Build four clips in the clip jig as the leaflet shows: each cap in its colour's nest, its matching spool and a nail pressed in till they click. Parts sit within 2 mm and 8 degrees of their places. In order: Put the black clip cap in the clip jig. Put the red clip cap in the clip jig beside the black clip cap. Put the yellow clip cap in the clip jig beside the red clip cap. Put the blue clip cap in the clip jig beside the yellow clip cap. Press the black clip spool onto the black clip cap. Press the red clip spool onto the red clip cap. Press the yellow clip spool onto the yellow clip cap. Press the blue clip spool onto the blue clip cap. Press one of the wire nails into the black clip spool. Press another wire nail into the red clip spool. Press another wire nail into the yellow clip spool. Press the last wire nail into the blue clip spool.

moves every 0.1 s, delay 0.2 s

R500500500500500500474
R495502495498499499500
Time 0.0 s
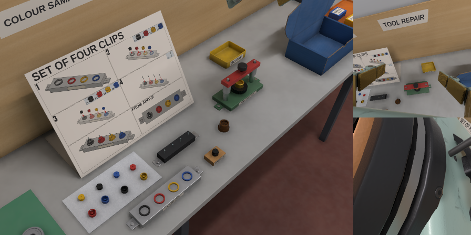C547 R553622470450575544583525551176e630456388

R489505486496498498500
R481508475493497497500
R474511466492496495500
R472511464493495493500
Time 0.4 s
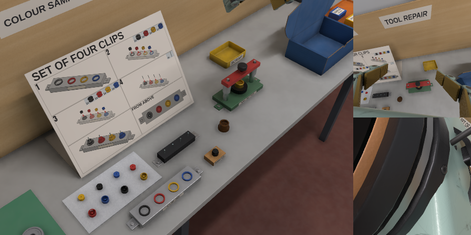C547 R548624465451578539582526551150e629456387

R474510467495496493500
R478509470496496494500
R480510474497496495500
R485509480498497496500
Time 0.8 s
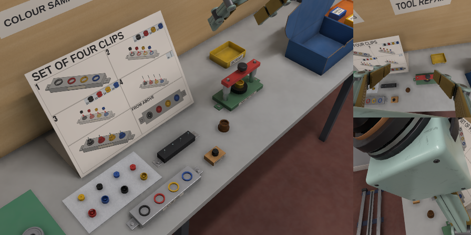C547 R538627452458585531582521554150e622456383

R490507485499498498500
R493505488499498499500
R493505489499498499500
R493505488500498498500
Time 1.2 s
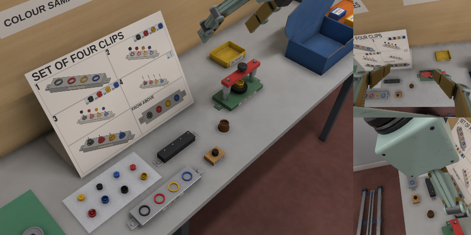C547 R533629445461587529581518556150e618457381

R493505488500498498500
R493504489500499498500
R493504490500499498500
R493504490501499498500
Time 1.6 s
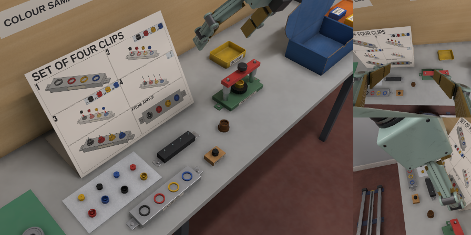C547 R530630441463589528580515557150e615458380

R489506484502498497500
R484507477504498496500
R479508472505497496500
R476509467506496495500
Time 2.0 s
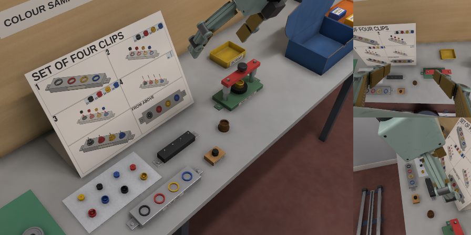C547 R526632436466590528580511559150e612458378

R473510462507496495500
R474511461508495496500
R473511459510494498500
R472512458511494500500
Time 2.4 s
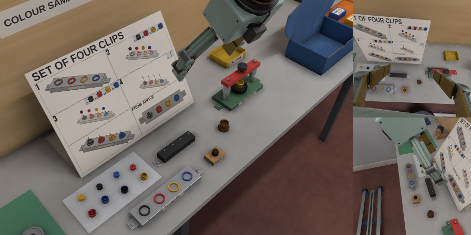C547 R515637420472588537576498564150e599462368

R471515456511494502500
R470517454511493504500
R471519454510492506500
R472521454509491508500
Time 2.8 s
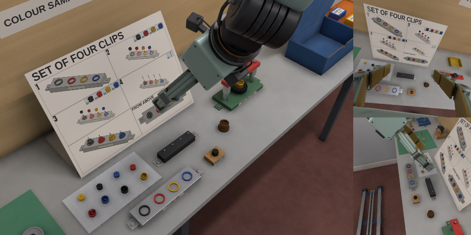C547 R503643402467581549571487569150e583469354

R473525456506491510500
R474529458503491512500
R478533463500491512500
R481534468498492511500
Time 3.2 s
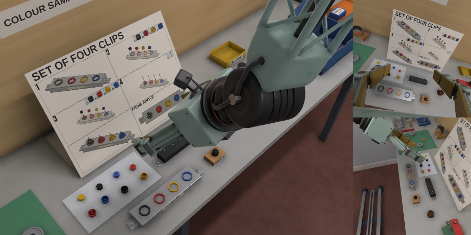C547 R492653383452570552564488575150e566480340

R487530478496494509500
R492524487495496507500
R497513496
hold
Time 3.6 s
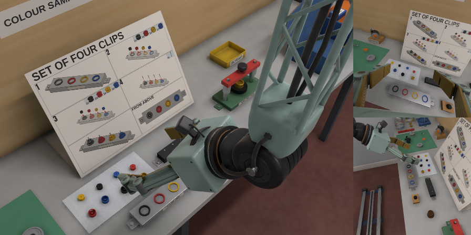C547 R485665372439565546559499581150e552493335

R501500502499499500500
hold
hold
hold
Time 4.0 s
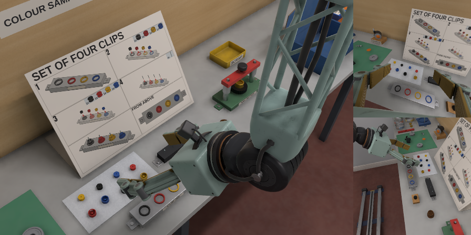C547 R485666372438565544558500581150e550494336

hold
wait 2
R493504501500500500460
R484511502500500500460
R474523502500500500460
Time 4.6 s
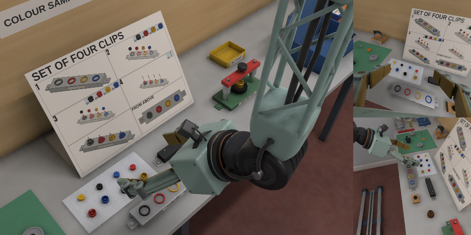C547 R485666372438565544558500581150e550495336

R469532501500499500460
R471539501500499500460
R478540501500499500460
R488533500500499501460
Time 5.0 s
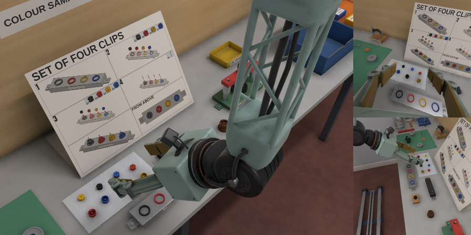C547 R474677373438565544558500581101e539507337

R495523500500499501460
R499511500500499501462
R500504500
hold
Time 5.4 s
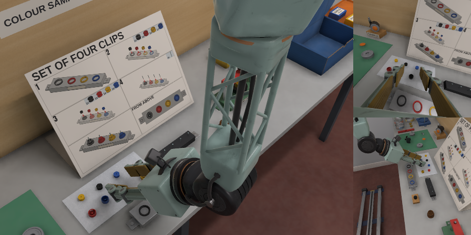C547 R469689373438565544558500582044e532517337

hold
hold
hold
hold
R501505500
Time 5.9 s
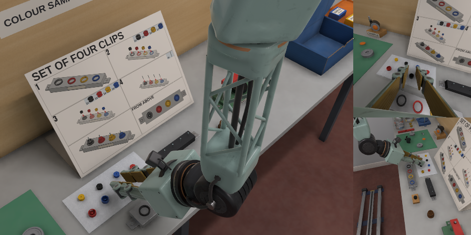C547 R469690373437565544557500582027e532517337

R501509501
R500510501
R500506500
R501503499
R501502500
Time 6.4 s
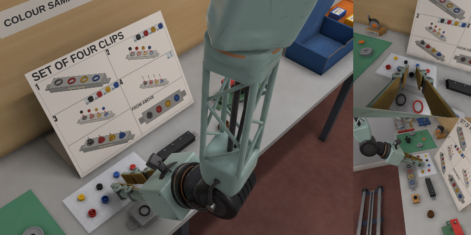C547 R469692374437565544557500582027e530520337

R500501500
hold
R500500500500500500489
hold
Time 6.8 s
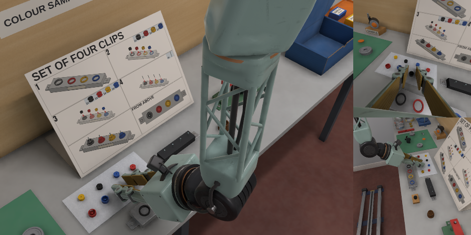C547 R470693374437565544557500582027e529521337

R500500500
hold
hold
R500500500500500500496
hold
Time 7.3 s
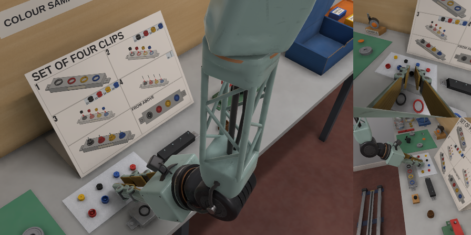C547 R470693374437565544557500582018e529521337

hold
R500493500
R501485498
R507477493500499499500
R513475486500498499500
R521480476500497500500
R525489469500497500500
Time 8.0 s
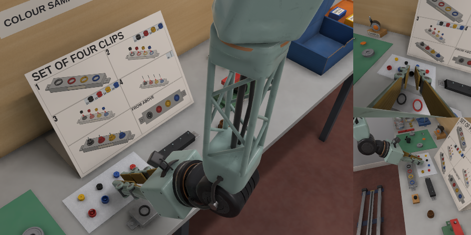C547 R471686372437565543556500583018e535512335

R524502471500497500500
R521511476500497500500
R512516485500498500500
R505515493
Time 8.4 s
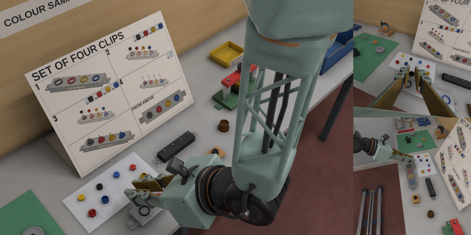C547 R480682361435565540553500585018e538510328

R501509499
R500503500
hold
hold
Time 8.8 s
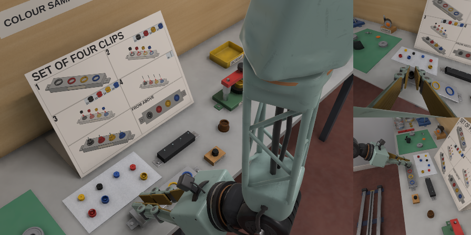C547 R483688358435565539552500586018e534515324

R500501501
R500502501
R500504500
R500504500
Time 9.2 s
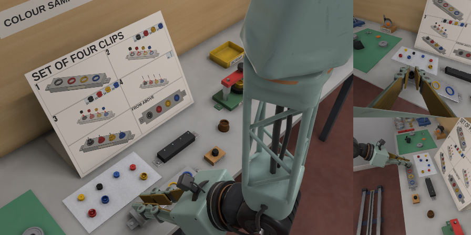C547 R484688358435565539552500586018e534515324

R500504500
R500503500
R500502500
hold
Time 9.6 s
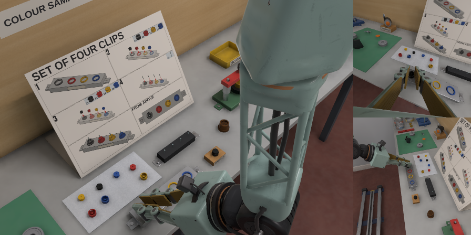C547 R483690358435565539551500586018e533517324

hold
R500500500500500500510
R500500500500500500509
hold
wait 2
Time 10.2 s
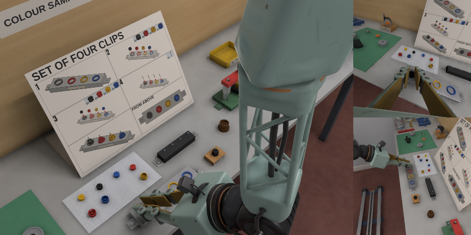C547 R484690358435565539551500586022e533517324

hold
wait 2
R498492500
R494484500
R481479500
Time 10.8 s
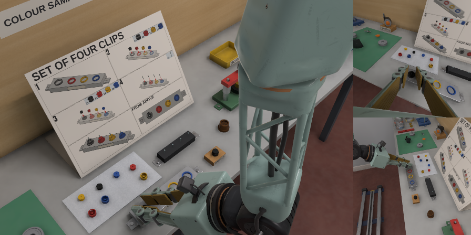C547 R483690358435565539551500586027e533517324

R465481499500499500500
R451488499
R447497499500499500500
R449508499
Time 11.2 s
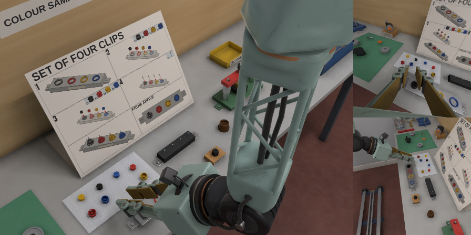C547 R470682357434565539551500586027e538510326

R458515499
R474518499
R487516499
R497510499
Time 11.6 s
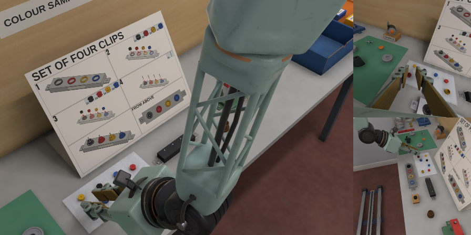C547 R453687357435565539551499586027e533516327

R500505500500498501500
R501501500
hold
hold
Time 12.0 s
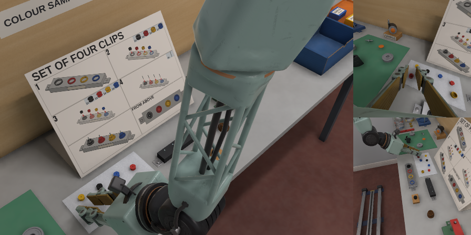C547 R452689357434565538550500587027e531519327

hold
hold
R500505500
R500509500
R500510500
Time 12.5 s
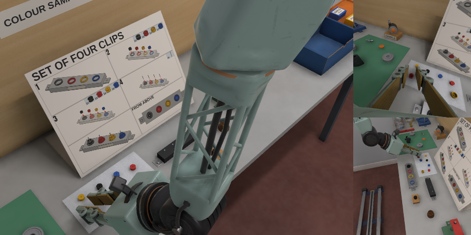C547 R452690357434565538550500587027e531520328

R500507500
hold
R500501500
R501500500500500500489
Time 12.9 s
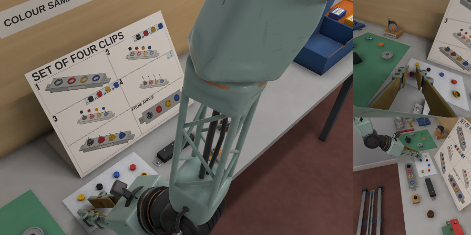C547 R452693357434564538550500587027e529522327

hold
R500500500
hold
R500500500500500500496
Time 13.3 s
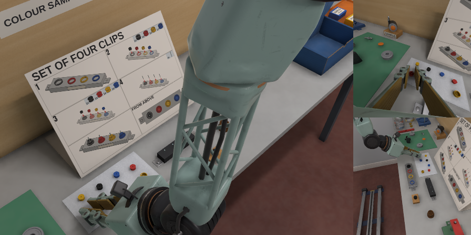C547 R452693357434564538550500587018e529522327

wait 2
R501492500
R504483501
R516475504500501500500
R529474507500502500500
R542479509500503500500
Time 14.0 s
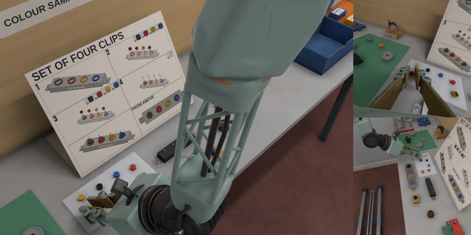C547 R453689357433564538550500587018e533517328

R550487511
R553496512501503499500
R553501513501504500500
R549508512501504499500
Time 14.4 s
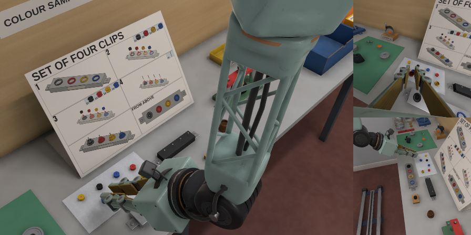C547 R469681360434565539551501586018e538509329

R541514510501504499500
R527518507
R513517503
R504512502
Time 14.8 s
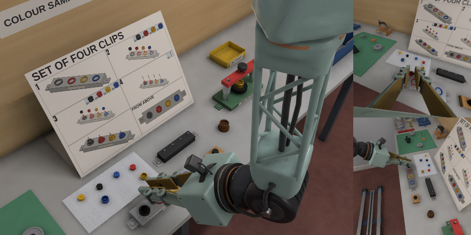C547 R490684365436565541555501584018e535513329

hold
R500501500
hold
hold
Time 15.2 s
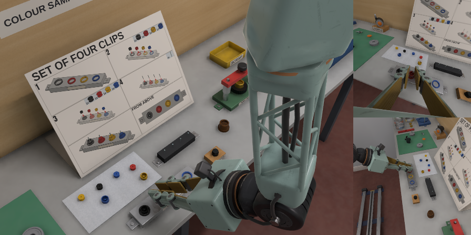C547 R492688366436564543556500583018e533516328

R500501500
R499502499
R499503499
R500504500
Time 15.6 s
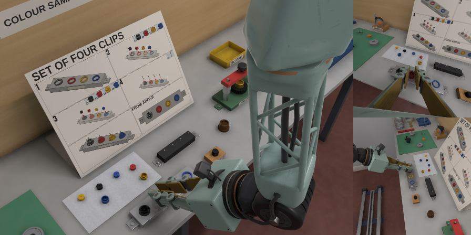C547 R492688366437565543556500583018e533516328

R500504500
R500503500
R500502500
hold
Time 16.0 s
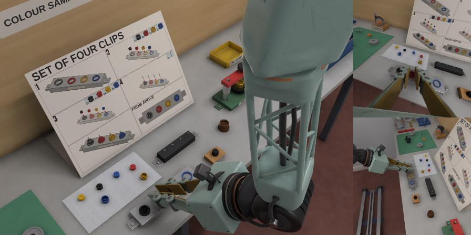C547 R492690366437565543556500583018e532518328

hold
R499500500500500500510
R499500500500500500509
hold
hold
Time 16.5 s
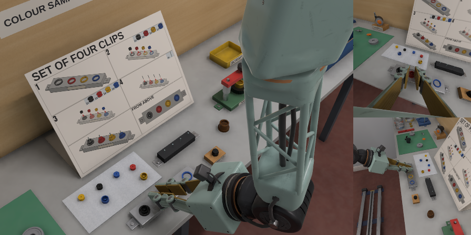C547 R492690366437565543556500583018e532518328

hold
hold
R500491502
R497482506
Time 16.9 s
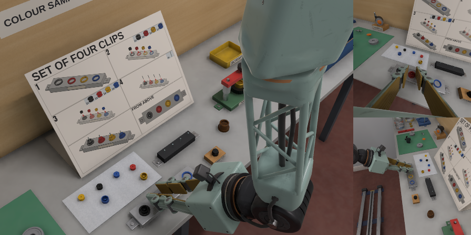C547 R492690366437565543556500583027e532518328

R489479519499502500500
R480485532499505499500
R475498539499506498500
R478509536499505499500
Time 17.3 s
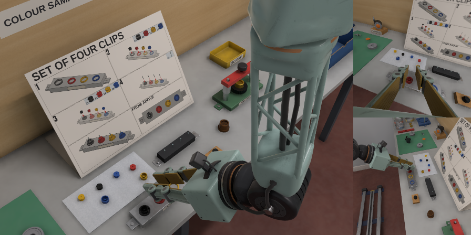C547 R487683373438565544558500581027e537510335

R485518525
R493518511500501500500
R499511502
hold
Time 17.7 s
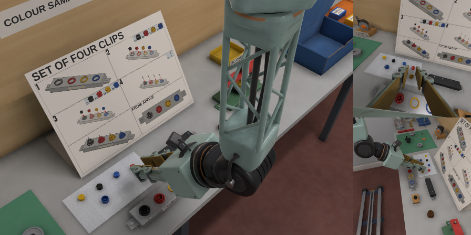C547 R481688383441566546562500579027e535512344

hold
hold
hold
hold
hold
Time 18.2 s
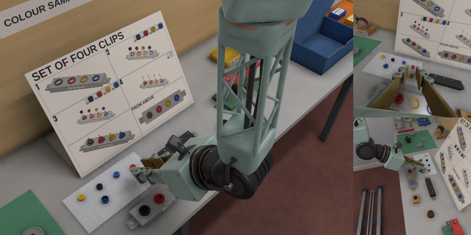C547 R481689384441566546562500578027e533515344

R500505500
R500510500
R500510500
R500506500
hold
R500502500
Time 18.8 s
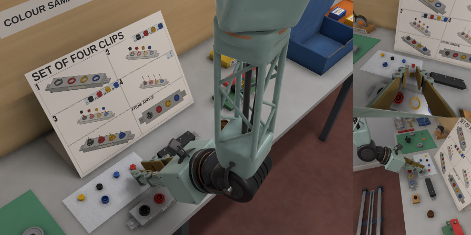C547 R481693384441566547562500578027e531518344

hold
R500500500500500500489
hold
hold
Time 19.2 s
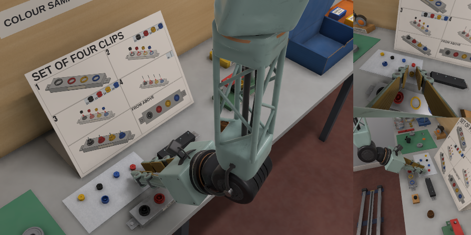C547 R481693384441566547562500578027e530519344

hold
hold
R500500500500500500496
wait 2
R500493500
R502486499
R509478495
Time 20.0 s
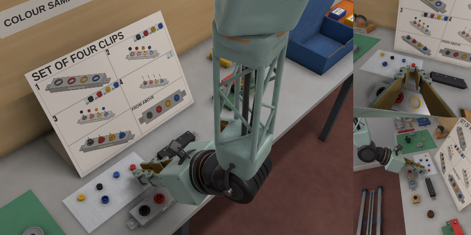C547 R481693384441566547562500578018e530519344

R518475491500501500500
R529479486500502500500
R536489483500503500500
R535502483501503500500
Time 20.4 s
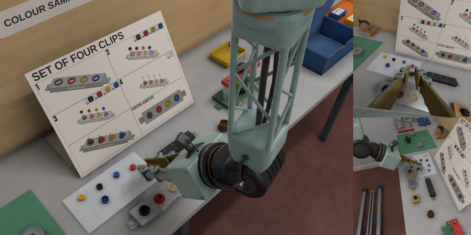C547 R486684381441566546562501578018e536511342

R529511486501503500500
R518516492
R508515497
R502509499
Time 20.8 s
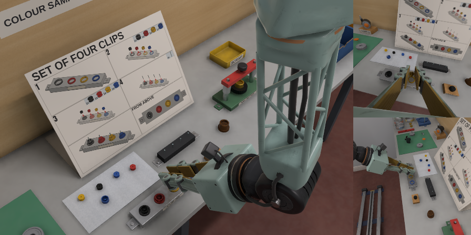C547 R500686374442566548565501576018e535513332

R500503499
R500500500500500499500
hold
hold
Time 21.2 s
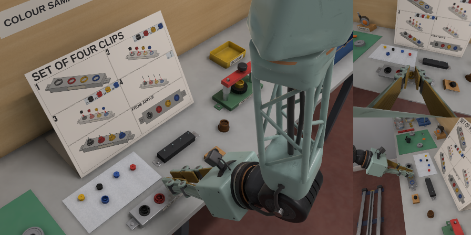C547 R500688374443566549565500576018e534515331

R501501500
R501503500
R500503499
R500504499
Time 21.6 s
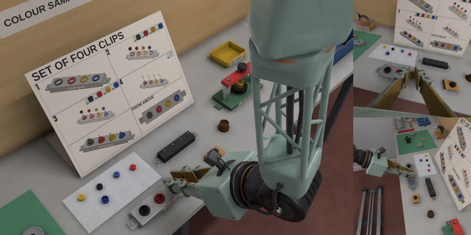C547 R501688374443566549565500576018e534515331

R500504500
R500504500
hold
hold
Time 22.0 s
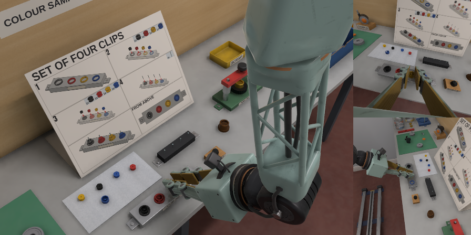C547 R501690374443566549565500576018e532517331

R500500500
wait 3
R500500500500500500510
R500500500500500500509
hold
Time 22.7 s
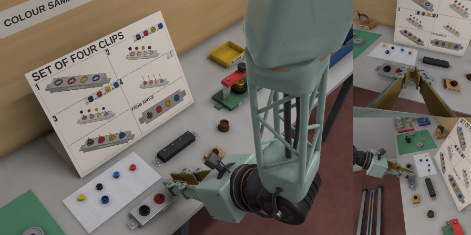C547 R501690374443566549565500576018e532517331

hold
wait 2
R498492500
R494483499
R480479497500498500500
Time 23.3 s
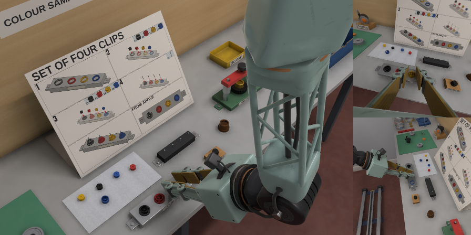C547 R501690374443566549565500576027e533516331

R464481494500497500500
R453487492500496500500
R448492489500495501500
R446499490500494501500
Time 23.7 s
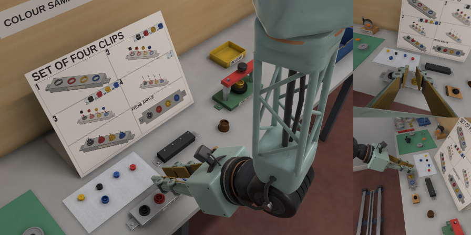C547 R490682372442566548563500577027e539508332

R446505490500493501500
R451511491499494501500
R458517492499494501500
R473518495
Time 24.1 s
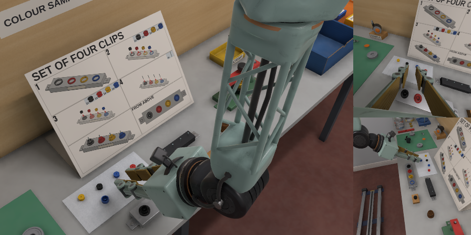C547 R468682368439566544558499582027e536511333

R487517498
R497511499
hold
hold
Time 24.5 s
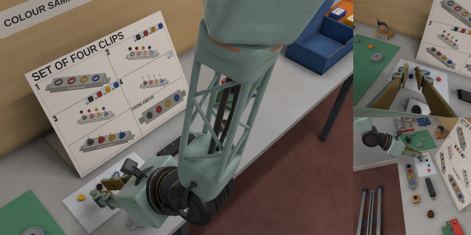C547 R458688366437566542555499584027e532516333

hold
hold
hold
hold
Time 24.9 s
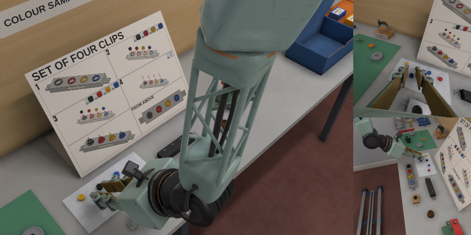C547 R458690366436566541554500584027e531518333

R500504501
R500508501
R499509501
R500506500
R500504500
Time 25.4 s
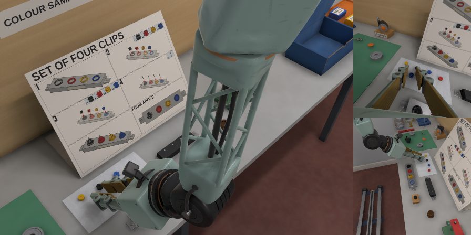C547 R458692366436566541554500584027e530520334

hold
hold
R500499500500500500489
hold
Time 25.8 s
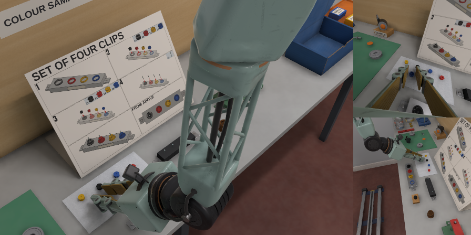C547 R458693366436566541554500584027e529521333

hold
hold
R500500500500500500497
hold
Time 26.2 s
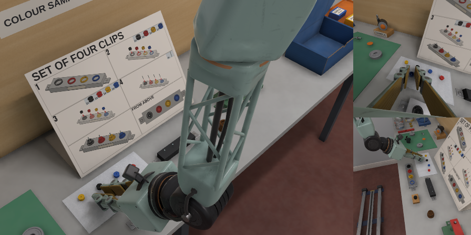C547 R458693366436566541554500584018e529521333

hold
R501493500
R504484501
R513477504500502500500
R524477508500505500500
R534480511500507500500
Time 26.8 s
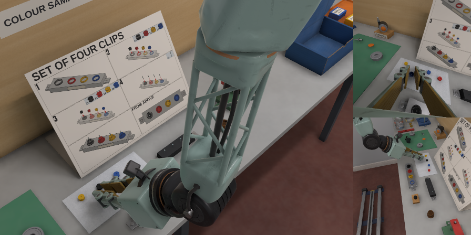C547 R460687367437565541555500584018e533516334

R540485512500508500500
R543491514501509499500
R544494514501510499500
R544498514501510499500
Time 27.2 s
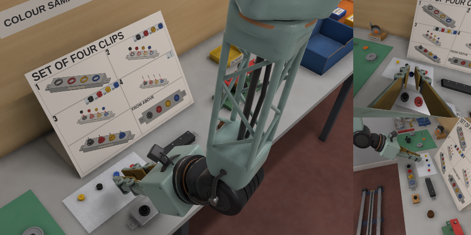C547 R476681372441566547563501578018e539508333

R545501514501510499500
R544504514501510499500
R544507514501510499500
R539511513501509499500
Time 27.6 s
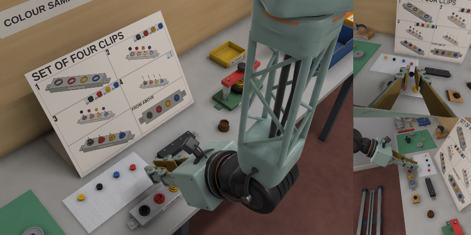C547 R492680377446566553571501571018e540506333

R533515510501508499500
R521517507501506499500
R510515503
R503510501
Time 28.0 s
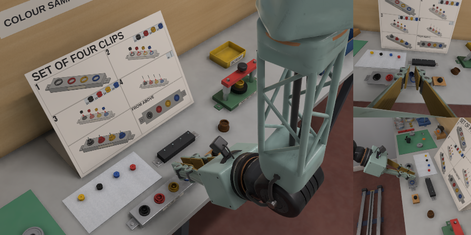C547 R508685382452566558578501562018e535512331

R501504500
hold
hold
R500501500
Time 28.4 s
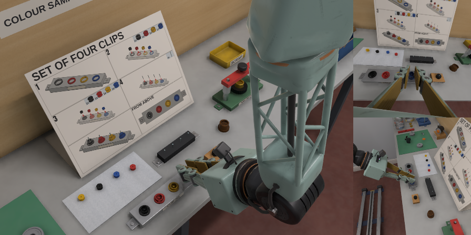C547 R509688382453566559579500562018e533515330

R501502500
R501504500
R500504500
R499504500
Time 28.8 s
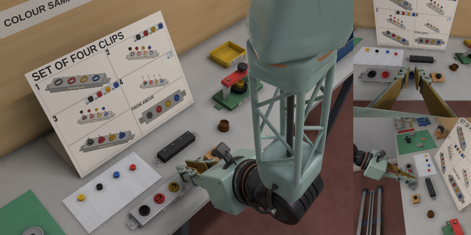C547 R509689382454566559579500561018e533516330

R500503500
hold
R500501500
hold
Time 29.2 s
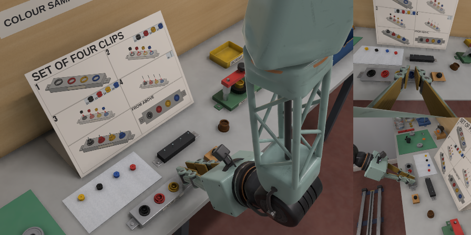C547 R509690382454566560579500561018e532517330

hold
R500500500
hold
hold
hold
R500500500500500500509
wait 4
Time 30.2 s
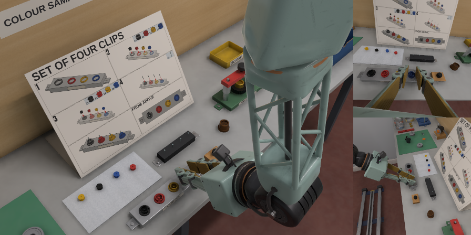C547 R509690382454566560579500561027e532517330

hold
R499493500500500500496
R495485499
R484480498500498500500
R471482497500495500500
R461486496500493500500
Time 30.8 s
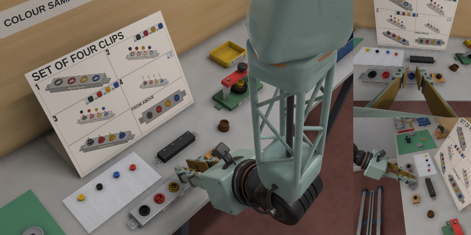C547 R508687382453565560579500561023e534514330

R455489494500493501500
R453494494500492501500
R452497494500492501500
R452500495500491501500
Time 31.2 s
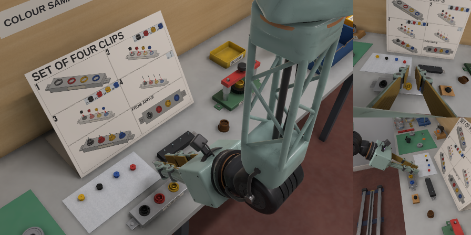C547 R493681380449565556574500567023e539507333

R452502494500491501500
R453506495500491502500
R454510494500491502500
R458514495500492502500
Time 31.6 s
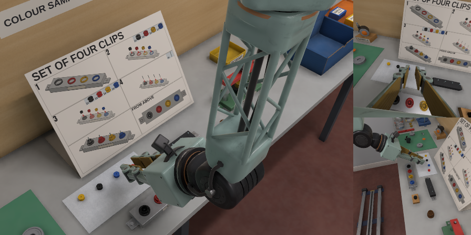C547 R471680378443565550566499575023e537510337

R466518496499493501500
R479518497499495501500
R490516499
R498510499
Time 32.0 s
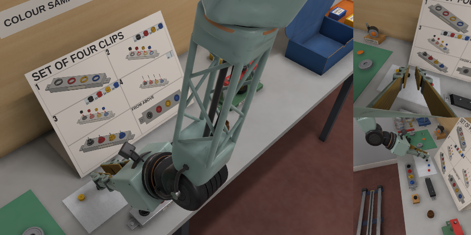C547 R456686376439565546559499581023e533515338

hold
hold
hold
R500501500
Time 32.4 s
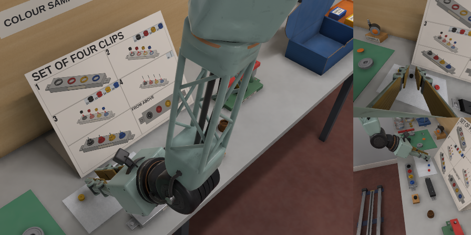C547 R453690376437564544557500582023e530520339

hold
hold
R500505500
R500509500
R500510500
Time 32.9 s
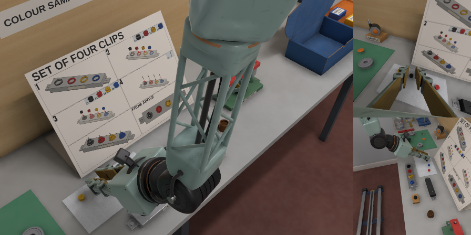C547 R453690376437564544557500582023e529520339

R500506500
hold
hold
R500500500500500500489
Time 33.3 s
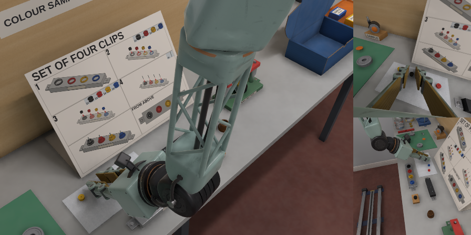C547 R453693376437564544557500582023e528523339

hold
hold
hold
R500500500500500500496
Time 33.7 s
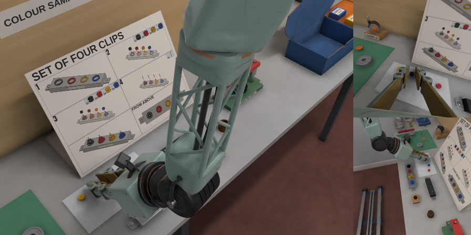C547 R453694376437564544557500582017e528523339

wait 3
R501493500
R503485499
R511477494500499500500
R520474488
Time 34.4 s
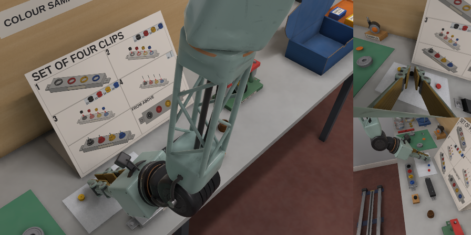C547 R454691375437564544557500582014e529520339

R531478481500498500500
R538485477500498500500
R541493475501498500500
R543499475501498499500
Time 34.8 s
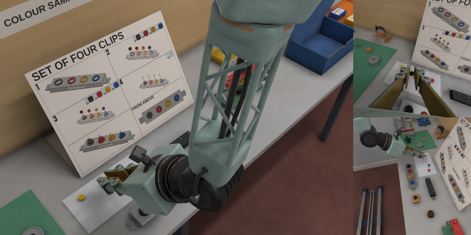C547 R466682368435564541554501584014e537510335

R539506477501498499500
R532512481
R519515488500499500500
R509515495
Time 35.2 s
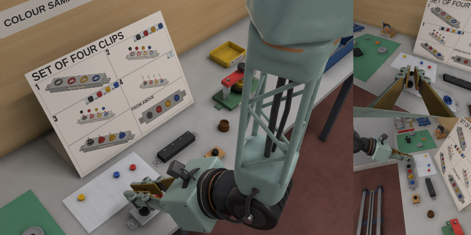C547 R480682360434564540552500586014e538509327

R502510499
R501504499
hold
hold
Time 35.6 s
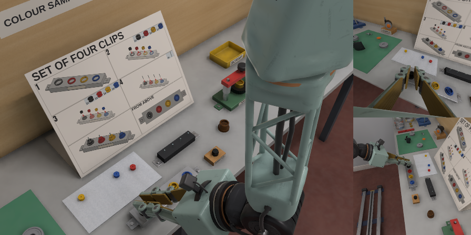C547 R484687357434564540551500586014e534515323

R500501500500500500490
R500502500
R500503500
R500504500
R500504500
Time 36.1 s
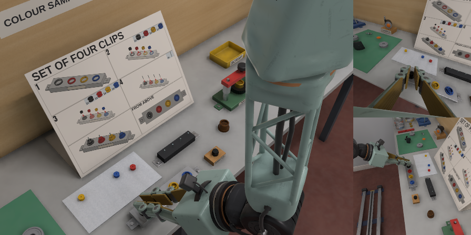C547 R484687357434564539551500586014e534516323

R500503500
hold
hold
R500505500
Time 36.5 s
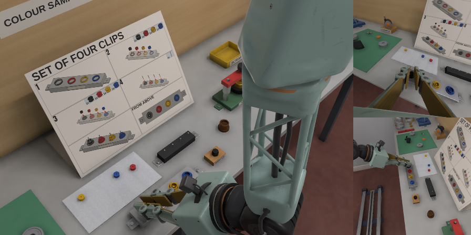C547 R484688357434564540551500586014e533517323

R500508500
R500510500
R500512500
hold
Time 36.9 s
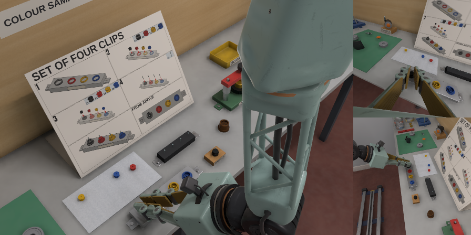C547 R484689357433562540551500586014e532518322

hold
R500507501
R500503501
R500501501
R500500500
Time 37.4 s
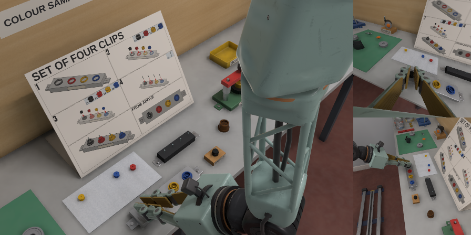C547 R484689357433563540551500586014e533518322

R500499500
hold
hold
hold
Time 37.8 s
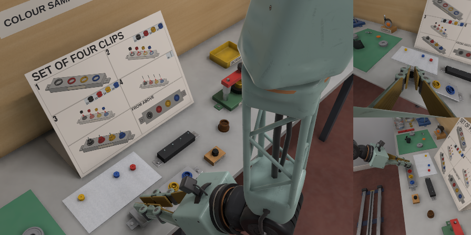C547 R484689357434564539551500586014e533517323

R500500500500500500510
R500500500500500500509
hold
hold
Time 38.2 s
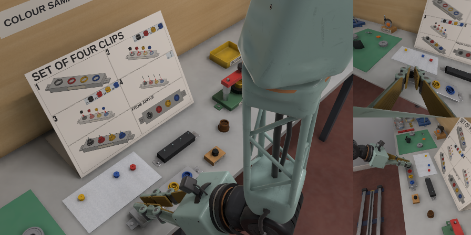C547 R484689357434564539551500586024e533517323

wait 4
R499493501
R498486504
R496482515500502499500
R492485528499504499500
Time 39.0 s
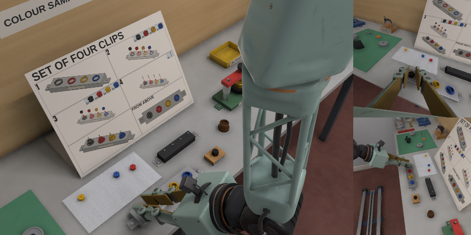C547 R484688357434564540551500586023e534516323

R487489539499506499500
R486495543500506499500
R485501545500506500500
R486506545500506500500
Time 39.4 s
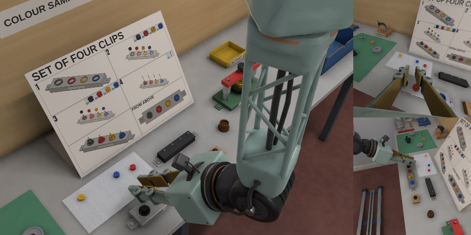C547 R480681370437565543557500582023e538508336

R488512540500505500500
R490516531500504500500
R494518518
R498516508
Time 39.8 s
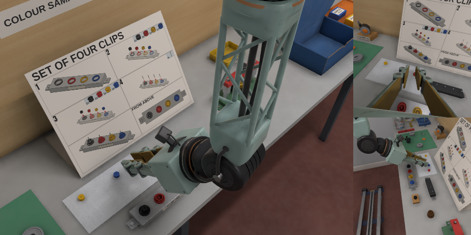C547 R475684386441566547562500578023e536511346

R500508501501501501500
hold
hold
R500500500
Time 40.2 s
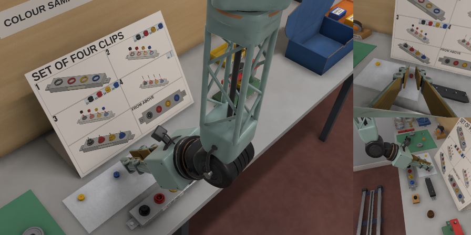C547 R473690391442565548564500577023e532517350

hold
hold
hold
R500504500
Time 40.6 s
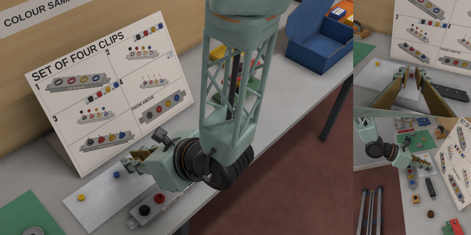C547 R473690391442565549564500577023e531517349

R500508500
R500509500
R500506500
hold
R500502500
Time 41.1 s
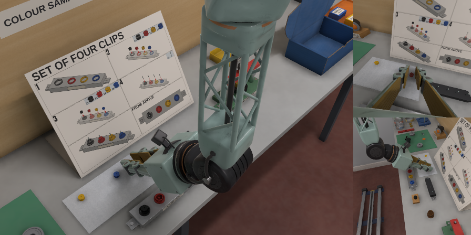C547 R473693391442565549564500577023e530520349

R500501500500500500489
hold
hold
hold
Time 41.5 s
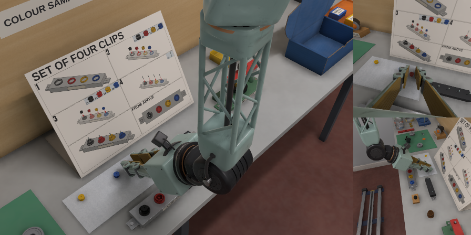C547 R473693391442565549564500577023e529520349

hold
hold
R500500500500500500496
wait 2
R501491499
R503481496500499500500
R512474485499498499500
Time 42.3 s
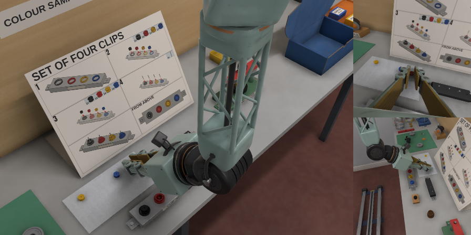C547 R473693391442565549564500577014e529520349

R520474473499497499500
R528480463500496500500
R531490459501496500500
R531501459501495500500
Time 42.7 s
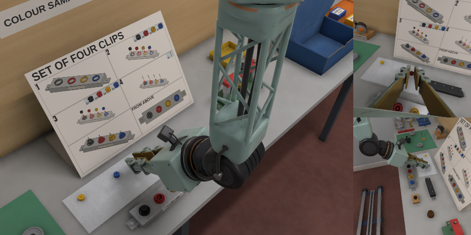C547 R479683383440566546561501579014e538509343

R528507463501496500500
R518514476500497500500
R509516487
R503512497
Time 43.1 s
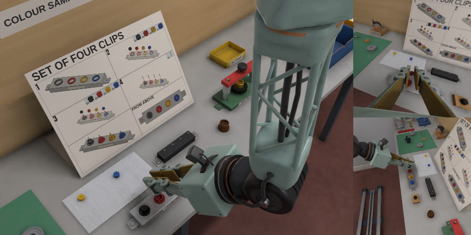C547 R490682368437565543557500582014e537510332

hold
R501500500
hold
R500500500500500499490
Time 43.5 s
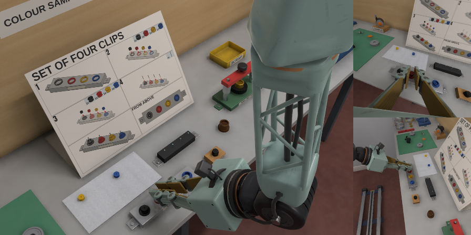C547 R493687365437565542556500583014e534514328

R500501500
R500502500500500500500
R500503500
R500503500
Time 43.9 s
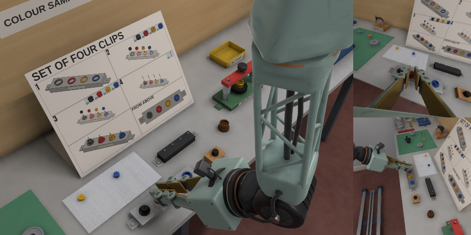C547 R493687365437566542556500583014e534514328

R500504500
R500504500
hold
hold
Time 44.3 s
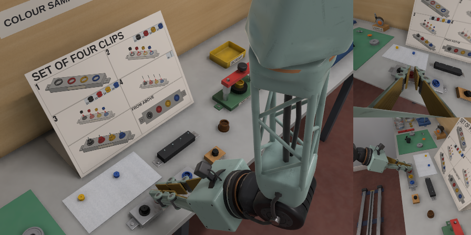C547 R493688365437565542556500583014e534515328

R500505500
R500508500
R500510500
R500512500
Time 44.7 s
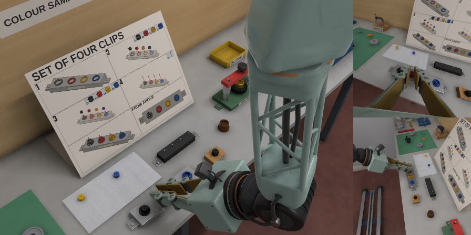C547 R493688365437565542556500583014e533516328

hold
R499510501
R499506501
R499503501
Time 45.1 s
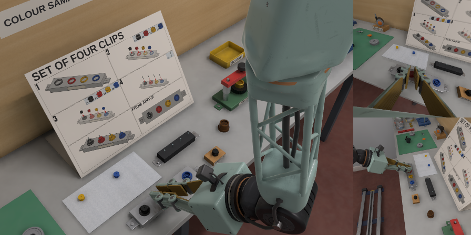C547 R493689365436564543556500583014e532518327

R499500501
R500499501
hold
hold
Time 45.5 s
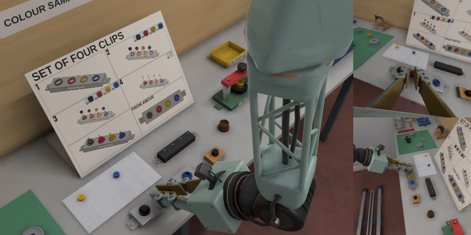C547 R493689365437565542556500583014e533516328

hold
hold
R499500500500500500510
R500500499500500500509
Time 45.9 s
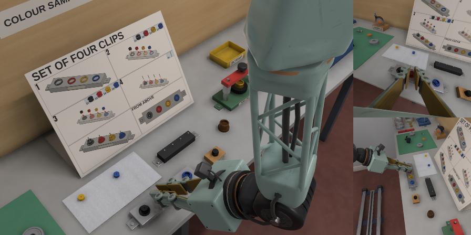C547 R493688365437565542556500583014e533516328

hold
R500500500
hold
hold
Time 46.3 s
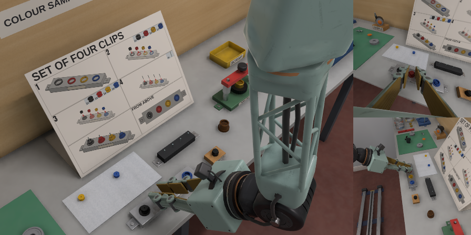C547 R493688365437565542556500583023e533516328

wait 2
R500497500
R500494500
R498495502
R496498503500500500477
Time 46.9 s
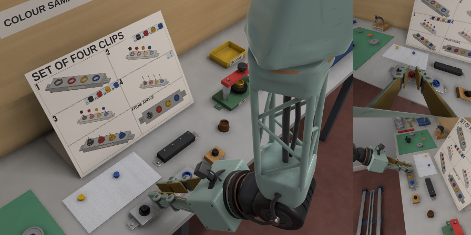C547 R493687365437565542556500583023e534515328

R496500503
R498500501
hold
hold
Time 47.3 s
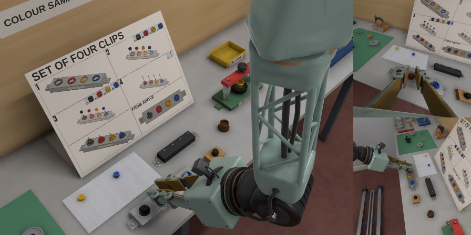C547 R492687366437565542556500583018e534514329

hold
R500502500
R501504500
R500507500
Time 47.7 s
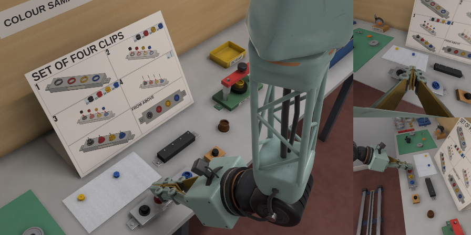C547 R491687366437565542556500583000e534514329

R500509500
R500511500
R500513500
R500513500
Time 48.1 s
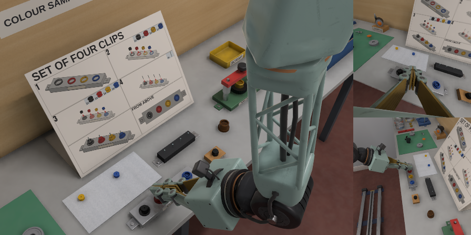C547 R492688366436564543556500583000e533517329

R500512500
R500508500
R500503501
R500499501
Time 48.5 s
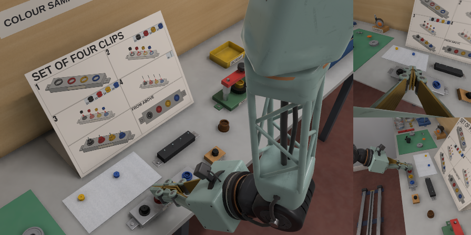C547 R492688366436564543556500583000e532517328

R500496501
R500495500
hold
hold
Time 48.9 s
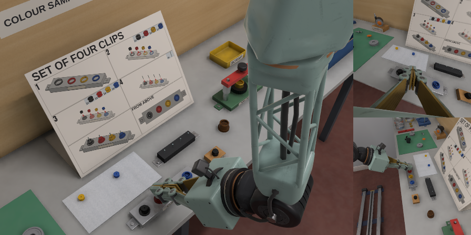C547 R492687366437565542556500583000e534514329

hold
R495493500500500500523
R488486500
R473484501
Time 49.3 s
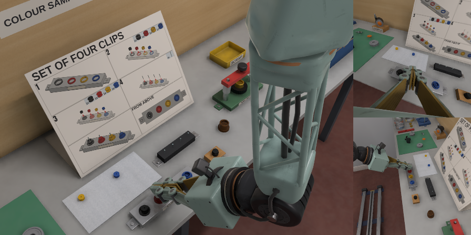C547 R492687366437565542556500583000e534514329

R458487502500499500500
R446492502
R443495501
R441501500500499501500
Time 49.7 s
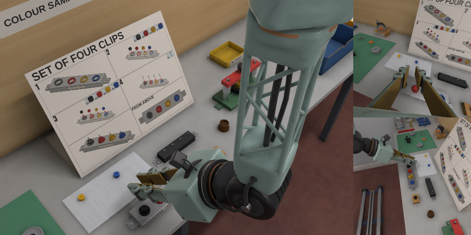C547 R478681367437565542555500583023e538508331

R442506501500498501500
R447513501
R455518502
R470520501500498502500
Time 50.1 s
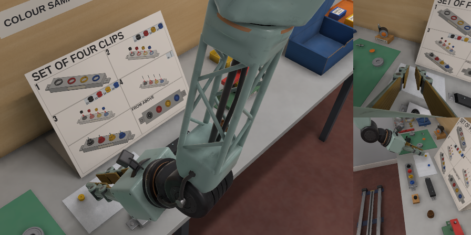C547 R452683367437565542555499584023e534513334

R486518501
R497510500
hold
hold
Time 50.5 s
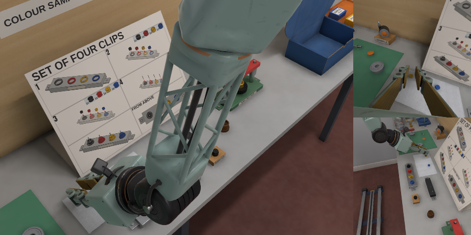C547 R443689368436565542554499584023e530520335

R500500499
hold
hold
hold
R499505501
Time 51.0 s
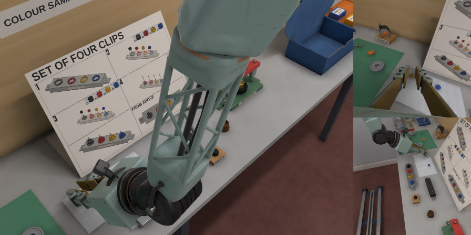C547 R443690368435564541553500585023e529521335

R499509501
R499510501
R501506500
R501503500
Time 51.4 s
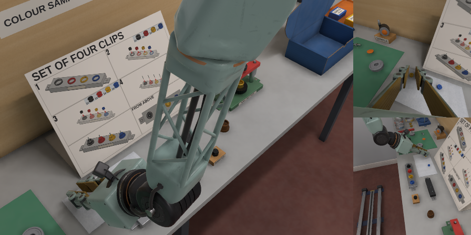C547 R443692368435564541553500585023e528523335

R500502500
hold
R500501500500500500489
hold
hold
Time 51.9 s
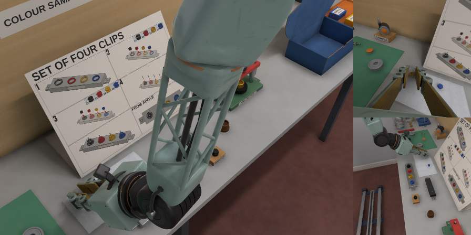C547 R443693368435564541553500585023e527525335

hold
hold
R500500500500500500494
hold
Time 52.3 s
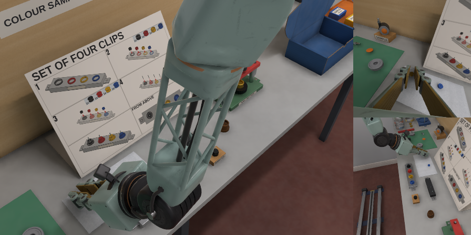C547 R443694368435564541553500585016e527525335

hold
R501492500
R504484500
R514477501500501500500
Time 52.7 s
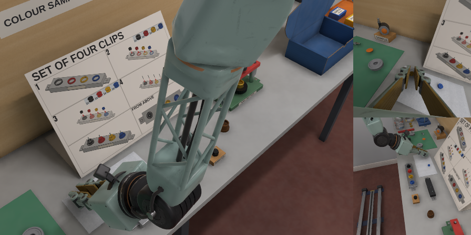C547 R443693368435564541553500585014e527525335

R525476503500502500500
R538478504500504500500
R545483505500504499500
R549490506501505499500
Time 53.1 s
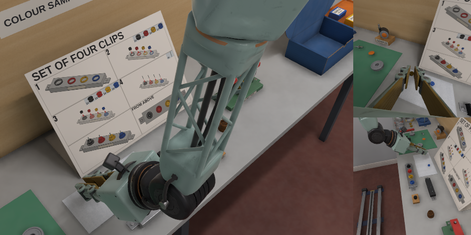C547 R451684368435564541554501584014e532517335

R550494507501505499500
R551497506501505499500
R551500506501505499500
R550503506501505499500
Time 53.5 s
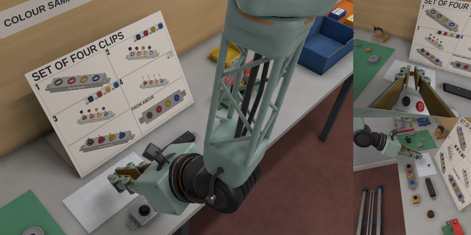C547 R471680371437564544559501581014e538509334

R550507506501505499500
R545511506501505499500
R537514505501504499500
R524516503501503499500
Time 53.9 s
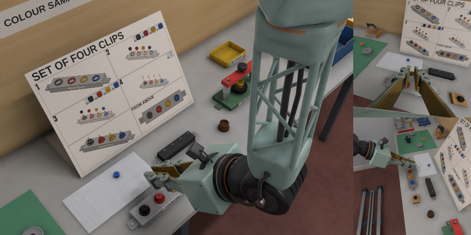C547 R492681373440564547563501578014e539508332

R512515501
R503510501
R501504501500501499500
hold
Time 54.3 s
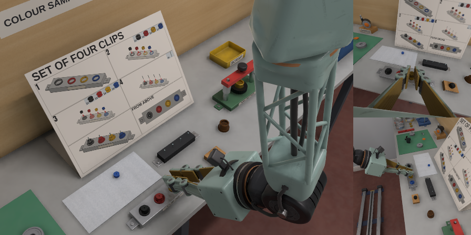C547 R500687374441564550565500576014e534515330

hold
R500502499500500500490
R501503499
R501503499
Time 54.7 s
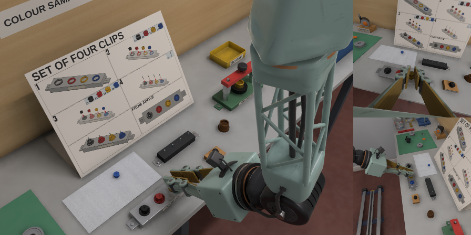C547 R501687374442565550565500576014e533516330

R501503500
R500504500
R499504500
hold
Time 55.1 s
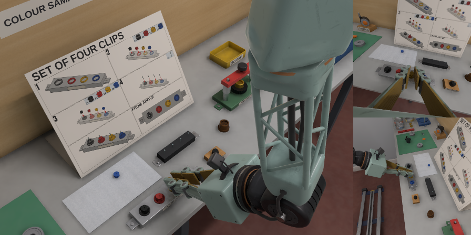C547 R501688374442564550565500576014e532517329

R500502500
hold
hold
R500506500
R500510500
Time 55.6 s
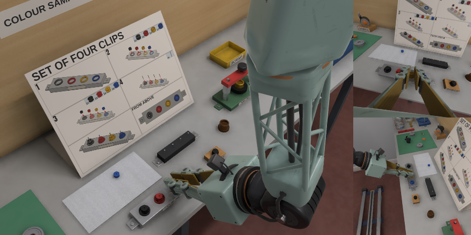C547 R501689373442564550565500576014e532518329

R500512500
R499514500
hold
hold
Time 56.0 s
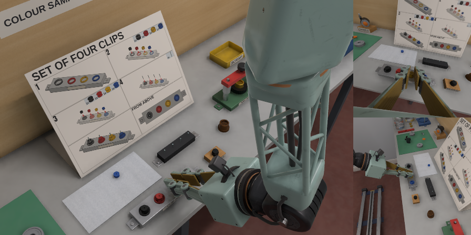C547 R501689373441562551566500575014e530520328

R499509501
R499505501
R499502501
R500500500
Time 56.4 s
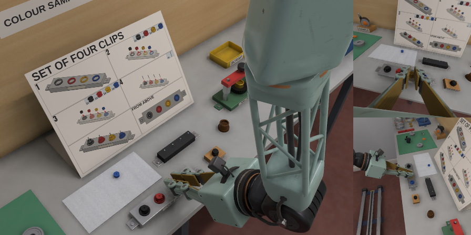C547 R501689373442564551566500576014e531519328

R500500500
hold
hold
R500500500500500500510
R500500500500500500509
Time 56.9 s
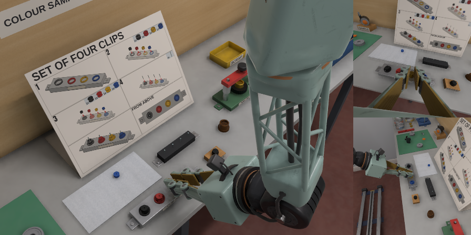C547 R501689373442564550565500576014e532518329

hold
hold
hold
hold
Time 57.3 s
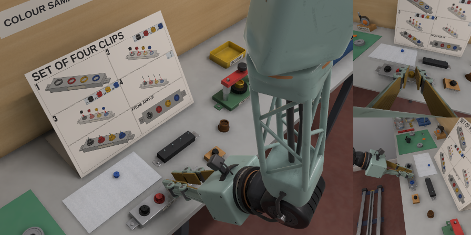C547 R501689373442564550565500576023e532518329

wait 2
R498492501
R495485502
R483481505500499500500
R468484509
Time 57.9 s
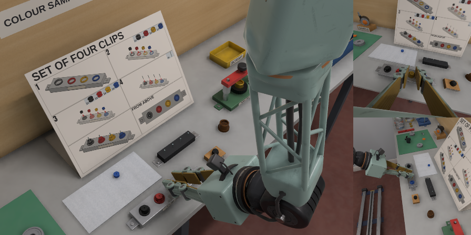C547 R501688374442564550565500576023e532517329

R456489513499498499500
R452494514
R449500516499497500500
R450505514
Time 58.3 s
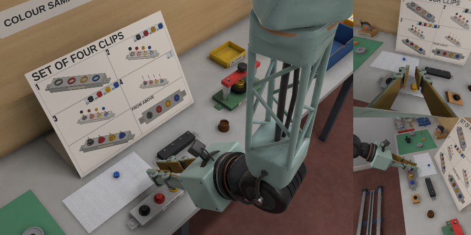C547 R489682377442565549564499577023e538509335

R456512513499497500500
R464517510
R478519507
R490517503
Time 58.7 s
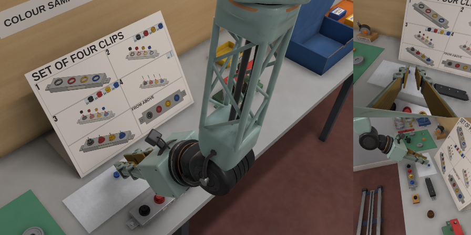C547 R467684383442566547562499578023e534513344

R498509500
hold
R501501500500499501500
hold
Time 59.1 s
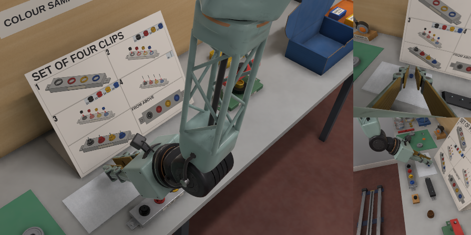C547 R463690385441566547562500579023e531517345

hold
hold
hold
R499505500
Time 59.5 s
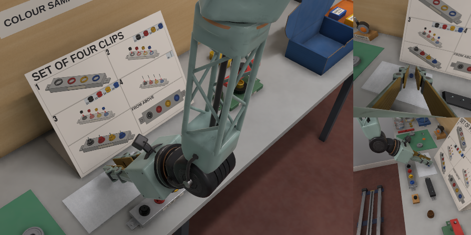C547 R463690385440565546561500579023e531518346

R499508500
R500509500
R501506500
hold
R500502500
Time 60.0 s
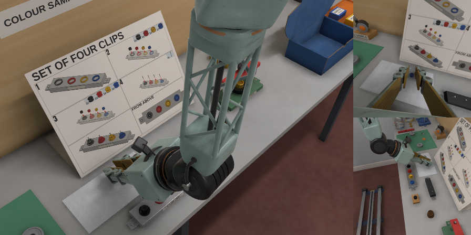C547 R463693385440565546561500579023e529521346

hold
R500500500500500500489
R500500500
hold
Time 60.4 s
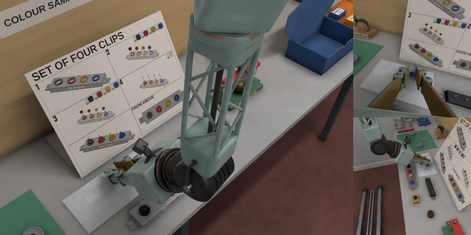C547 R463693385440565546561500579023e529521346

hold
hold
R500500500500500500496
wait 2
R501492500
R503484500
R514477499500502499500
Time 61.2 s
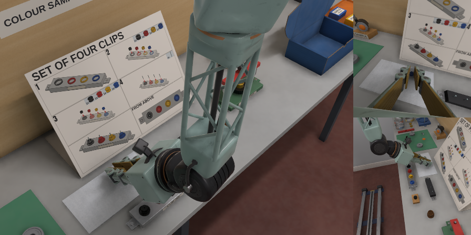C547 R463693385440565546561500579014e529521346

R526476498500504499500
R538478497500507500500
R544484497500508500500
R547492497501509500500
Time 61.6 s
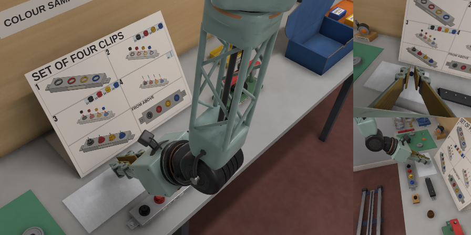C547 R471684384442566548564500577014e537510343

R548496497501509499500
R549500497501509499500
R548503497501509499500
R544508498501508499500
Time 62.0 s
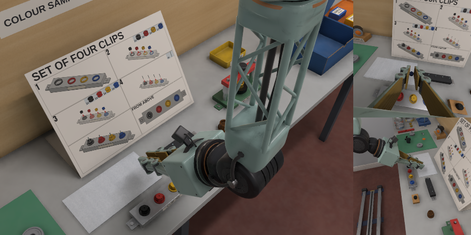C547 R488680383446566552570502571014e539507339

R538513498501507499500
R525515499501505499500
R512515499501504499500
R504510500
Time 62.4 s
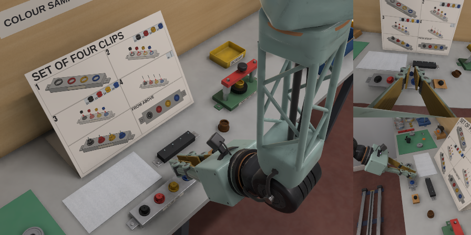C547 R508683382452566558577501563014e536511331

hold
R500500500
hold
hold
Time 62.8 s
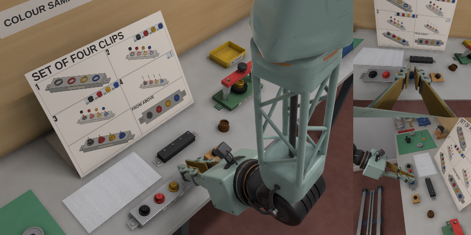C547 R509686382454565560579500561014e534514330

hold
R501501501500500500490
R501502501
R501503500
R500503500
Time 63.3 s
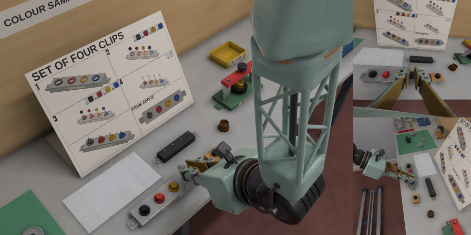C547 R509687382454566560579500561014e534514330

R500504500
R500504500
hold
hold
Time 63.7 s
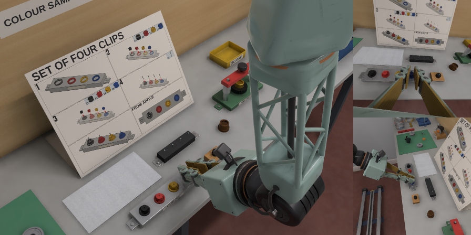C547 R509688382454566560579500561014e533515330

hold
R500506500
R500509500
R500512500
R500513501
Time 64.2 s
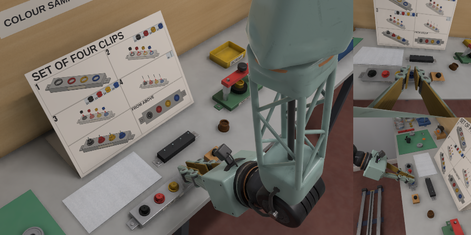C547 R509689382453565560579500561014e532517329

hold
hold
R499507501
R500503501
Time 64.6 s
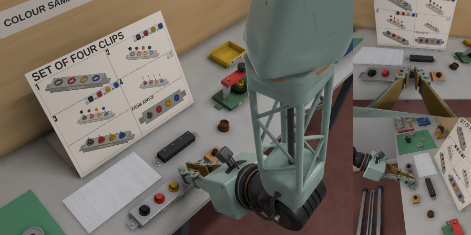C547 R510689381453564560579501561014e531518328

R500500501
R500498501
hold
hold
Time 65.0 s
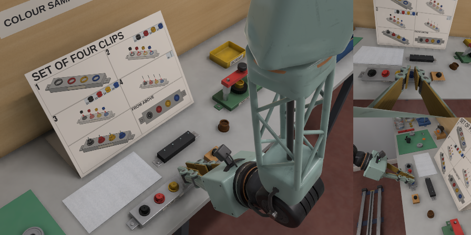C547 R509689382454566560579500561014e533516329

hold
R500500500500500500510
R500500500500500500509
hold
hold
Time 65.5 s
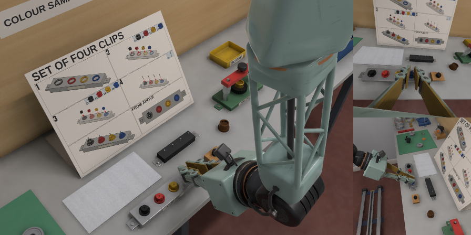C547 R509688382454566560579500561019e533516330

hold
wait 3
R499493501500499500492
R497487503
R491484511500498500500
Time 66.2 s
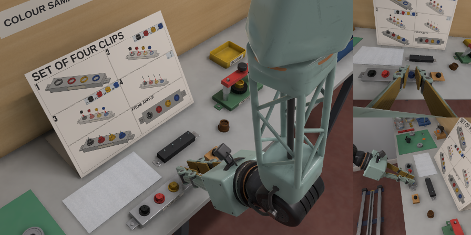C547 R509688382454566560579500561023e533516330

R483486520500496500500
R477491529500494500500
R475495533500493500500
R476502531499493500500
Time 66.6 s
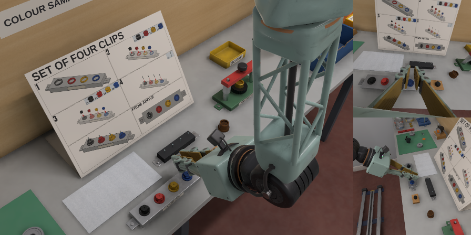C547 R503682389451566557576500565015e538509341

R479505526499494501500
R486509516500496501500
R493510508
R498507502
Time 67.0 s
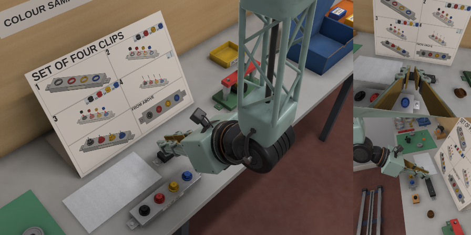C547 R495683400447566553571500570015e538509353

R500503501500499501500
hold
hold
hold
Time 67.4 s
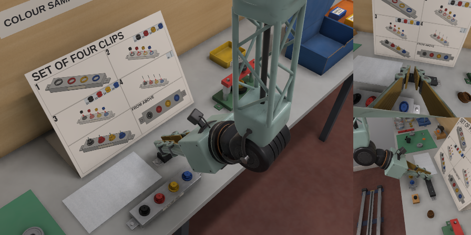C547 R494686401446566553570500571015e536512357

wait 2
R500505500
R499510499
R499511500
R500507500
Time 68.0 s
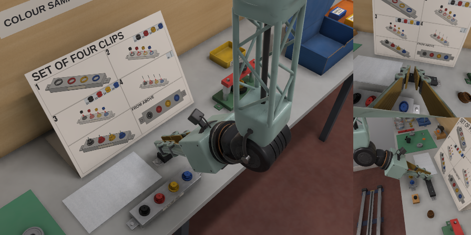C547 R494687401446566553570500571015e534514357

R501504500
hold
hold
R500500500500500500485
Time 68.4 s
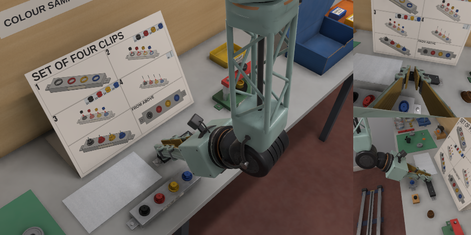C547 R494690401446566553570500571015e533516357

hold
hold
hold
hold
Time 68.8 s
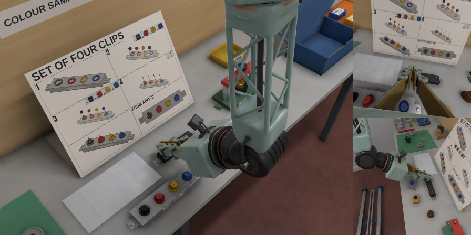C547 R494690401446566553570500572002e532516357

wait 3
R500492500
R499484497
R497477487500498500500
R494477476500496500500
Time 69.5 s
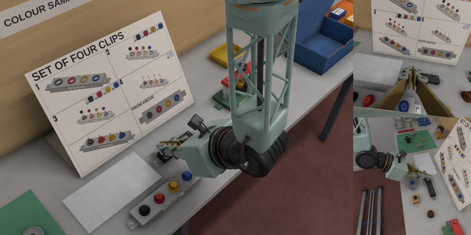C547 R494689401446566553570500571001e533516357

R491481465500495499500
R489486458500494500500
R488493455500493500500
R488496454500492500500
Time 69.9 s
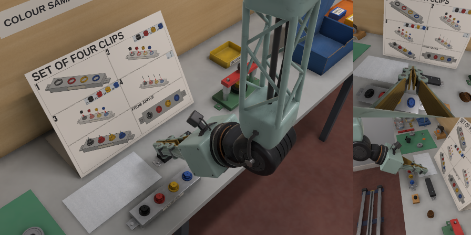C547 R491679389443566550566500575001e541505346

R488500454499492500500
R488503455499492500500
R489507459499492500500
R491511465499493500500
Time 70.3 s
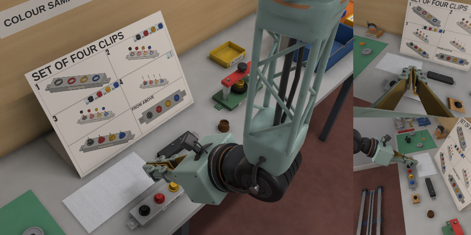C547 R486678370439566544558499581001e541505332

R495514479
R498515491
R499510498
hold
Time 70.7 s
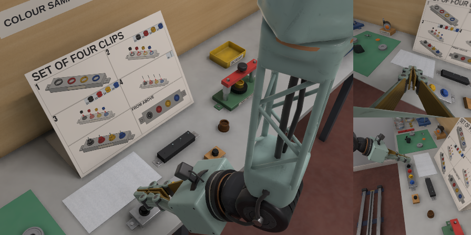C547 R483683358436566540552499585001e538510324

R500500500500499500500
hold
hold
hold
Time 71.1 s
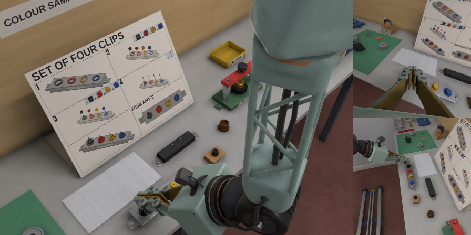C547 R483684358436566539552500586001e538511325

hold
R501500501
R501501501
R500503501
R500504500
R500505500
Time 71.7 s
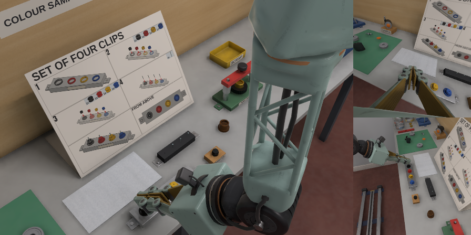C547 R483685358435566539551500586001e537511325

R500505500
R500506500
R500505500
R500504500
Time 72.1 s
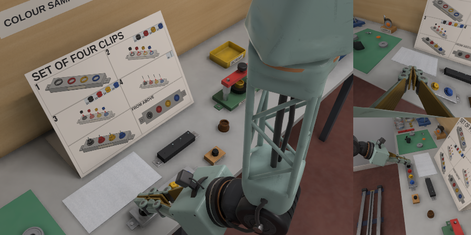C547 R483687358435566539551500586001e535513325

hold
hold
R500501500
R500500500500500500510
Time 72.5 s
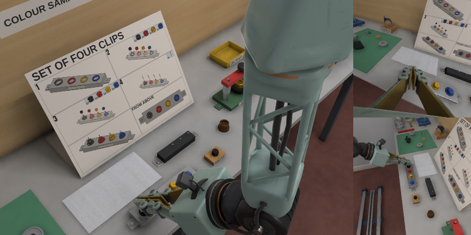C547 R483688358435565539551500586001e535514325

R500500500500500500509
hold
hold
R500499500
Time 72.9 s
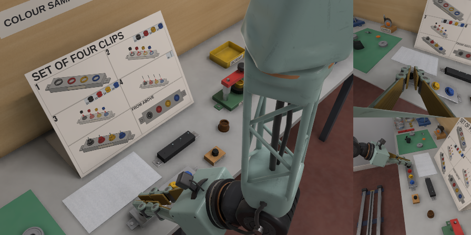C547 R483688358435566539551500586015e535514325

hold
hold
hold
R500492501
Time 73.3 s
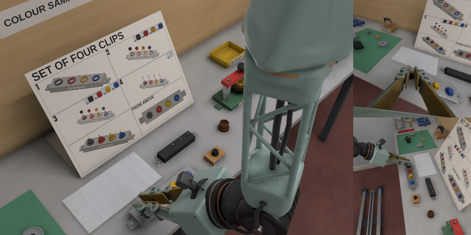C547 R483687358435566539551500586015e535514325

R501484504500501500500
R506482517499503500500
R511487531499505499500
R514492543500507499500
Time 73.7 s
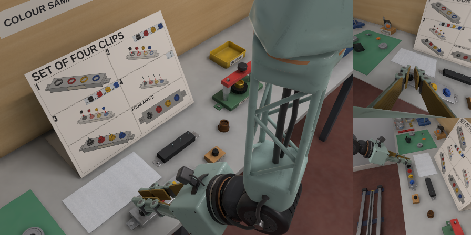C547 R484682360436566540553500585015e539509327

R516495546500507500500
R515499547500508500500
R516500549501508500500
R516502547501509500500
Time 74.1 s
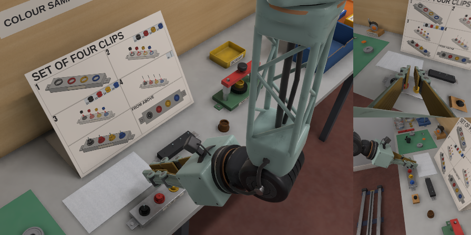C547 R490680376440566544559501580015e540506337

R516504547501509500500
R515506544501508500500
R513508538501507500500
R508511526
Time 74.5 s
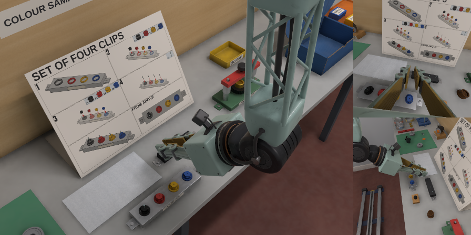C547 R496681396445567551568501573015e540506352

R504512514501503499500
R502508505
hold
hold
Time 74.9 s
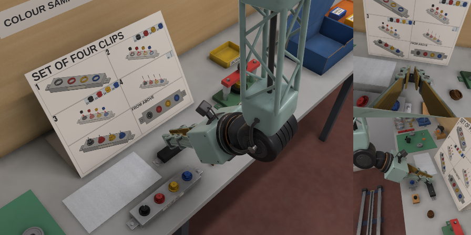C547 R499685406448567553572500569015e537510362

hold
hold
hold
hold
R500506500
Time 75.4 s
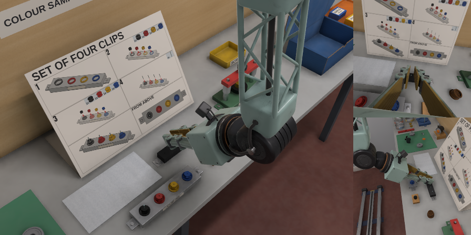C547 R500686406449567554572500569015e537511361

R500511500
R499512500
R500507500
hold
R500502500
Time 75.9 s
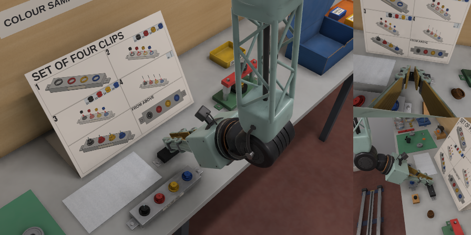C547 R499689406449566554572500569015e534516361

hold
R500500500500500500485
hold
hold
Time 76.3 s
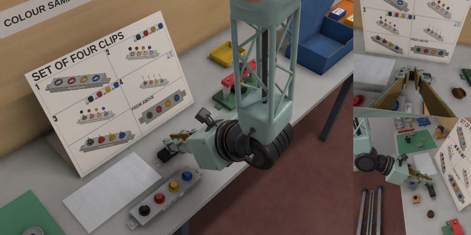C547 R499690406449566554572500569015e533516361

hold
hold
hold
hold
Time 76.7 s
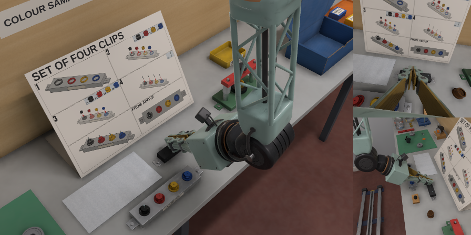C547 R499690406449566554572500569001e533516361

hold
R500491499
R499482496
R497476483500498500500
R494476469500495500500
R492481457500493500500
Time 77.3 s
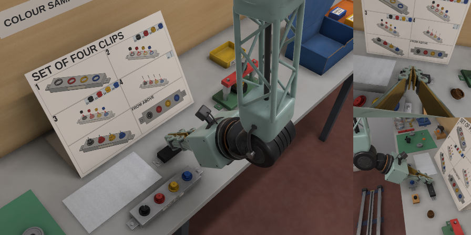C547 R499685405448566554572500569001e538510359

R490488451500492500500
R489495449500492500500
R489500448499491500500
R490505451499491500500
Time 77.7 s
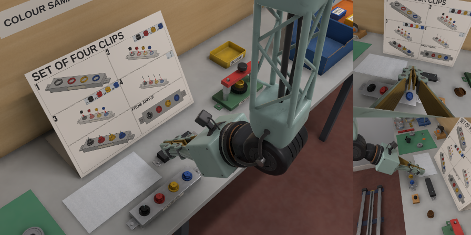C547 R496678389444566550566499575001e541504348

R491511458499492500500
R495514473499495501500
R497516488499497501500
R499511497
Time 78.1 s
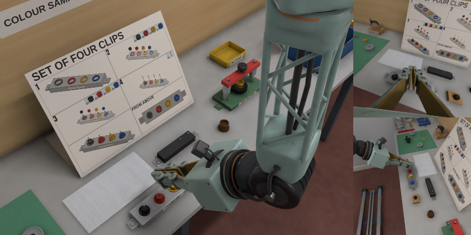C547 R492680369439566544558499582001e540506332

hold
hold
hold
hold
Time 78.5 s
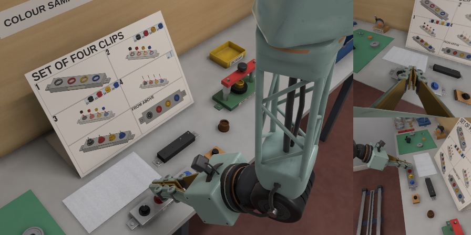C547 R492684366437566542555500583001e537510330

R500500500
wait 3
R500501500
R500502499
R499504499
R500505500
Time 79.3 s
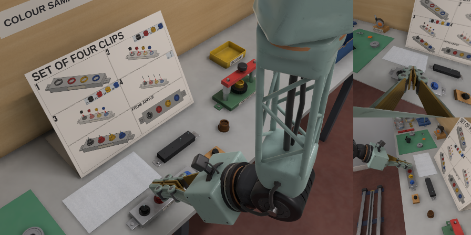C547 R492684366438566541555500583001e537511330

R500506500
R500505500
R500505500
R500505500
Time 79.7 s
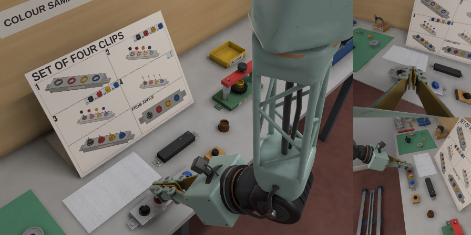C547 R492686366438566542555500583001e535513330

R500504500
hold
R500500500
hold
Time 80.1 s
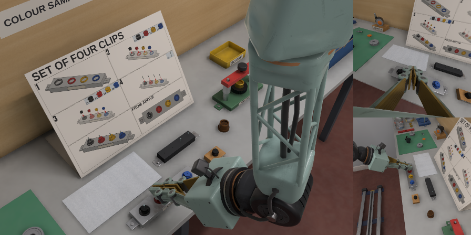C547 R492687366437566542555500583001e534514329

hold
hold
hold
hold
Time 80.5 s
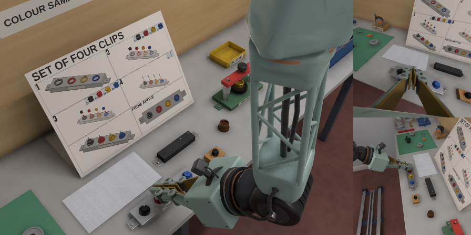C547 R492687366438566542555500583001e535514330

R500501501500500500510
R500501501500500500509
hold
hold
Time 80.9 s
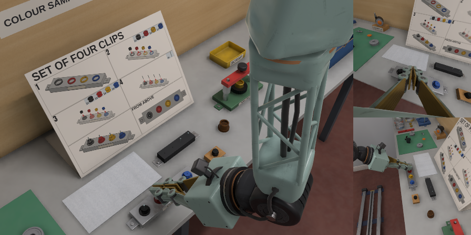C547 R492687366438566542555500583001e534514330

hold
hold
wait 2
R500492500
R500484502
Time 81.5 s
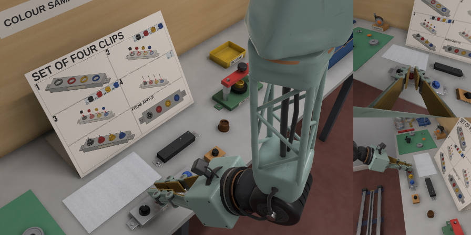C547 R492688366438566542555500583015e534514330

R504482514500503500500
R508488529500505499500
R511492540500506499500
R514495545500507500500
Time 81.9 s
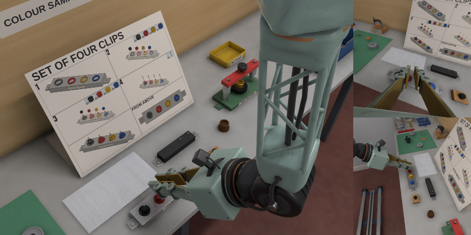C547 R493682372439566544558500581015e539508334

R514499546500508500500
R513501546500508500500
R513501545500508500500
R513503545501508500500
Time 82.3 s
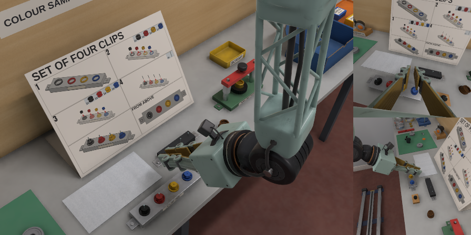C547 R499681391444567549566500575015e540506350

R512506541501508500500
R510509535501507500500
R507511524501505500500
R504511512
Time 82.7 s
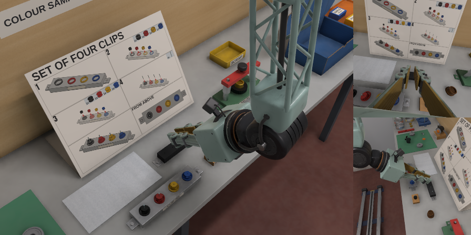C547 R504683408449567554573501568015e539508363

R502506504
hold
hold
hold
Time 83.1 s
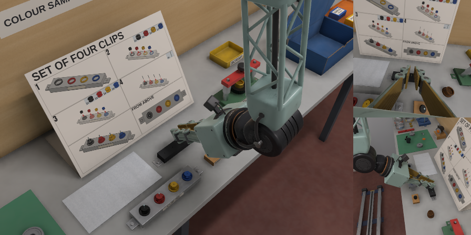C547 R505686411450567555575500567015e537512366

hold
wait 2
R500506500
R500511500
R499512500
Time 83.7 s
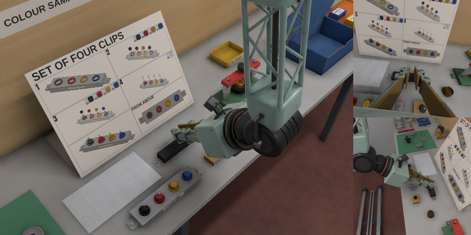C547 R505686411450567556575500567015e537512366

R499507500
R500503499
hold
hold
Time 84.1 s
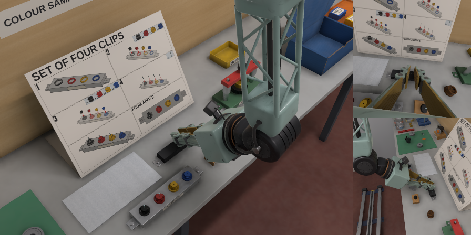C547 R505690411450567556575500566015e534516366

R500500500500500500485
hold
hold
hold
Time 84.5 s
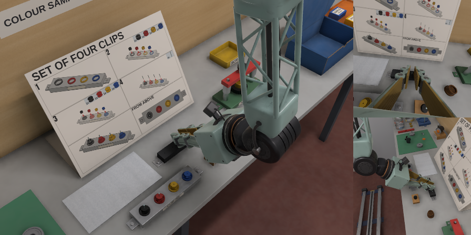C547 R505690411450567556575500566015e534516366

hold
hold
hold
hold
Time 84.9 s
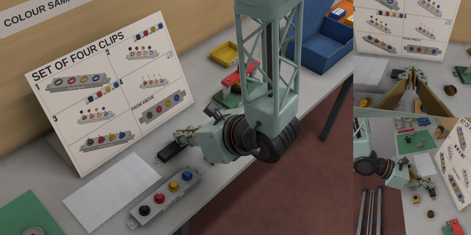C547 R505690411450567556575500566001e534516366

R500492500
R499484498
R499477486499499500500
R497476473500498499500
R496481460500496499500
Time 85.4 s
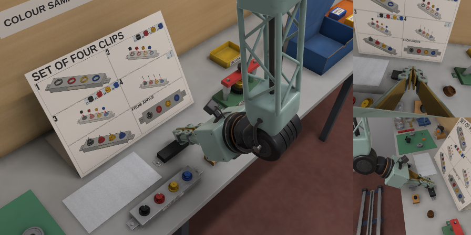C547 R505687411450566556575500567001e536513365

R494488453500495500500
R493495450500495500500
R494500450500495500500
R494506454500495500500
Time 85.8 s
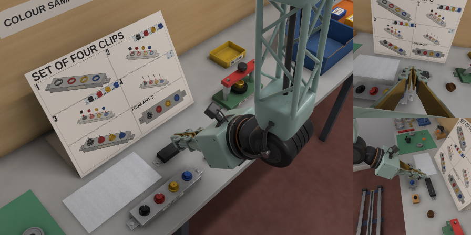C547 R503679396448567553571500570001e541504352

R495511462499495500500
R497514476
R499515490499498500500
R499510498
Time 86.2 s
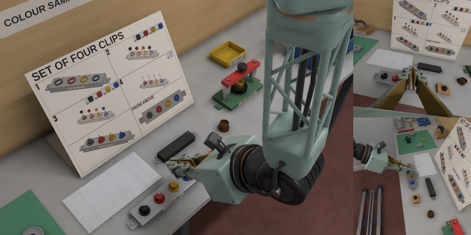C547 R501680377445567550567499574001e540506334

hold
hold
hold
R500501500
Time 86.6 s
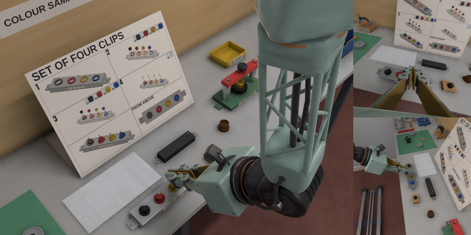C547 R501684374444567549565500576001e537510332

hold
hold
hold
hold
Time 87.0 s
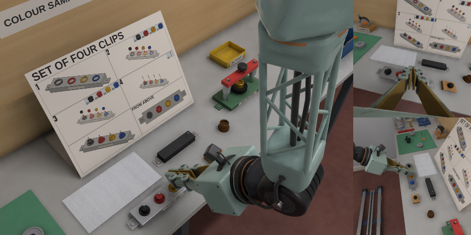C547 R501685374444567549565500576001e537511332

hold
R500501500
R500503500
R500504500
R500505500
R500505500
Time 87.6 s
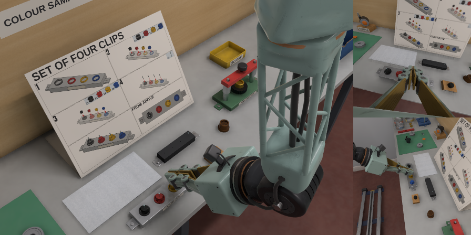C547 R500686374444567549565500576001e536512332

R500506500
R500505500
hold
R500503500
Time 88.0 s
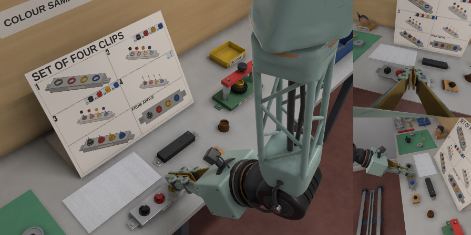C547 R501687374444567549565500576001e534513332

R500500500
hold
hold
hold
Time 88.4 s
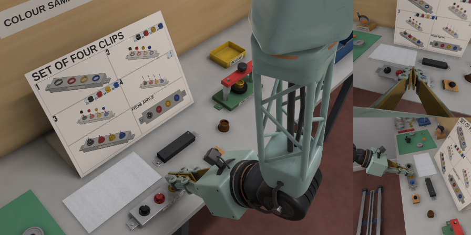C547 R501687374444567549565500576001e534514332

hold
hold
R500500500500500500510
R500500500500500500509
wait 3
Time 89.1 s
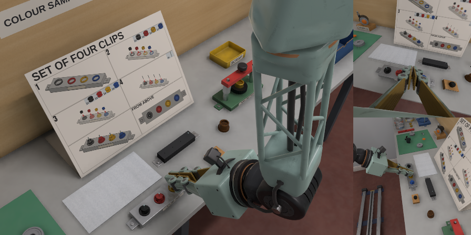C547 R501687374444567549565500576016e534513332

hold
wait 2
R500492501
R501484504
R505483519500502500500
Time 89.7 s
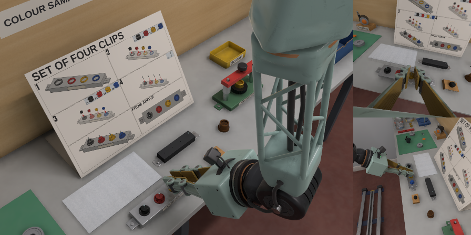C547 R500686374444567549565500576015e535512332

R508489535500504500500
R510494548500506500500
R512497551500506500500
R512500552500506500500
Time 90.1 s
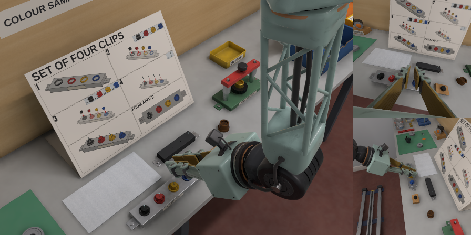C547 R503681387446567551569500572015e539507343

R512502552500507500500
R511505548500507500500
R510508542501506500500
R507511529
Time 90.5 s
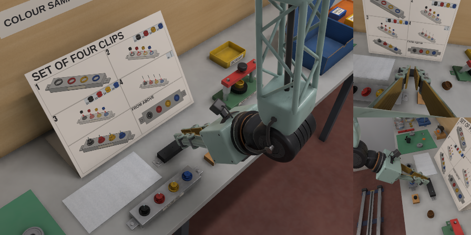C547 R508682408451568555575501566015e540507363

R504511515501502500500
R501507505
hold
hold
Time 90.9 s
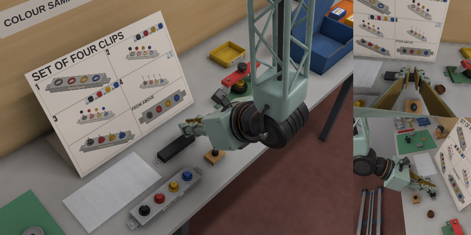C547 R510686416453568557577500564015e538511371

hold
hold
hold
hold
R500506500
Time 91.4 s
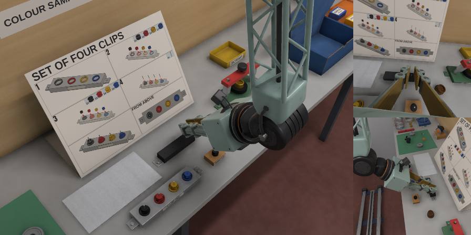C547 R510686416453567557577500563015e538511370

R500511500
R500511501
R500506501
R500503500
hold
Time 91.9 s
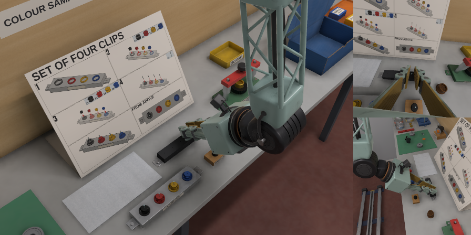C547 R510689416453567557577500563015e535515371

hold
R500500500500500500485
hold
hold
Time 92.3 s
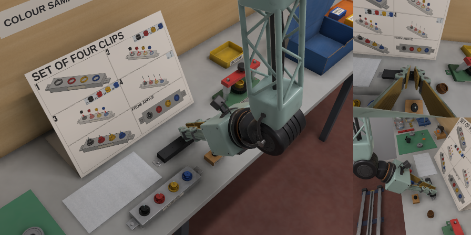C547 R510690416453567557577500563015e535516371

hold
hold
hold
hold
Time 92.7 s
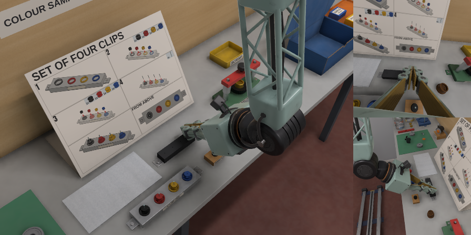C547 R510690416453567557577500563001e535516371

hold
R500493500
R500485498
R500479488
R499477477500501500500
R499481464
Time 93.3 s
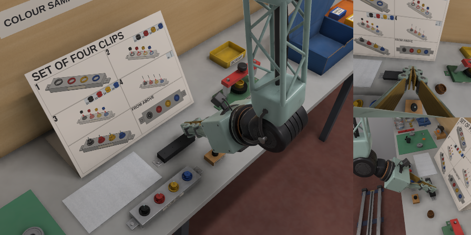C547 R510685415453567557577501564001e539510369

R499487456
R498495451500502499500
R497500451
R498506456
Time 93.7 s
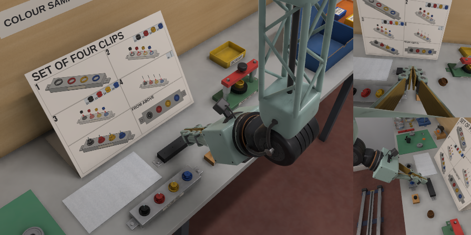C547 R510679397454567558578500562001e541504349

R498511465500500500500
R499513479
R499513491
R499509499
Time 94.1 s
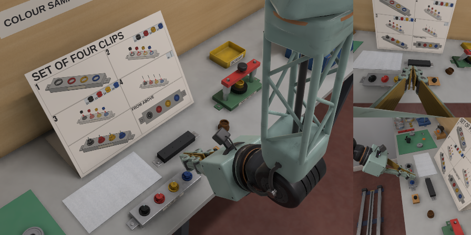C547 R509682383455567559579500561001e539508332

hold
hold
hold
hold
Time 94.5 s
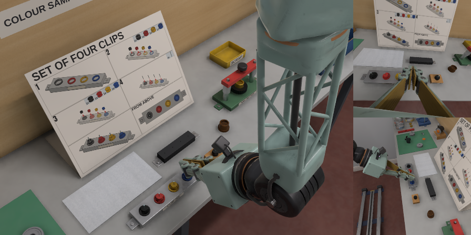C547 R509685382454567558579500562001e537510332

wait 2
R500501500
hold
R500502500
R500504500
R500505500
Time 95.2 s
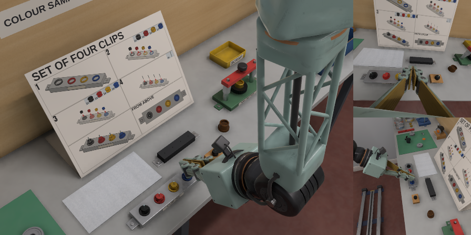C547 R509685382454567558579500562001e537510332

R500506500
R500505499
R500506500
hold
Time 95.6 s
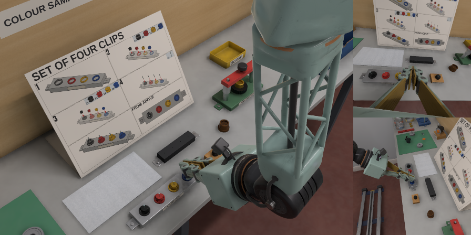C547 R509687382454567558579500562001e535512332

R500503500
hold
R500503500
hold
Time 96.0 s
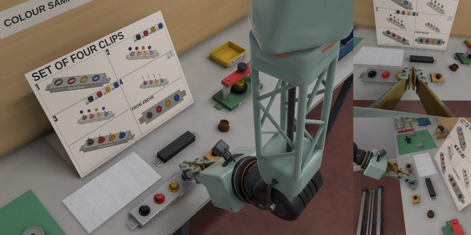C547 R509688382454567558579500562001e534514332

R500502500
R500501500
R500500500499500500510
R500500500499500500509
hold
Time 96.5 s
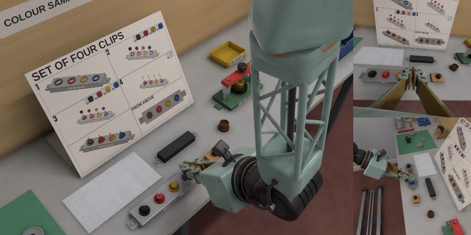C547 R509687382454567558579500562001e535513332

hold
hold
hold
hold
hold
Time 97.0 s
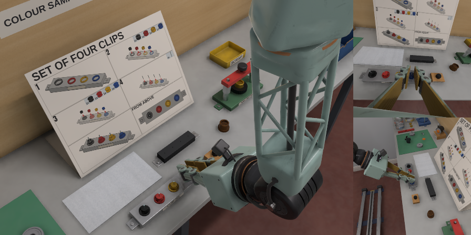C547 R509688382454567558579500562015e535513332

R500494500
R500486500500500500515
R501474500
R501465499500500500540
R503455497500501500540
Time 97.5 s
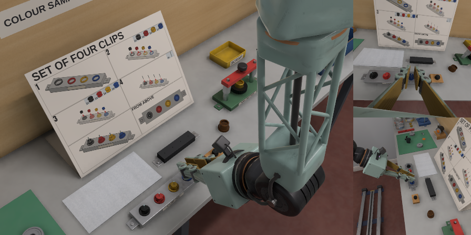C547 R509682382454567558579501562021e539507332

R505452494500501499540
R505459493501500499540
R504472494501500500540
R502487497501500500540
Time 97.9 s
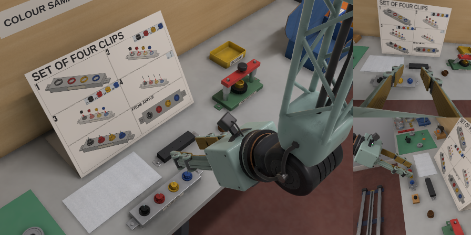C547 R511663380455568558579500562078e557488332

R501495500500501500528
hold
hold
hold
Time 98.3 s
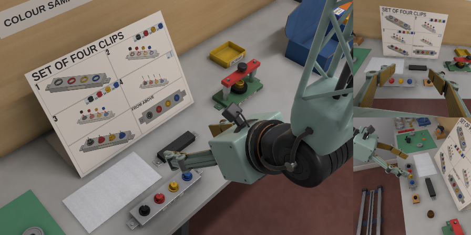C547 R511660379455568558579500561120e561485332

hold
hold
hold
hold
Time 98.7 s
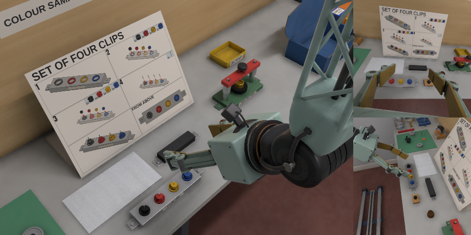C547 R511660379455568558579500561120e561485331

hold
hold
hold
hold
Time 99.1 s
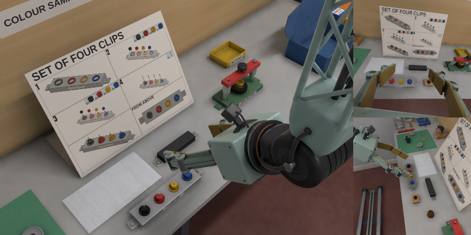C547 R511660379455568558579500561120e561485331

done
